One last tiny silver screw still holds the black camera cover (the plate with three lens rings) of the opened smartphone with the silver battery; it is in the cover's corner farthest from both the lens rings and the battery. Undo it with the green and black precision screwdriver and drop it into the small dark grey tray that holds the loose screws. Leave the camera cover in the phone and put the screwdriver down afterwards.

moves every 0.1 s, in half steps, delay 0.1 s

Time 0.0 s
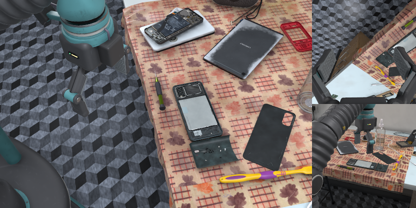C553 R473602335500600500554500584096e389592333

hold
R500494500
R500482500e500482500
R500470500e497466500
R499470498e497464500
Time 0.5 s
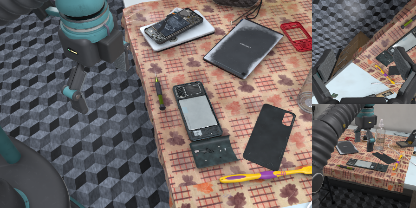C553 R473600335500600500554500584096e390591333

R500482500e497480500
hold
hold
R500500500500498500460
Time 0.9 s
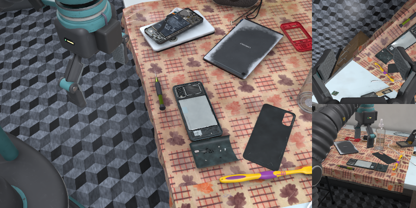C553 R473596335500600500554500584096e389586333

R502504503500492500460
R506510508500484500460
R511518517500470500500
R517526525500454500500
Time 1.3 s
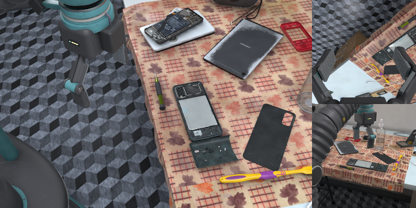C553 R474598337500600500546500589096e389586333

R522534531500442500500
R524538534500434500460
R525540536500430500460
R525540536500430500467
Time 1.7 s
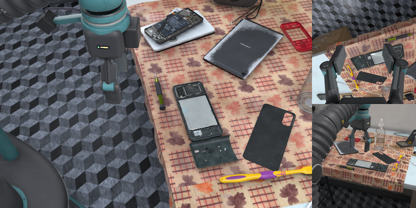C553 R478605344500600499503501600056e391587334

R523540536502430499500
R523540536502432499500
R524538537500432500500
R525540536500430500500
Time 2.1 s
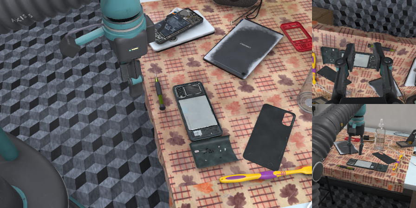C553 R484614352500600500453500588032e393587336

R525540536500430500500
R525538536502430499500
R524540537500430500500
R524540534500430500500
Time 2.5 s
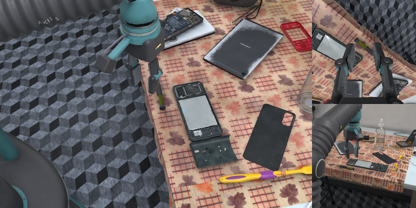C553 R488622359500600500418500558032e397588338

R524538534500432500500
R523536533502436499500
R521532530502444499500
R516526523500454500500
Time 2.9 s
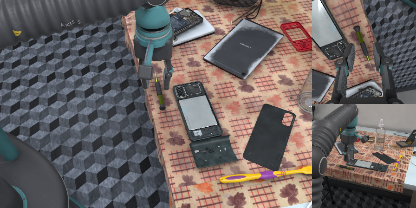C553 R494631367500600500400500505032e402590341

R509518515500470500500
R505508509500482500500
R502502503
hold
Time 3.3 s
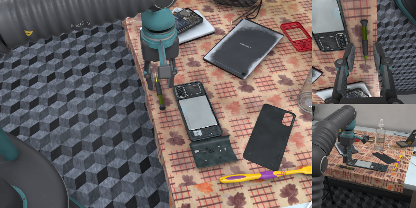C553 R496634370500600499401500485032e405591342

R500500500
hold
R500500500500500500493
R500504503
R498510507
R495520514
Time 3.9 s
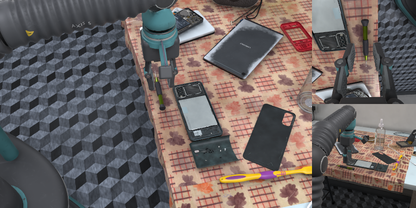C553 R496635370500600500401500485032e405591343

R495526516500502500500
R495530514
R497530510502502499500
R498526507
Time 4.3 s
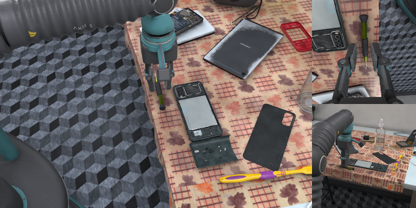C553 R496640373500600499401500485025e404591343

R498520504500502500500
R498512501
R500508500
hold
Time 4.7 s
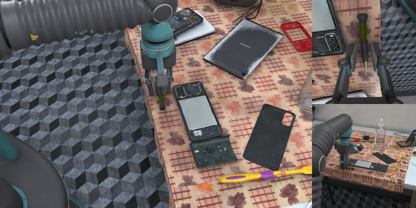C553 R495645374500600500401500487025e404590343

hold
R500502500500500500475
hold
hold
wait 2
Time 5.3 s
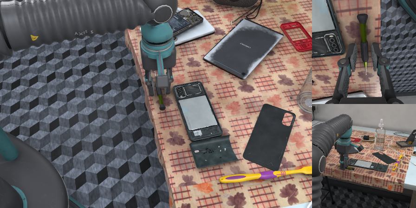C553 R495645374500600500401500487021e404590343

hold
hold
hold
R500494500500504500500
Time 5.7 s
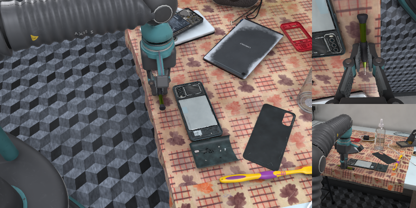C553 R495645375500600500401500487011e404590343

R501486502500510500500
R503478508500524500500
R507476512500540500500
R508480517500554500500
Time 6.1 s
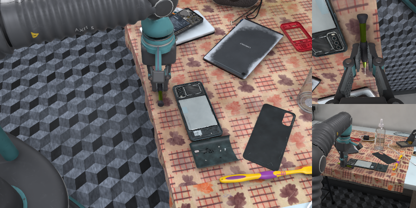C553 R496642375500600500400500496011e405591344

R508486519500562500500
R508490519500566500500
R509494518502568499500
R510500520502568499500
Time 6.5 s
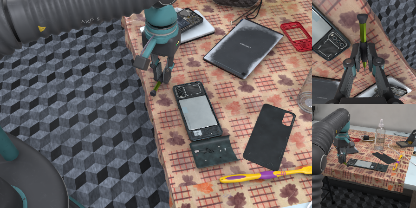C553 R498639380500600500411500545011e408592346

R509502521500566500500
R509504521500566500500
R508508519500564500500
R508512517501556502500
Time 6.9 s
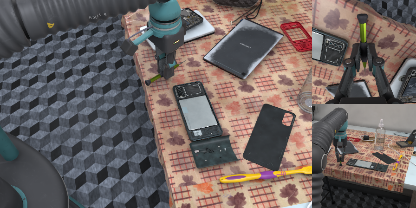C553 R499639384500600500438501579011e410593348

R507514515502548499500
R504518512502538499500
R503518508500528500500
R502516503500516500500
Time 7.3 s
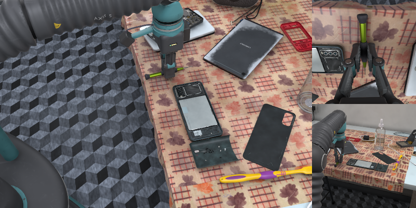C553 R501643387500600500473500596011e412594349

R501512502500506500500
hold
hold
hold
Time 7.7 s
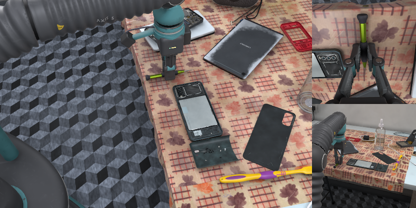C553 R501645388500600500478500598011e413595350

hold
hold
hold
R500502500500500500521
hold
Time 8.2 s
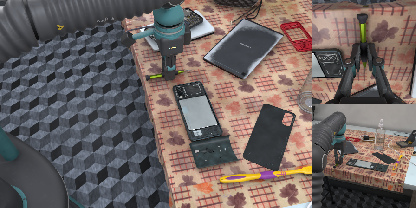C553 R501645388500600500478500598011e413595350

hold
hold
hold
hold
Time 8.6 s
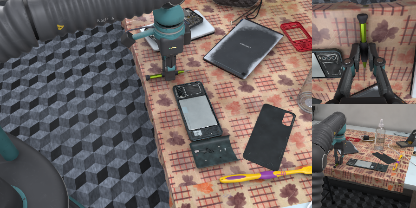C553 R501645388500600500478500598020e413595350

hold
hold
R500496500
R500476500
R499458498495498496500
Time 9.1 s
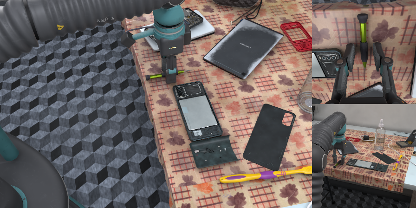C553 R501645388500600500478500598032e413595350

R498460497471486482500
R498472494448474469500
R496478495439466467500
R495480494437462468500
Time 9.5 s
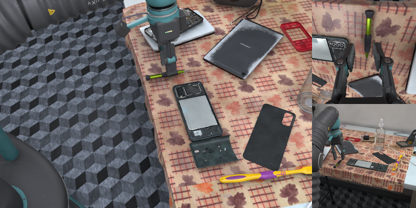C553 R501638387512597481470522593032e410594352

R492484493438458472500
R491486495438454475500
R489488496438452480500
R489488496438452482500
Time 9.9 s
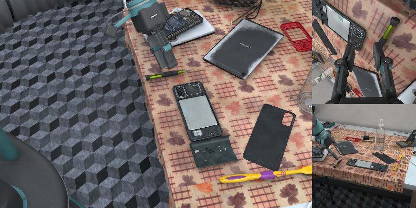C553 R500634385543575449455566560032e400591354

R488492494439450487500
R488494497440450488500
R488494497440450491500
R489496499438450492500
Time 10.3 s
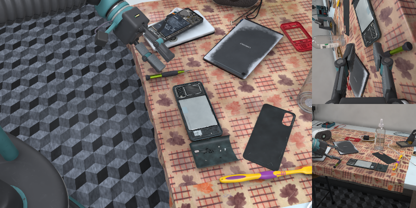C553 R497632385570543443451587506032e390588350

R487498500438450495500
R487500500438450498500
R489502499439450500500
R490504500439450500500
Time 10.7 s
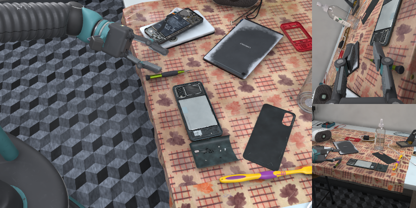C553 R494632385590517460463578449032e381586342

R490504500437452501500
R491506502438452502500
R494508502438452502500
R494508502441456503500
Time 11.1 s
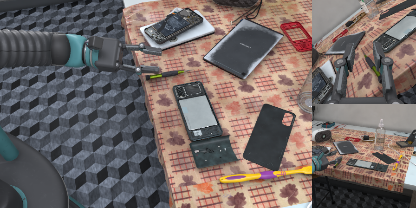C553 R492633385599506491489544411032e372585332

R496508501450462501500
R498506501461470502500
R498506501474480502500
R498502501484488499500
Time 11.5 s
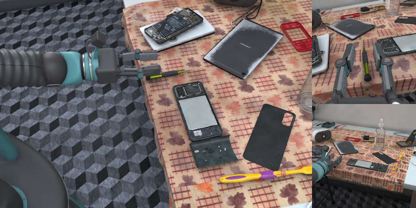C553 R492635385598508517516507402032e364586327

R500500500493494501500
hold
hold
R503500500500500500495
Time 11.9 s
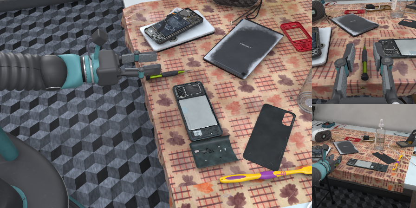C553 R491635385597510522522500402032e363586326

R506502501
R511506501502500499500
R521512504
R531516507500500497500
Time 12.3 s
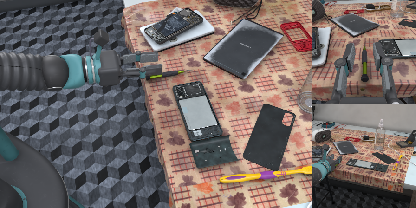C553 R493636386597510522522500402030e364586327

R533520507501500494500
R532524508501500494500
R528524506502500493500
R522524506502500493500
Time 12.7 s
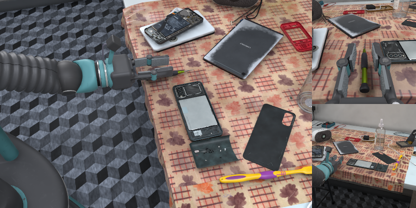C553 R499640387597507522522500402027e373585332

R515524503501500494500
R508520501501500494500
R503512500
R500506500500500497500
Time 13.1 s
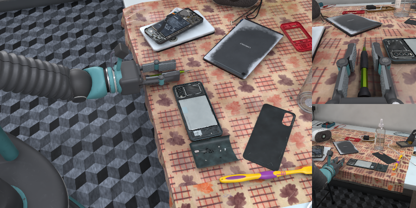C553 R503645388598502522522500402027e380585337

R500502500
hold
hold
R500502500500500500473
hold
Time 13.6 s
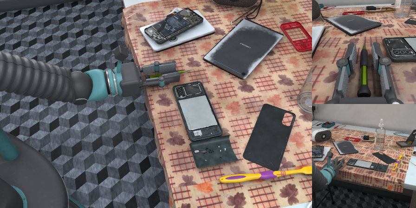C553 R503646388598501522522500402027e381585337

hold
hold
hold
hold
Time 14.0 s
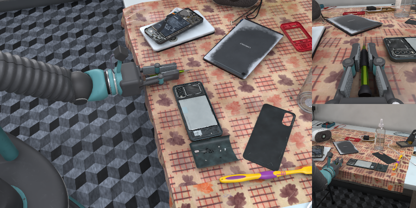C553 R503646388598501522522500402012e381585337

hold
hold
hold
R502484499
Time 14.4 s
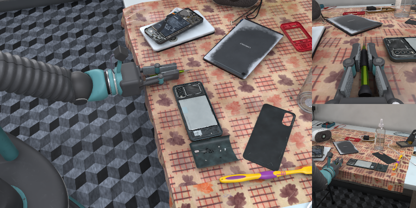C553 R503646388598501522522500402011e381585337

R502462499
R500428497503504500500
R499408496508510497500
R499416498521524491500
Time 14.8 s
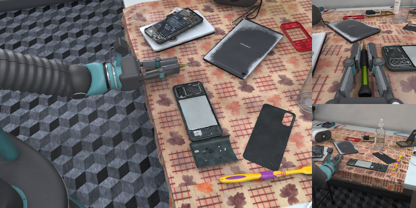C553 R504638388598501521521501402011e377585335

R503444500535540486500
R506482505540552484500
R506506508543558484500
R507520509545560486500
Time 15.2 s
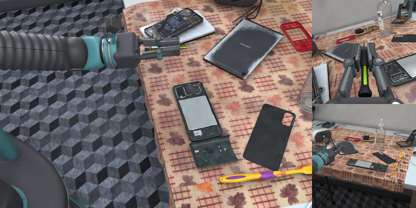C553 R504625388599491494496522402011e380585338

R509522511547558489500
R511520511548558493500
R515516509549558495500
R516514508550556499500
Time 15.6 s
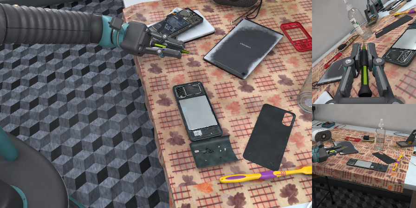C553 R506629390586494450461554425011e396590356

R518510506551552503500
R520504502553550507500
R520502497556546510500
R519498492559542514500
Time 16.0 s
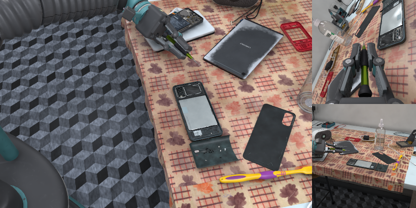C553 R510631391560521423438573472011e409599369

R517494486560538519500
R516494482562532520500
R517494479564526521500
R516496475566518522500
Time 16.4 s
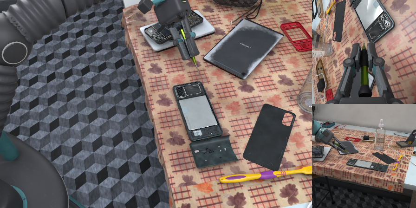C553 R514631389532562428427565523011e420605371

R515496471565512525500
R513498467565506525500
R511502469563500522500
R506502472555494518500
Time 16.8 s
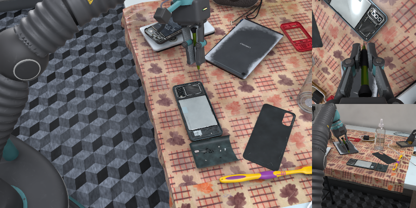C553 R517630383511593464422531555011e429607362

R506504478544492514500
R505504486530494509500
R501502492518496506500
R500500497
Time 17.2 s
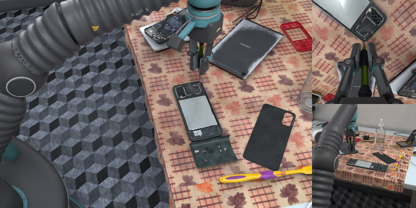C553 R519631378501600496418503557011e431605352

R500500497503500500500
R500500500
hold
R498500501500506500500
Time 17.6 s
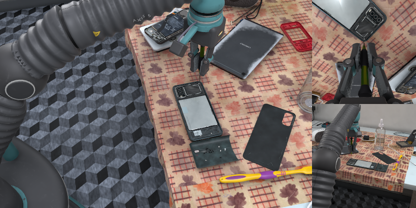C553 R519631378500600500418500557011e432605351

R498500501501544502500
R497500502501582502500
R497500502501600502500
R496498505500604500500
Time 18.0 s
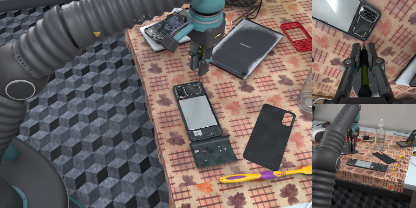C553 R518631378499600501439499579011e432605351

R499500506500606500500
R499500506500604500500
R500502503500604500500
R501500504500606500500
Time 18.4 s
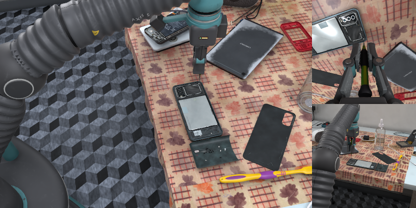C553 R518631379500600501513499599011e431605351

R502502503500606500500
R502502503500604500500
R504502502502604499500
R504502502500606500500
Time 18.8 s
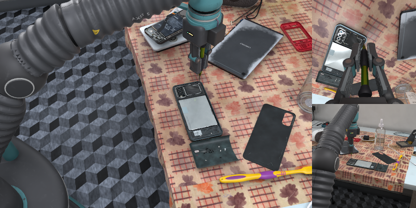C553 R518632380501600501579499561011e431605352

R504502502500606500500
R506502501500604500500
R504502499500604500500
R503504498500598500500
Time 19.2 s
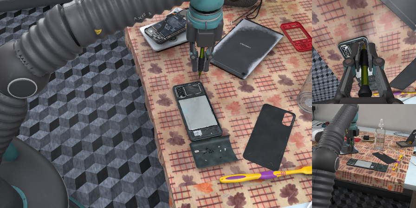C553 R519632381501600500599499487011e432606352

R502506499499562498500
R502506499
R500504500500504500500
hold
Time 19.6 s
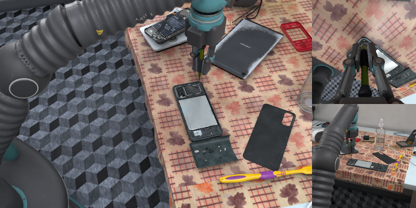C553 R520633380502600499583498444011e432606352

hold
R502500499
R502496499500490500500
R498496501500450500500
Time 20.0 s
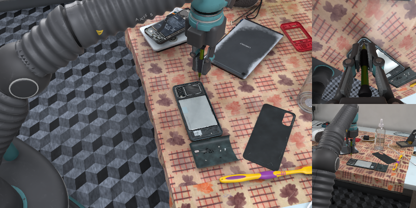C553 R520633380501600499582498443011e433606352

R496498501500424500500
R497500500500484500500
R502500499500560500500
R504502499500560500500
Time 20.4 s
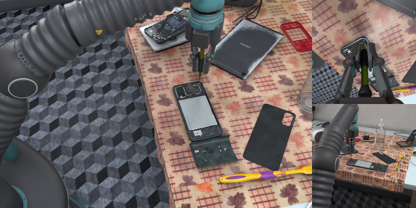C553 R520633380502600499596498473011e432606352

R502506499500524500500
hold
hold
hold
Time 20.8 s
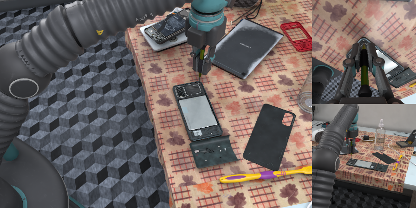C553 R520633380502600499583498444011e432606352

R497506500500450500500
R496508501500402500500
R494508502498384501500
R494508499498382501500
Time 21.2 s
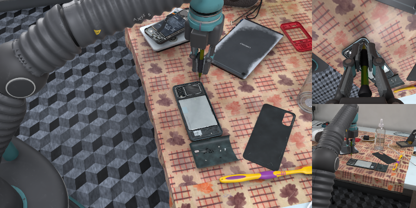C553 R520633380502600500597498475011e431605352

R494508499500382503500
R495508496500384503500
R495508496498384501500
R496508495501384502500
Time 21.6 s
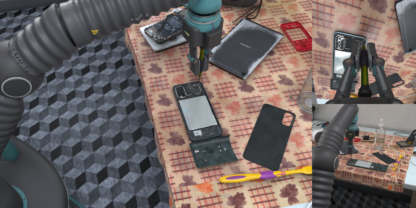C553 R519633380502600501588498548011e430604351

R498508494500384503500
R498508494498384501500
R501508494498384501500
R501508494498384501500
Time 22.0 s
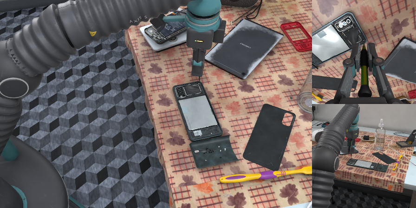C553 R518633379501600502511498599011e429603350

R504508495498384501500
R504508495498384501500
R505508496498384501500
R505508496500384500500
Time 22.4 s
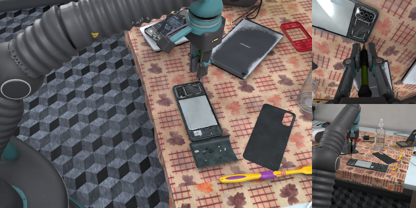C553 R518633378499600501433499574011e431604350

R506508498498384501500
R507508499498384501500
R506508501498384501500
R507508502500382500500
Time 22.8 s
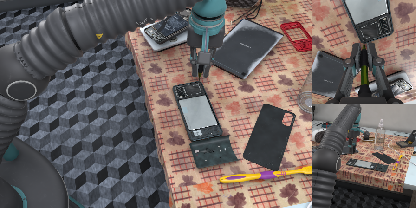C553 R519633378499600500400499498011e433606351

R505508504500378500500
R504508505498378501500
R504506505498394501500
R502500503498438501500
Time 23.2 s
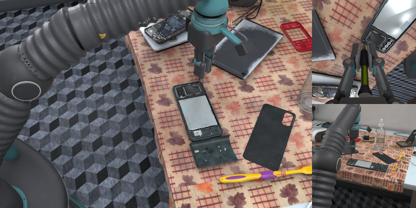C553 R521633378499600499438499422011e434607352

R500494500500492500500
R498494497500554500500
R496496495500598500500
R495498496500616500500
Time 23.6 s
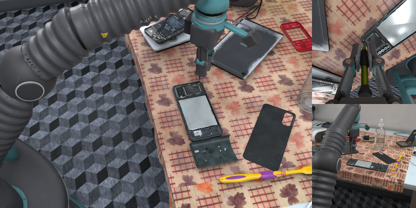C553 R521632378499600499452498412011e435608352

R493498498500618500500
R494500499500616500500
R494500499500614500500
R494498499500614500500
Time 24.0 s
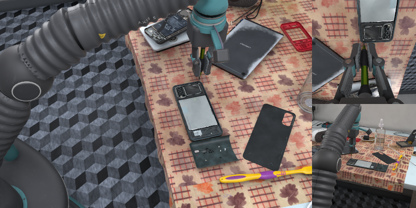C553 R520632378498600500401498488011e434607351

R494500502500614500500
R495502504500614500500
R495500504500614500500
R495498504500614500500
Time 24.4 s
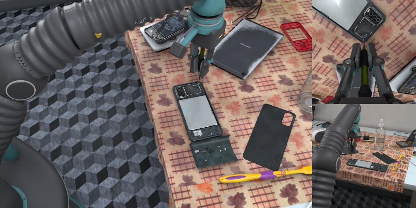C553 R518632378499600501426498567011e432605351

R496500505500614500500
R499500506500614500500
R501500504500614500500
R501500504500614500500
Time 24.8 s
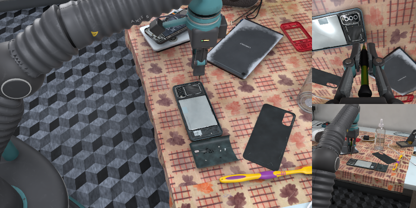C553 R518632379500600502502498600011e430604351

R502500506500614500500
R504500505500614500500
R504500502500614500500
R506500501500614500500
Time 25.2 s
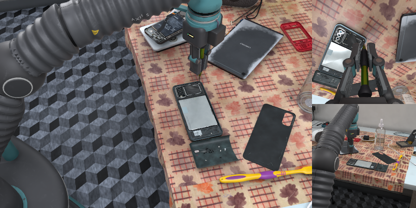C553 R518633380501600501576499564011e431605351

R506500501500614500500
R506500501500614500500
R504500499499616498500
R503502498500596500500
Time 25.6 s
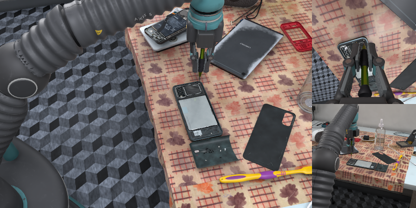C553 R520632381501600500599499485011e432606352

R502504499500552500500
R502506499
hold
hold
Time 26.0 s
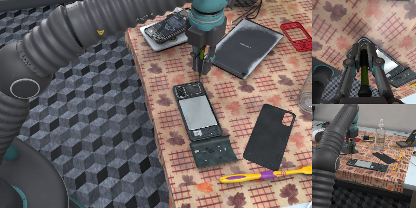C553 R520633380501600499582498443011e433606352

R497506500500450500500
R496508501500400500500
R496508501500382500500
R494508499501384502500
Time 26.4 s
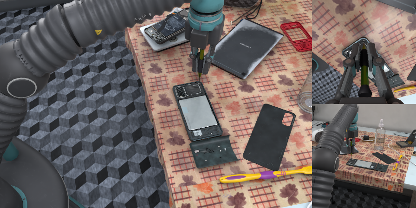C553 R520633380502600499594498465011e432605352

R496508498501384502500
R496508498500384500500
R496508498498384501500
R496508495498382501500
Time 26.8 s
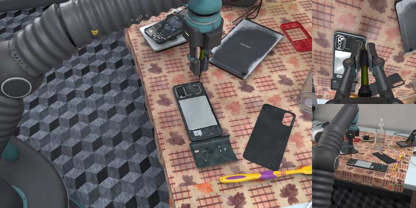C553 R519633380502600501588498548011e430604351

R498508494500382503500
R498508494501384502500
R501508494498384501500
R501508494498384501500
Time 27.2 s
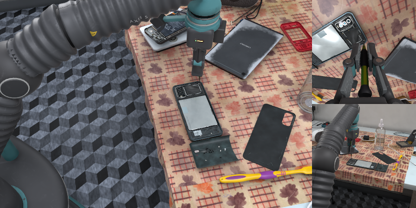C553 R518633379501600502511498599011e430604350

R504508495498384501500
R504508495498384501500
R505508496498384501500
R505508496498384501500
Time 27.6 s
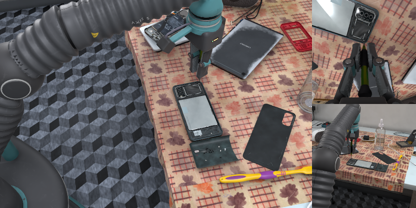C553 R518633378500600501433499574011e431604350

R506508498498382501500
R506508498498382501500
R507508499498384501500
R506508501498382501500
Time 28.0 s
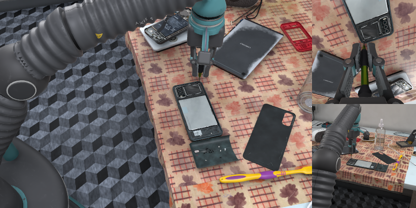C553 R519633378499600500400499498011e432606351

R505508504498378501500
R505508504500378500500
R504506505500392500500
R502500503500436500500
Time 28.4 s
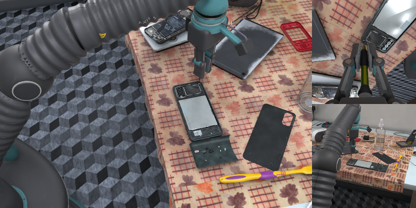C553 R521633378500600499438499422011e434607352

R500494500498492501500
R498494497500554500500
R496496495499598498500
R496498495500616500500
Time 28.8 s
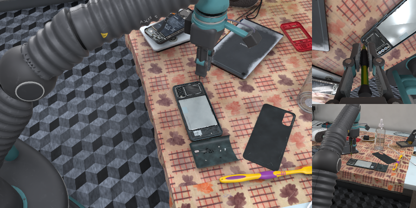C553 R521632378499600499445499417011e435608352

R495500496500620500500
R493500498500618500500
R493498501500614500500
R494498502500614500500
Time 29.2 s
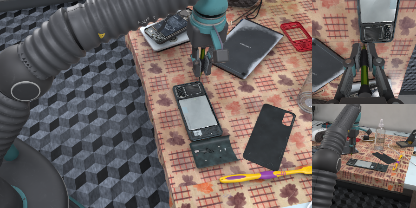C553 R520632377499600499401499489011e433606351

R494500502500614500500
R494502502500614500500
R495500504500614500500
R496498505500614500500
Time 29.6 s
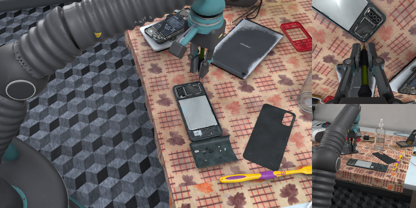C553 R518632378499600500426499567011e432605351

R498500504500614500500
R499500506502614499500
R499500506502614499500
R501500504500612500500
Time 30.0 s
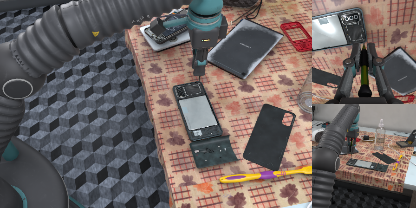C553 R518632379500600501502499600011e431604351

R502500503500612500500
R504500505500614500500
R505500504500614500500
R507502502500614500500
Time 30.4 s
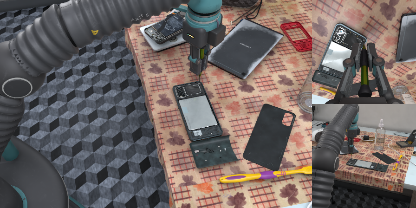C553 R518632380501600501576499565011e431605351

R506500501500614500500
R504498499500616500500
R504500499500618500500
R503502498500596500500
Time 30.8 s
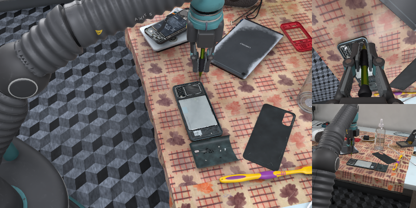C553 R520632381501600500599499485011e432606352

R502506499500550500500
hold
R500504500
R500504500500500500500
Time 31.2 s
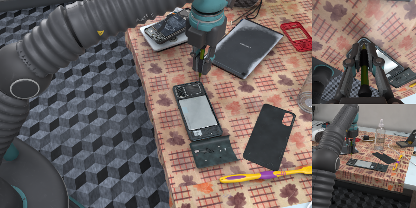C553 R520633380501600499583499444011e433606352

hold
hold
R497506500500450500500
R496508501500400500500
R494508499500382500500
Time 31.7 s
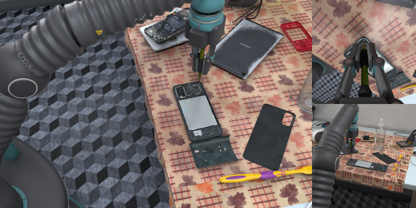C553 R520633380502600500589498455011e432606352

R494508499500384500500
R494508499501384502500
R496508498500384503500
R498508497498384501500
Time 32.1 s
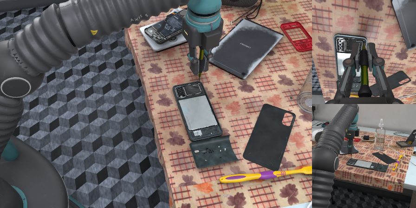C553 R519633380502600501592498538011e430604351

R496508495498384501500
R498508494501384502500
R498508494500384503500
R501508494498384501500
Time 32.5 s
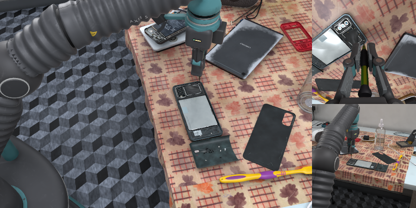C553 R518633379500600502522498598011e430604351

R501508494498384501500
R502508493498384501500
R504508495498382501500
R505508496498382501500
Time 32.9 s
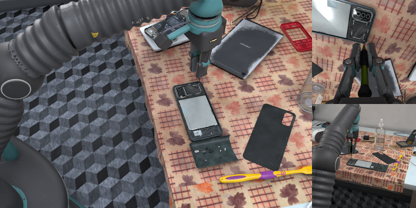C553 R518633378500600501441499581011e430604350

R506508498498384501500
R506508498498384501500
R504508499498384501500
R506508501500384500500
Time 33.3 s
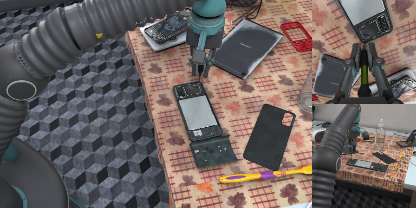C553 R519633377499600500400499509011e432606351

R507508502498380501500
R505508504498378501500
R504508505498378501500
R504506505500394500500
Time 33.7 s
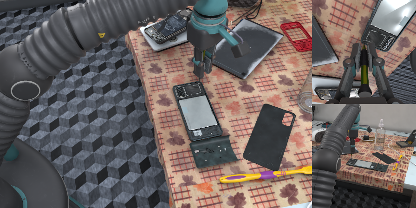C553 R520633378500600499422499437011e433607351

R502500503498438501500
R500494500498492501500
R498494497500554500500
R496496495502598499500
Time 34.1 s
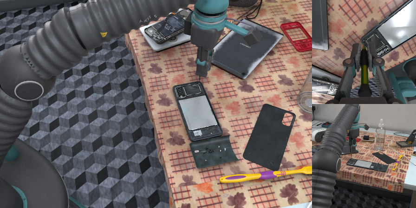C553 R521632378500600498452498412011e434607352

R495498496500616500500
R493498498500618500500
R493500498500616500500
R494500499500616500500
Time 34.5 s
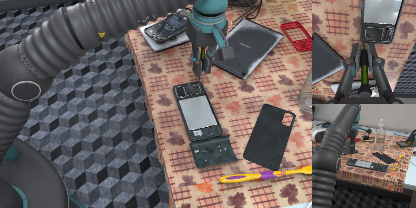C553 R520632378499600499403499478011e434607351

R496500501500614500500
R494500502500614500500
R494500502500614500500
R495500504502614499500
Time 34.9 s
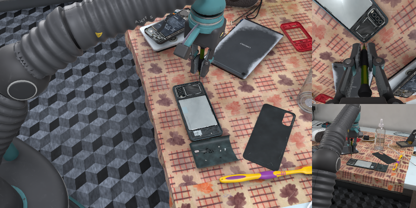C553 R519632378499600500419499559011e432606351

R496500505502614499500
R496500505500614500500
R499500506501614502500
R501500504500614500500
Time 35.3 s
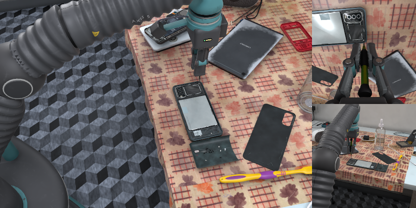C553 R518632379499600501491499600011e431605351

R501500504500614500500
R501500504500614500500
R502498503500614500500
R505500504500614500500
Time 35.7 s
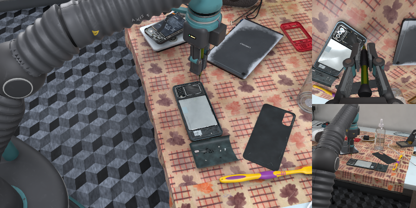C553 R518632380500600501569499572011e431605351

R506500501500614500500
R506500501500614500500
R506500501500614500500
R504500499499616498500
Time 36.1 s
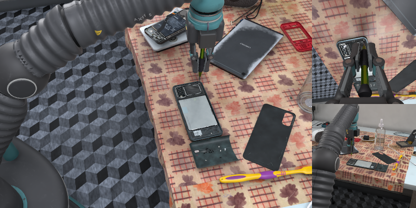C553 R519632381501600501600499495011e432606352

R503502498499596498500
R502506499500550500500
R502506499500514500500
R500504500500502500500
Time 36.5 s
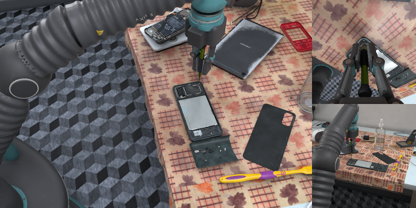C553 R520633380501600499583498444011e433606352

hold
hold
R502500499502498499500
R500496500503490498500
R497496500504450499500
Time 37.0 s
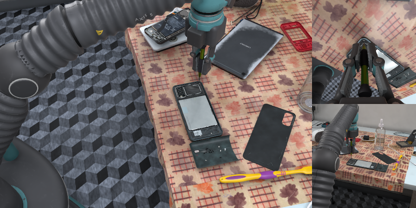C553 R520633380502600500583498444011e432606352

R496496501502424499500
R499500498500486500500
R502500499500560500500
R503504498500560500500
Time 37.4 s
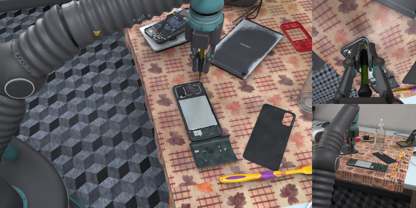C553 R520632380502600502595498468011e431605351

R500504500500524500500
R500504500
hold
hold
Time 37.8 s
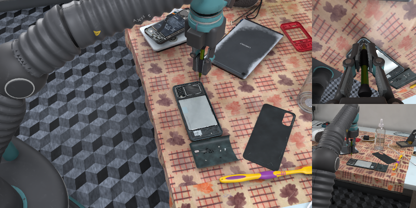C553 R520633380503600501582498443011e431605351

R500500500
R498496501500492500500
R497496502500452500500
R496498501500424500500
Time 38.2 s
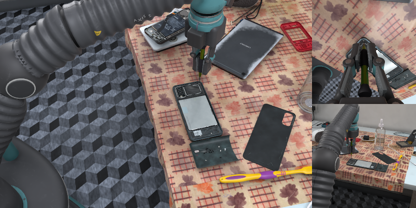C553 R520633380503600501586498449011e432605352

R499500498500484500500
R503500498500560500500
R504502499500560500500
R500506500500524500500
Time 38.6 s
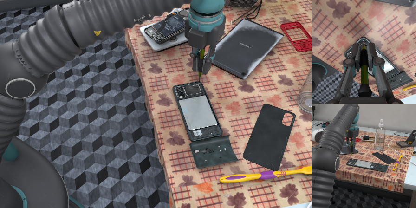C553 R520633380502600501585499447011e432605351

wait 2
R500504500
hold
R500504500500492500500
R498506501500452500500
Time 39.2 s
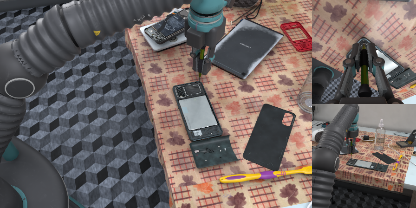C553 R520633380503600501582498443011e431605351

R496508501500410500500
R496508501501388502500
R494508499500384503500
R494508499498384501500
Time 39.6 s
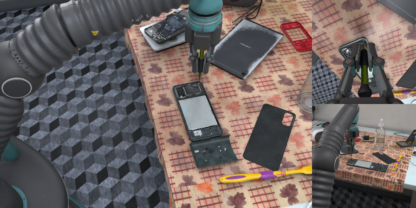C553 R519633380502600502600498495011e431604351

R493508498498384501500
R495508496500384503500
R496508495500384503500
R498508494500384503500
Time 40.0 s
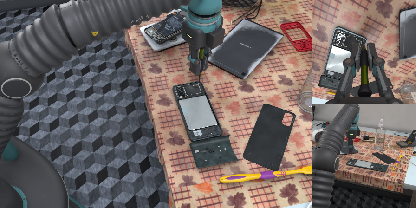C553 R518633380500600503570498571011e430604351

R498508494498384501500
R501508494498384501500
R501508494498384501500
R502508493498384501500
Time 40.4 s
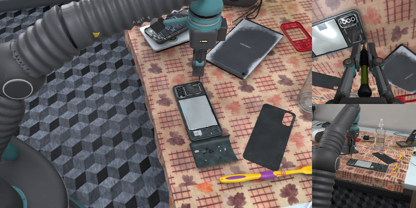C553 R518633379499600501492498600011e431605351

R504508495498384501500
R505508496498384501500
R505508496498384501500
R506508498498382501500
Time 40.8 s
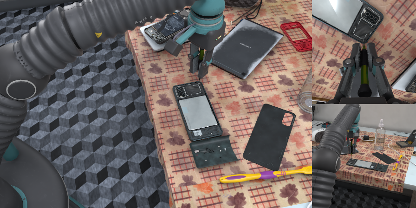C553 R518633378498600499420499560011e432606351

R507508499498380501500
R506508501498380501500
R507508502500380500500
R505508504500378500500
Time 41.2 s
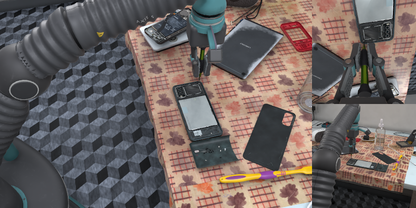C553 R520633378500600498403499478011e433606352

R505508504498378501500
R504506505498392501500
R502500503498436501500
R500494500500492500500
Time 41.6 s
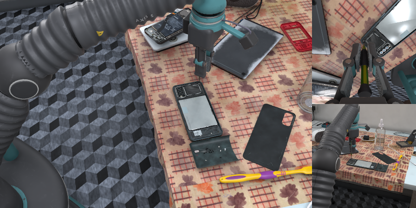C553 R521633378502600498453499412011e433606352

R498494497500556500500
R496496495500600500500
R496500495500616500500
R495500496500618500500
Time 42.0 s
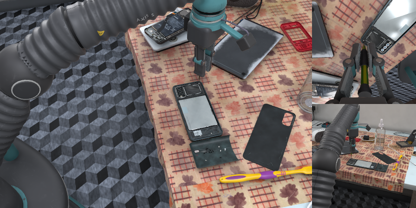C553 R520632378501600497428499430011e433607352

R493500498500616500500
R494500499500614500500
R494498502500614500500
R494500502500614500500
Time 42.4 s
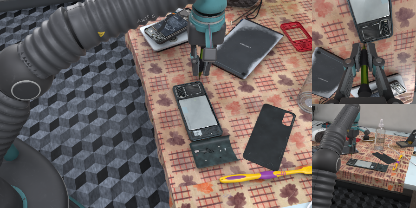C553 R519632378498600498401499510011e433607352

R494500502500614500500
R497500502500614500500
R498500504500614500500
R496500505500614500500
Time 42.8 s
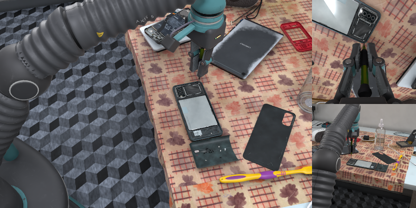C553 R518632378497600500442499581011e433606351

R496500505500614500500
R499500506500614500500
R502500506502614499500
R504498505502614499500
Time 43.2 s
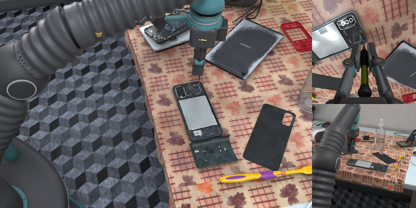C553 R518632379498600502523499597011e432606351

R502498503500614500500
R504500502500614500500
R504500502500612500500
R504500502500612500500
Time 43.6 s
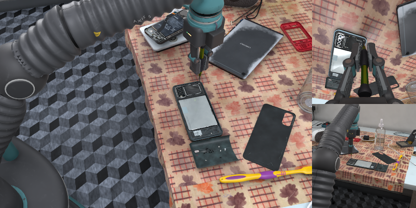C553 R519632380500600503588499547011e431605351

R506500501500614500500
R506500498500614500500
R505502496500596500500
R502504499499554498500
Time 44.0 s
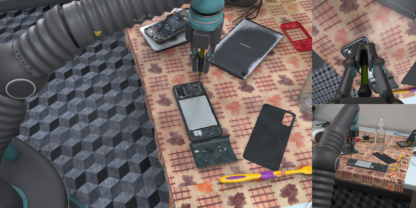C553 R520632380502600502594499465011e432605351

R500506500
hold
hold
R498506501501452502500
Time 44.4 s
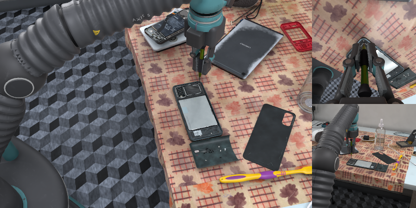C553 R520633380503600501582498443011e431605351

R496508501501404502500
R494508502501386502500
R494508499501386502500
R494508499501384502500
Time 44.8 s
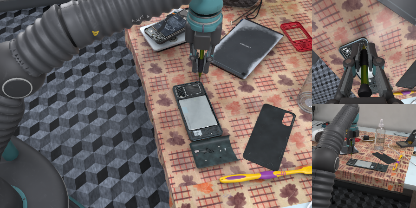C553 R519633380502600502600498495011e431604351

R496508498500384503500
R495508496498384501500
R495508496498384501500
R496508495500384503500
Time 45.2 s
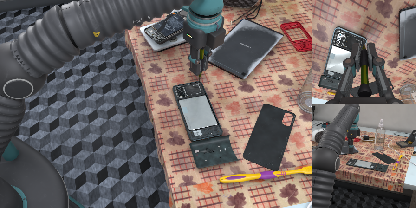C553 R518633380500600503577498563011e431605351

R499508496500382503500
R501508494500382503500
R501508494500384500500
R502508496500384500500
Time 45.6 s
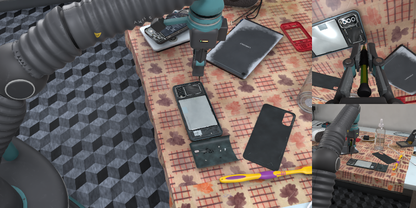C553 R518633379498600501492499600011e432605351

R504508495498384501500
R505508496498384501500
R506508498498384501500
R506508498498384501500
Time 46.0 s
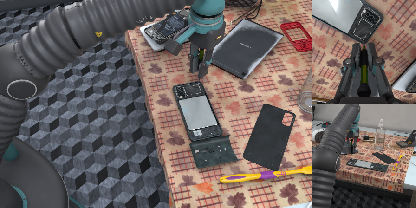C553 R518633378498600499420499560011e432606351

R506508501498384501500
R506508501500382503500
R507508502500380503500
R505508504501378502500
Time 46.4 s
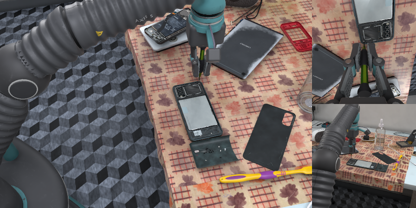C553 R520633378500600497402499479011e433606352

R504508505500378500500
R504506505500390500500
R502500503498432501500
R500494500500486500500
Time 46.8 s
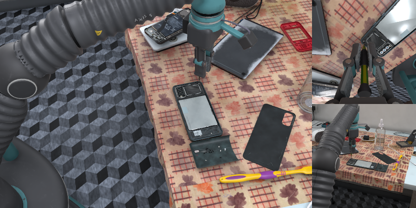C553 R521633378502600498452499412011e432606352

R498494497500548500500
R496496495500596500500
R496500495501616502500
R495500496500618500500
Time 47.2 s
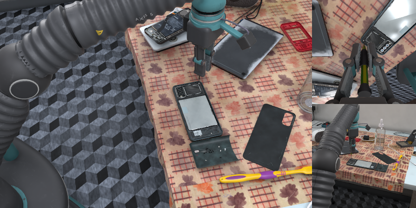C553 R520632378501600497430499429011e433606352

R494500499500616500500
R493500501500616500500
R494498499500614500500
R496500501500614500500
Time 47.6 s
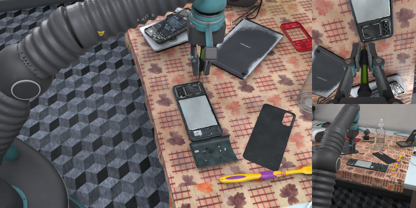C553 R519632378499600497400499508011e433607352

R495500504500614500500
R495500504500614500500
R495500504500614500500
R498500504500614500500
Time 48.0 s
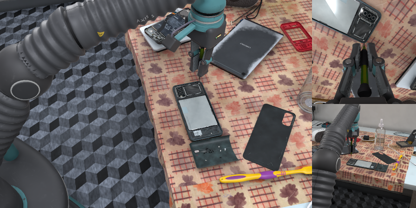C553 R518632378497600499440499580011e433606352

R499500506502614499500
R499500506502614499500
R501500504500614500500
R501500504500614500500
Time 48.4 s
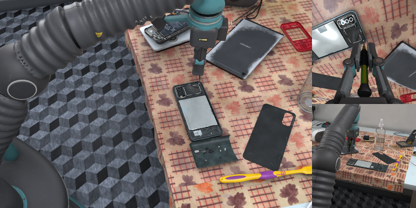C553 R518632379498600502521499598011e432605351

R504500505500614500500
R504498502502614499500
R504500502500614500500
R503498500500614500500
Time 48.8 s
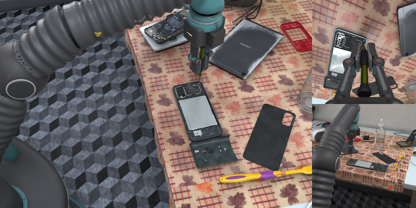C553 R519632380499600503582499558011e432605351

R506502501500612500500
R506500498500612500500
R504500499500600500500
R502504499500558500500
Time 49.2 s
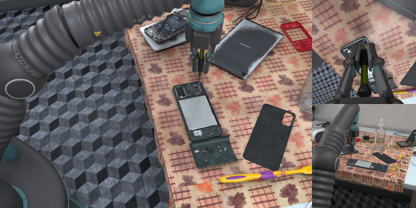C553 R520632380502600502594499467011e432605351

R500506500
R500504500500502500500
hold
R500504500500500500500
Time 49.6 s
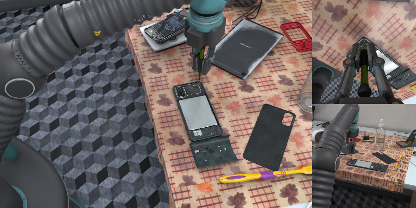C553 R520633380502600502583499444011e431605351

hold
R502502499
R502498499502498499500
R499496498502484499500
R497496500502442499500
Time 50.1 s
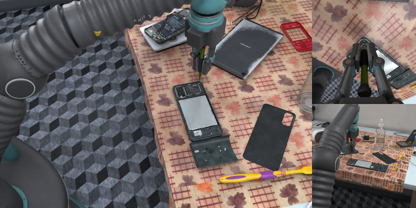C553 R520633380503600502583499444011e431605351

R497498500500432500500
R500500500501502502500
R502502499501564502500
R502504499500554500500
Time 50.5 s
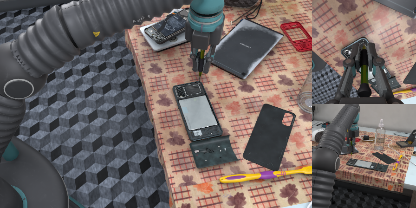C553 R520632380502600503594499465011e431605351

R500504500
hold
hold
R498506501500452500500
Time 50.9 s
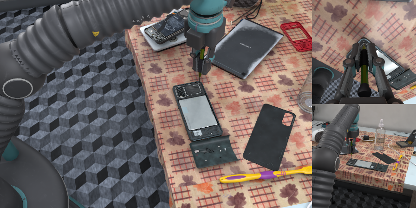C553 R520633380503600503583499444011e431605351

R496508501500406500500
R496508501500388500500
R496508501500384503500
R494508499500384503500
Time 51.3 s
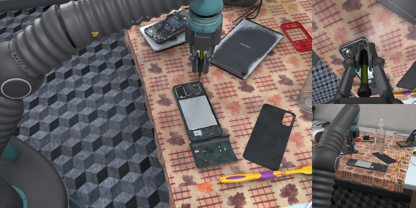C553 R519633380502600504600498494011e430604351

R496508498501384502500
R495508496501384502500
R496508495498384501500
R496508495498384501500
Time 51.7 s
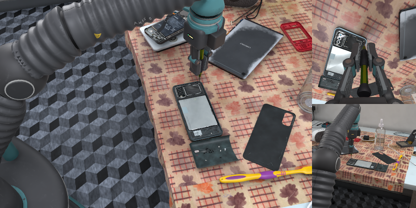C553 R518633380498600504570498571011e432605351

R499508496498384501500
R501508494500384503500
R501508494500384503500
R504508495500384500500
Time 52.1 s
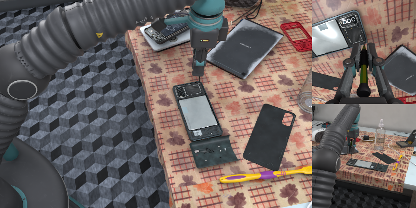C553 R518633379497600501503499600011e433606351

R504508495500384500500
R505508496498384501500
R506508498498384501500
R506508498498384501500
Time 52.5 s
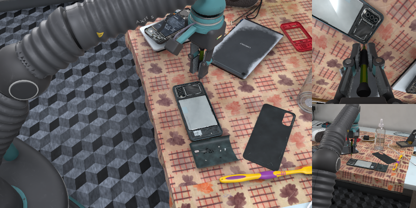C553 R518633378498600498420499560011e433606352

R506508501498382501500
R506508501498380501500
R507508502500380500500
R507508502501382502500
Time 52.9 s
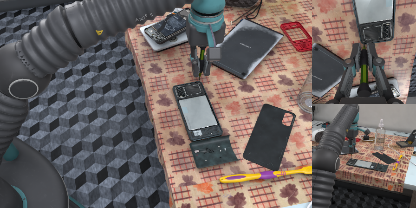C553 R520633378501600496402500478011e432606352

R505508504498384501500
R504508505498392501500
R502502503500432500500
R500494500501482502500
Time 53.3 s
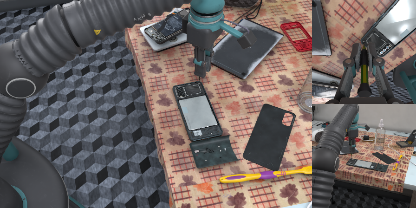C553 R521633378503600497451499413011e432605352

R499494498500544500500
R496496495500592500500
R496500495500612500500
R496500495500614500500
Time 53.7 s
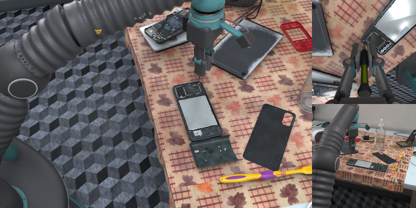C553 R520632378502600497432499427011e432606352

R496500498500614500500
R494500499500614500500
R494500499500614500500
R494498502500614500500
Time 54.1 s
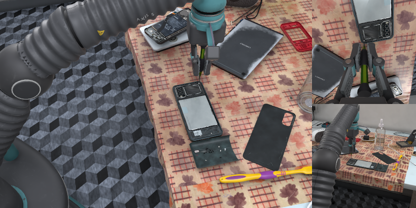C553 R520632378500600496400499493011e433607352

R494498502500614500500
R495500504500614500500
R497500502500614500500
R498500504500614500500
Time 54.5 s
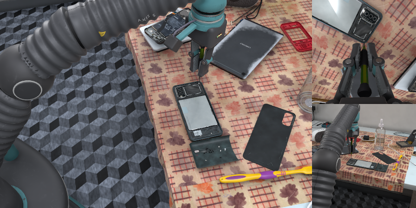C553 R518632378497600498437500578011e434607352

R498500504500614500500
R499500506502612499500
R499500506502612499500
R501500504500614500500
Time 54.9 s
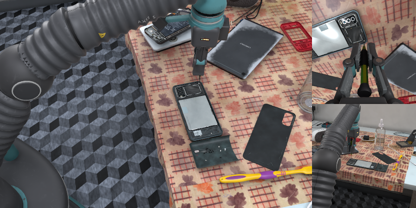C553 R518632379496600501517499599011e433607351

R504500505500614500500
R505500504500614500500
R504500502502614499500
R504500502502614499500
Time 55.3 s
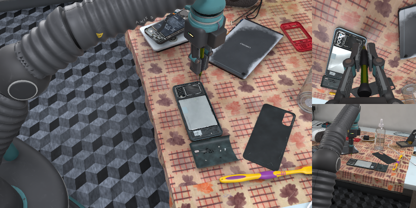C553 R519632380499600504585499553011e432606351

R504498499500614500500
R504500499500614500500
R504502499500606500500
R502502499500566500500
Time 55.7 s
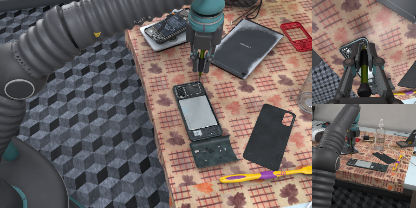C553 R520632380502600504596499471011e431605351

R502506499500524500500
hold
hold
R498506501500452500500
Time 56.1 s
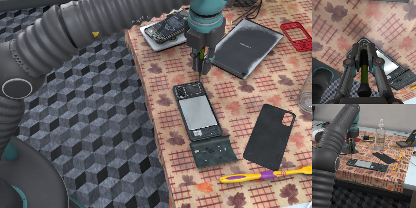C553 R520633380503600503583499444011e431604351

R496508501502406499500
R496508501500388500500
R496508501501384502500
R496508498500382503500
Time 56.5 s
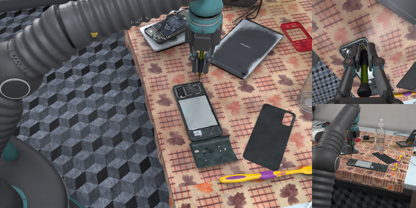C553 R519633380502600505600498494011e430604350

R496508498498384501500
R495508496500384500500
R496508495500384500500
R498508494500384503500
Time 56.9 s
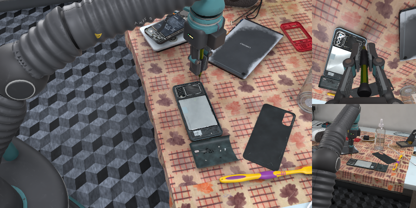C553 R518633380498600504570498572011e432605351

R499508496498384501500
R501508494498384501500
R501508494498384501500
R504508495498384501500
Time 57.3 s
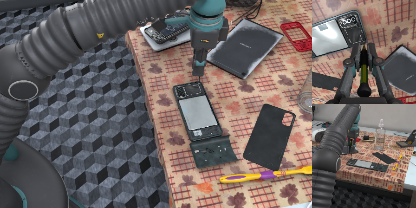C553 R518633379496600501492499600011e433606351

R504508495498384501500
R505508496498384501500
R505508496498384501500
R506508498498384501500
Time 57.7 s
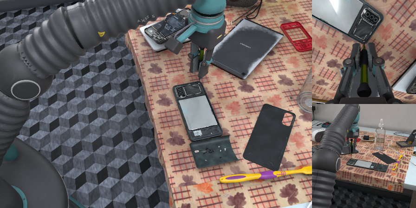C553 R518633378497600497420500560011e433607352

R506508498498384501500
R507508499498382501500
R506508501498380501500
R507508502498380501500
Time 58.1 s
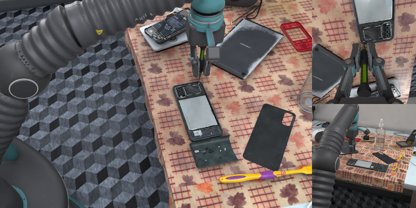C553 R520633378501600495402500479011e432606352

R505508504498382501500
R505508504500390500500
R501502502500430500500
R500494500501482502500
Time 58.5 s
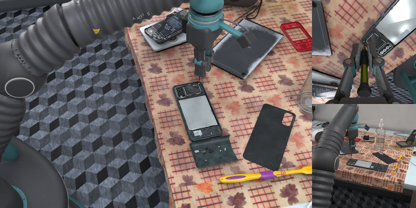C553 R521633378504600496443499418011e431605352

R499494498500542500500
R498496494500588500500
R496498495500610500500
R496500495500616500500
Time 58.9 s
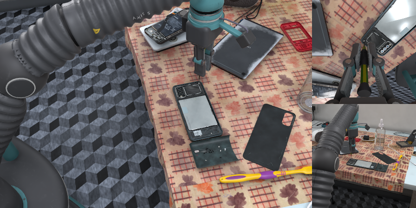C553 R520632378503600496433500426011e432605352

R494500499500618500500
R494500499501616502500
R494500499501614502500
R494500499500614500500
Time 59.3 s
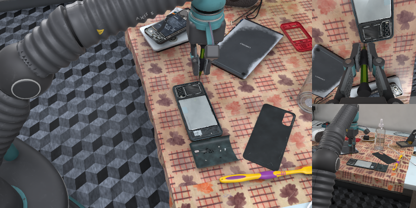C553 R519632378499600495400499504011e433607352

R494500502498614501500
R495500504500614500500
R496500505500614500500
R496498505500614500500
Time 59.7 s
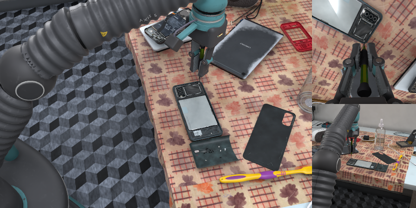C553 R518632378496600497437499578011e435608352

R499500506500614500500
R501500504502614499500
R501500504502612499500
R501500504500612500500
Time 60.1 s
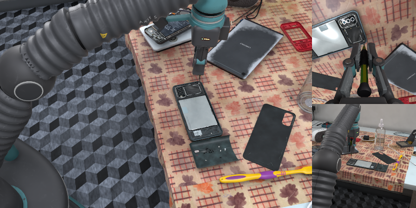C553 R518632379496600501517499599011e434607352

R502500503500614500500
R504500502500614500500
R504500502500614500500
R504502502500614500500
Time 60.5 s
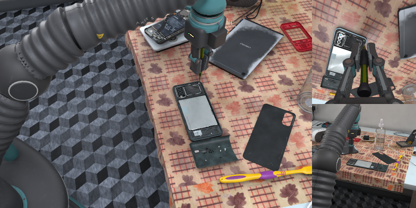C553 R519632380498600504585499553011e433606351

R506500501502614499500
R504498499500614500500
R504500499500606500500
R502504499499566498500
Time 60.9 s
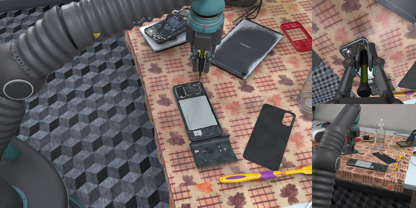C553 R520632380502600505596499471011e431605351

R500504500499524498500
R500504500500504500500
hold
hold
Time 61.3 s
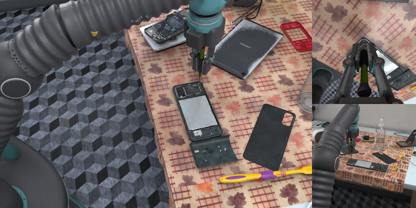C553 R520633380504600503583499444011e430604351

R500500500
R500496500503492500500
R497496500503452500500
R497498500502424499500
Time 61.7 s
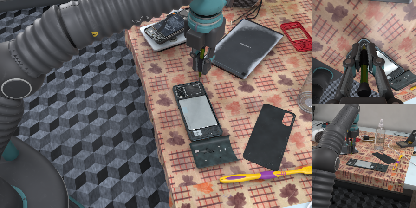C553 R520633380504600504584499445011e430604351

R500500500500484500500
R502500499500560500500
R502502499500560500500
R500504500500524500500
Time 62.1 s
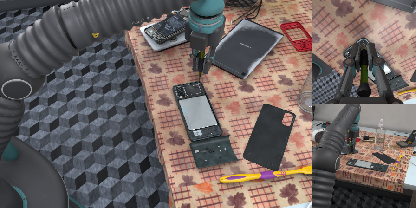C553 R520632380503600505588499453011e430604350

R500506500500504500500
hold
hold
R498506501500452500500
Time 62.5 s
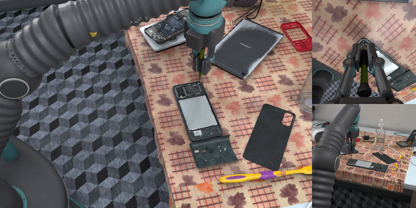C553 R520633380504600505582499443011e430604350

R496508501500406500500
R496508501501386502500
R496508501500384503500
R494508499498384501500
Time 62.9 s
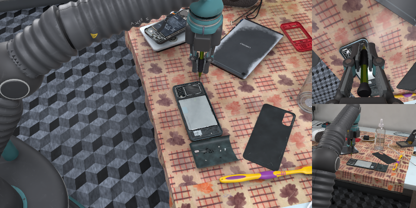C553 R519633380502600506600499495011e430604350

R494508499500384500500
R495508496501384502500
R496508495500384503500
R498508494498384501500
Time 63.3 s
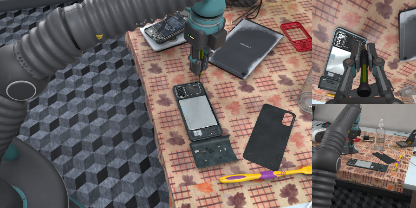C553 R518633380497600505570499572011e433606351

R499508496498384501500
R501508494498384501500
R501508494498384501500
R502508493498384501500
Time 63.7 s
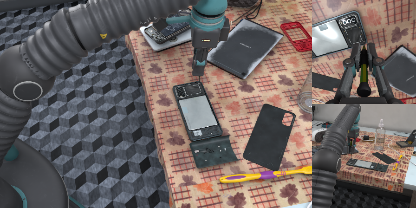C553 R518633379495600500492499600011e434607352

R504508495500384503500
R505508496500384503500
R505508496498384501500
R506508498500384500500
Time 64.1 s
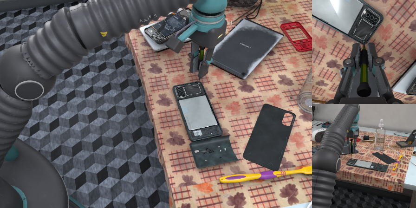C553 R518633378496600496420499560011e434608352

R506508498500382500500
R506508501498380501500
R507508502498378501500
R507508502498378501500
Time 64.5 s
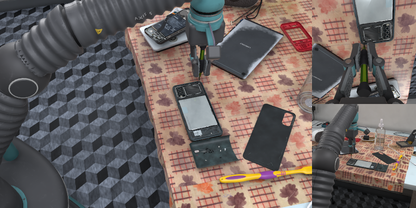C553 R520633378501600494402500478011e432606352

R505508504501380502500
R502508503500394500500
R501500502500436500500
R500494500500488500500
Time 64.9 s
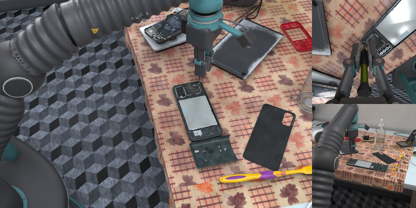C553 R520633378506600497452500412011e430604351

R499494498500548500500
R498496497500592500500
R496500495501612502500
R495500496500616500500
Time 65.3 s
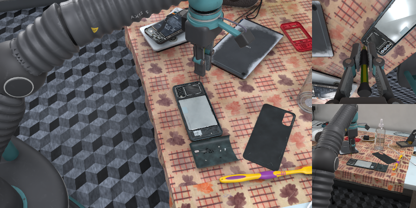C553 R520632378504600495431500428011e431605352

R493498498500618500500
R494500499500620500500
R494500499500618500500
R496500501500614500500
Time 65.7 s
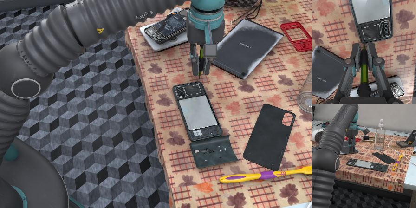C553 R519632378499600494400500507011e433607353

R496500501501614502500
R497500502501614502500
R496500505500614500500
R496500505500614500500
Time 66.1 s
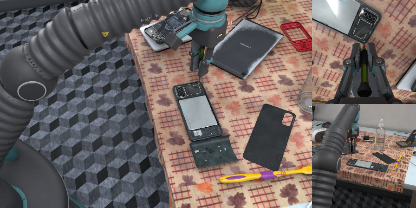C553 R518632378495600497440499580011e436608352

R498500504500614500500
R501500504500614500500
R502500506500614500500
R501500504500614500500
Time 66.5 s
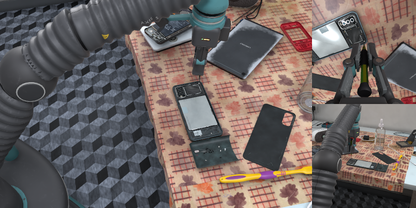C553 R518632379494600502521500598011e435608352

R502500503500614500500
R502500503502614499500
R504500502502614499500
R506498501500614500500
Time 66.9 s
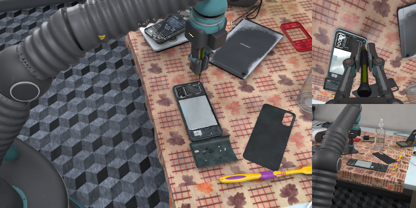C553 R519632380497600506587499549011e433606351

R506500501500614500500
R504500499499614498500
R503500498500600500500
R502504499500556500500
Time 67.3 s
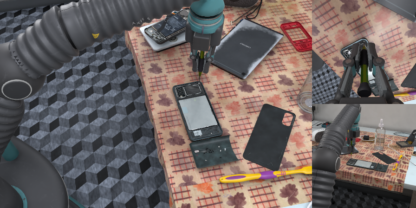C553 R520632380503600505594499466011e430604350

R500506500500518500500
R500504500
hold
hold
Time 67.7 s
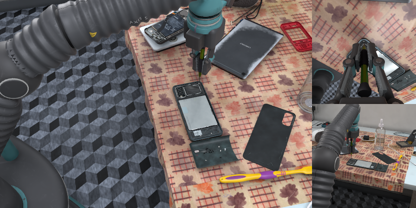C553 R520633380504600505582499443011e430604350

R498506501500452500500
R496508501500404500500
R496508501500386500500
R496508501500384500500
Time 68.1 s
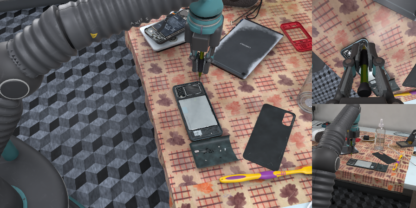C553 R519633380502600506599499484011e430604350

R494508499500384503500
R496508498500384503500
R496508498501384502500
R496508495500384500500
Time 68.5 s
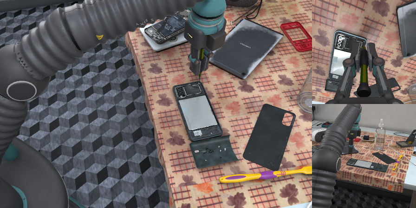C553 R518633380497600505577499564011e432606351

R496508495498384501500
R499508496500384503500
R501508494500384503500
R501508494498384501500
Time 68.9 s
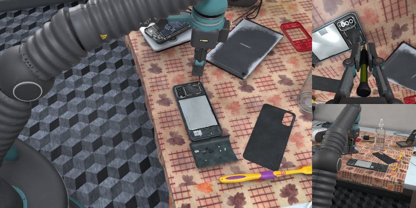C553 R518633379494600501503499600011e434607351

R502508496498384501500
R504508495498382501500
R505508496500382503500
R505508496500384503500
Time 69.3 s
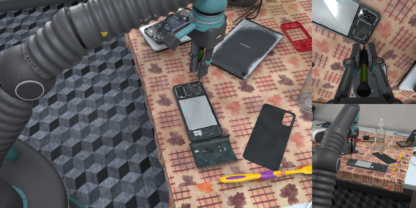C553 R518633378496600496427500568011e435608352

R506508498498384501500
R506508498500382500500
R506508501500378500500
R507508502498378501500
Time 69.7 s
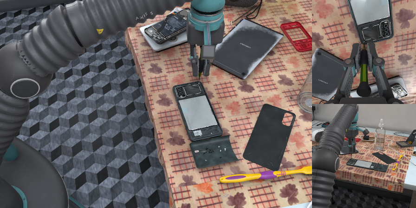C553 R519633378501600494401500489011e433606353

R505508504498378501500
R505508504498380501500
R502506503500394500500
R501500502501436502500
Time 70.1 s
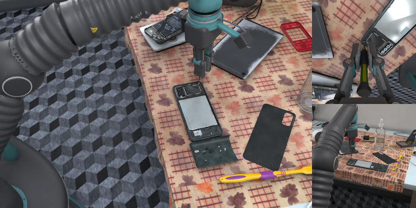C553 R520633378505600495437500422011e430604352

R500494500500488503500
R499494498498546501500
R498496497500592500500
R496500495500612500500
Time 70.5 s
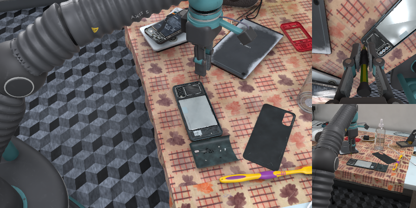C553 R520632378505600495439499421011e431605352

R495500496500618500500
R493500498500620500500
R494500499500618500500
R496500501500616500500
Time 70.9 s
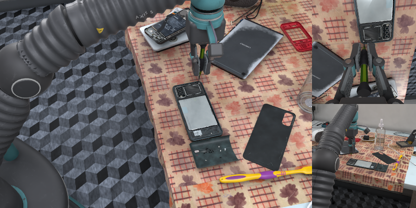C553 R519632378500600493400499496011e433607353

R496500501500616500500
R496500501500614500500
R497500502501614502500
R496500505500614500500
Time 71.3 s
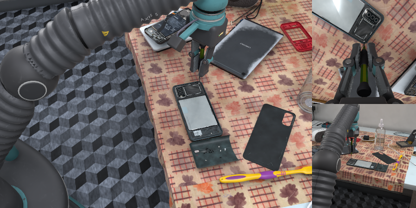C553 R518632378495600496432499573011e435608353

R498500504500614500500
R498498504500614500500
R501500504500614500500
R499500506500614500500
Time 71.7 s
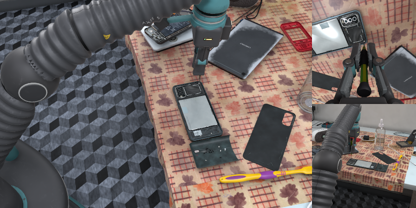C553 R518632379493600501511500599011e436609352

R501500504502614499500
R502500503500614500500
R504500502500614500500
R504500502500614500500
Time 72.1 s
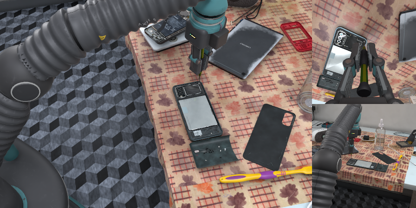C553 R519632380496600506582500558011e434607351

R504498502500614500500
R506500501499614498500
R504500499499614498500
R503500498502600499500
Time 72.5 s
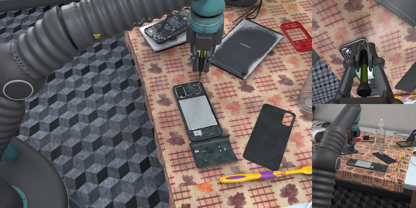C553 R520632380501600506599499487011e431605350

R503504498502556499500
R500506500500518500500
R500504500
hold
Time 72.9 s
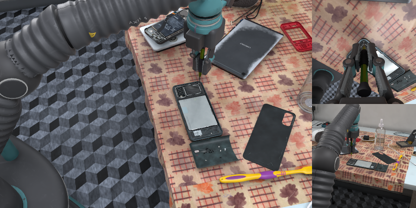C553 R520633380505600505582499443011e429603350

hold
R500500500
R500496500502492499500
R498496501503450500500
R496498501503422500500
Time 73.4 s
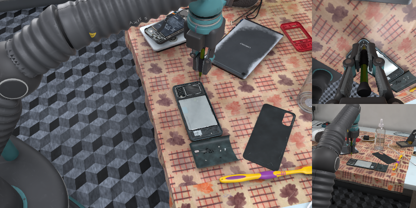C553 R520632380505600506584499445011e429603350

R497502500500484500500
R502500499500560500500
R502502499500560500500
R502504499500524500500
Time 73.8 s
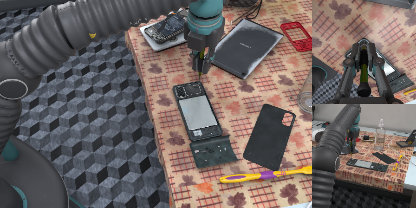C553 R520633380504600507585500448011e429603350

R500504500
hold
hold
R498506501500454500500
R496508501500406500500
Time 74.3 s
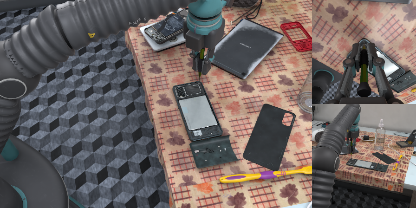C553 R520633380505600506583500444011e429603350

R496508501500386500500
R496508501498384501500
R496508498498382501500
R496508498501380502500
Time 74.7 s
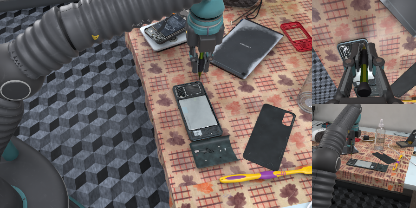C553 R519633380500600507599499516011e431605350

R496508495501378502500
R496508495498378501500
R499508496498380501500
R499508496500384503500
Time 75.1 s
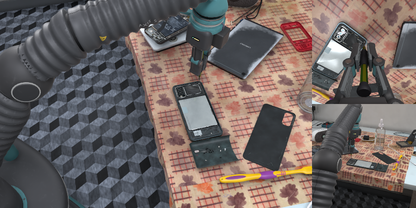C553 R518633380494600504550499587011e434607351

R501508494500384503500
R501508494498384501500
R502508496500384500500
R504508495500384500500
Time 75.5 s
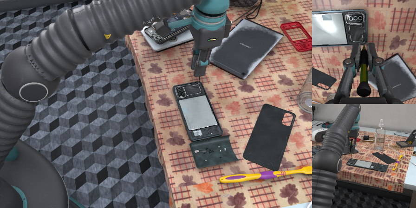C553 R518633379493600498468500595011e436609353

R505508496498382501500
R506508498498380501500
R506508498498380501500
R506508501500378503500
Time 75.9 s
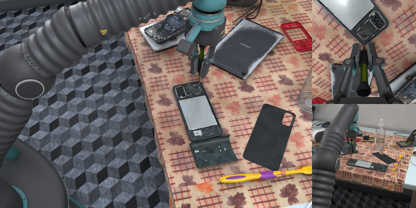C553 R519633378498600493407500537011e434607353

R506508501498378501500
R504508502498382501500
R504508502498384501500
R505508504498384501500
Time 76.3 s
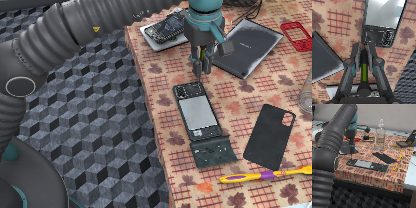C553 R520633378503600493408500461011e431605352

R502506503500402503500
R501500502501444502500
R500492500
R500488500
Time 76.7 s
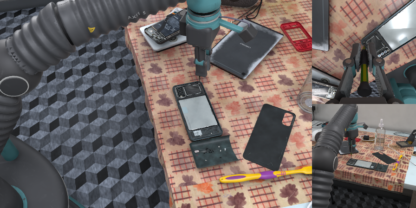C553 R521633379507600497460500408011e429603351

R500490500
R499494498
hold
R500500500
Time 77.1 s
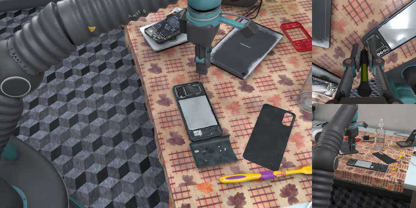C553 R521631379507600497461500408011e430604351

hold
R500500500
hold
R500496497500506500500
R499494496498514501500
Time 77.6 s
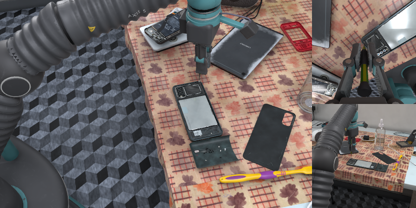C553 R521631379507600497461500408011e430604351

R501490484498526501500
R501488472500538500500
R502486450500546500500
R501488436500548500500
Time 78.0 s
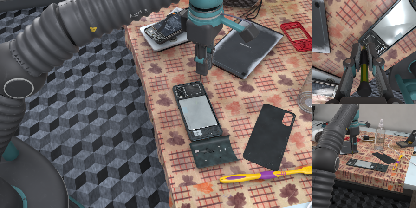C553 R521629375506600495445499417011e431605351

R503494426499548498500
R504496424497544500500
R504500421498542501500
R503500419500542500500
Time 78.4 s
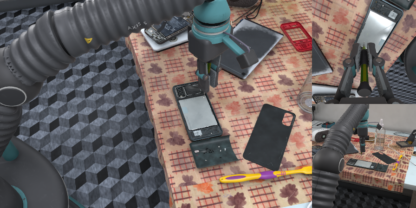C553 R521627360504600493419499441011e431604345

R503502419500542500500
R504504421497544500500
R503508426497546500500
R502508435498548501500
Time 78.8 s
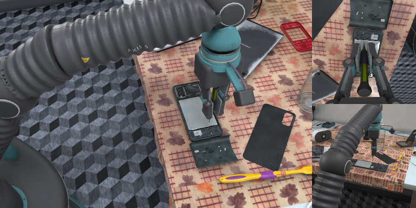C553 R522628343502600492405499470011e431603338

R501508449500544500500
R500510464500540500500
R500506480500530500500
R501504492498520501500
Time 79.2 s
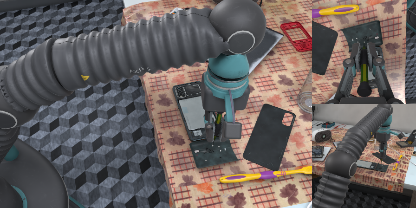C553 R523630331499600492400499503011e432604334

R500502500497510500500
R500502500500504500500
hold
R500500500
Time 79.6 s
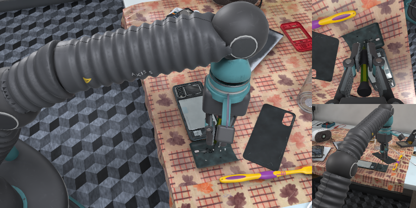C553 R523630330498600491401499513011e433604334

hold
R502502499
R504504495
R505508494
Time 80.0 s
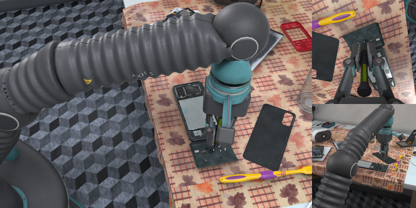C553 R523631330498600492401499513011e433604334

R505512494
R502512496
R500508497
R500504500
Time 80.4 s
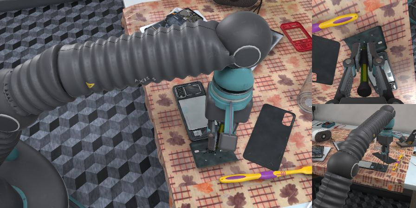C553 R524633329497600492401499513011e433604333

R500504500
R497502500
R497502500
R496504501
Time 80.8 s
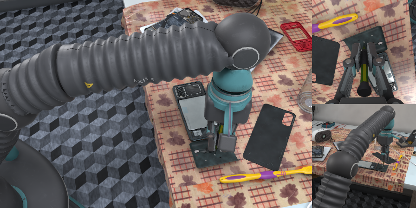C553 R524634329498600492401499513011e433604333

R496504501
R496504498499500498500
R496502498
R496500501
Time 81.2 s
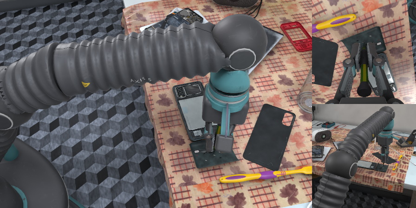C553 R523634329498600491401499513011e431603333

R494500502
R494494502
R496488501
R497484500
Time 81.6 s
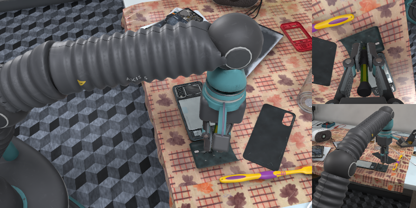C553 R522634329498600491401500513011e430602333

R499484498
R500488500
hold
hold
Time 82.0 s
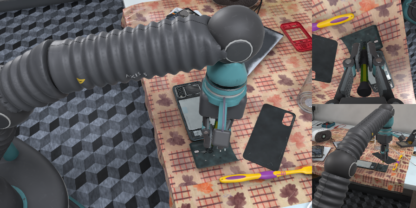C553 R522631329498600491401500513011e431602333

hold
R500496503494502499500
R499494508483506498500
R498492520466510496500
R497490528452512494500
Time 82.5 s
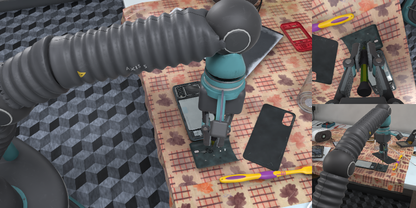C553 R521630330499598483401502516011e430602335

R494488538440512488500
R492490545432508482500
R487492551430498479500
R485496552432490477500
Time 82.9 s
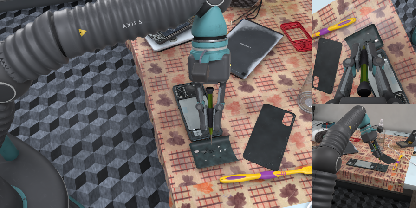C553 R520628339506581441404520518011e427601346

R482498552435480475500
R479502552439472474500
R475502550443464473500
R477504548448458475500
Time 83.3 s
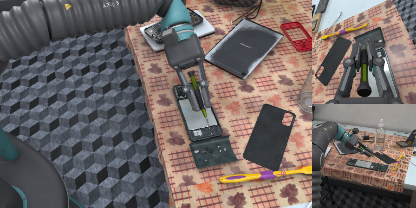C553 R516628351531542414409540487011e415597354

R474502545453452478500
R474504545455446482500
R473500547459440486500
R476500547463438491500
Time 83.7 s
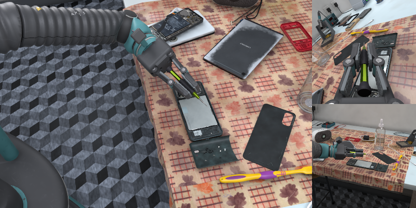C553 R510629361566504425430541441011e401591353

R477496546466434496500
R481496548469432499500
R484496551471432505500
R487502555472432509500
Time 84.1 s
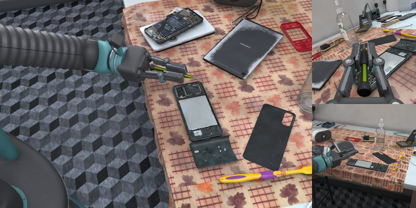C553 R506629372593488466470523408011e387587343

R490510556473436514500
R495522555477444516500
R497540545483458514500
R501556534487472510500
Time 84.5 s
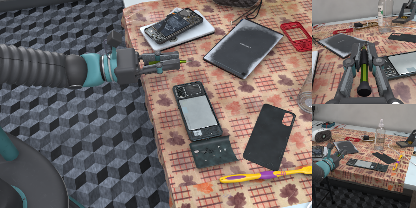C553 R503632384599495511511504401011e376585334

R503556520492484506500
R503550510497492502500
R502536503498498501500
R500522500
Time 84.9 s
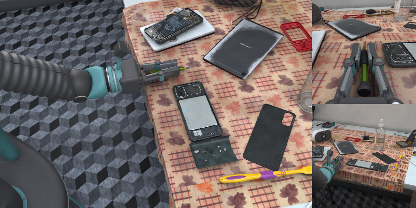C553 R504644388598500522522500402011e380585337

R500508500
hold
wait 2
R500500500500500500521
hold
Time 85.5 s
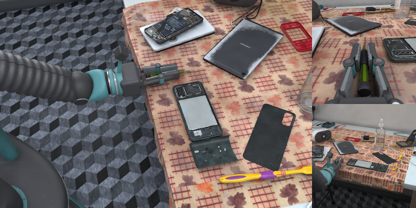C553 R504646388598500521521500402011e382586338

hold
hold
hold
hold
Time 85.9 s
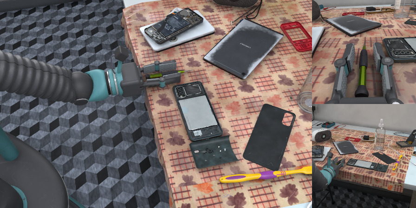C553 R504646388598500522522500402032e382586338

R500496500
R500490500
R496476498
R486462495
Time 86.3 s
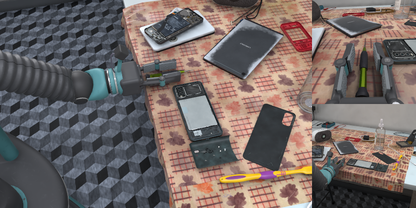C553 R503644388598500522522500402032e381586337

R475454494
R463452491
R457456490
R457464490
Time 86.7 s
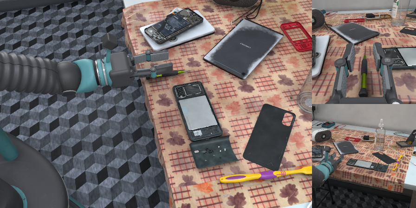C553 R497635387598500521521500402032e372585332

R464474493
R475484494
R488492497
hold
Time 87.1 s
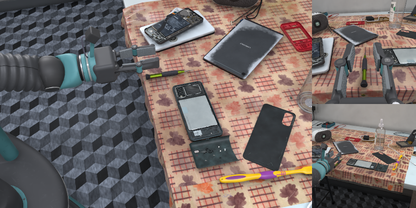C553 R490630385598500521521500402032e362586326

hold
R500500500
hold
hold
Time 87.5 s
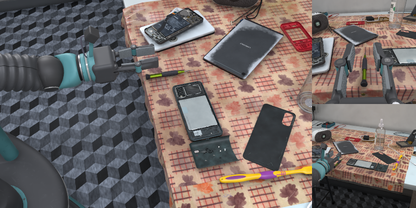C553 R490630385598500521521500402032e362586325

hold
hold
hold
hold
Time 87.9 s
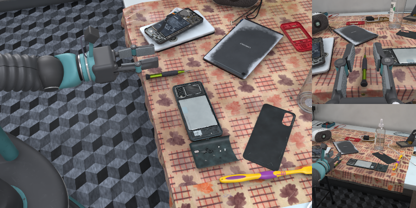C553 R490630385598500521521500402032e362586325

done
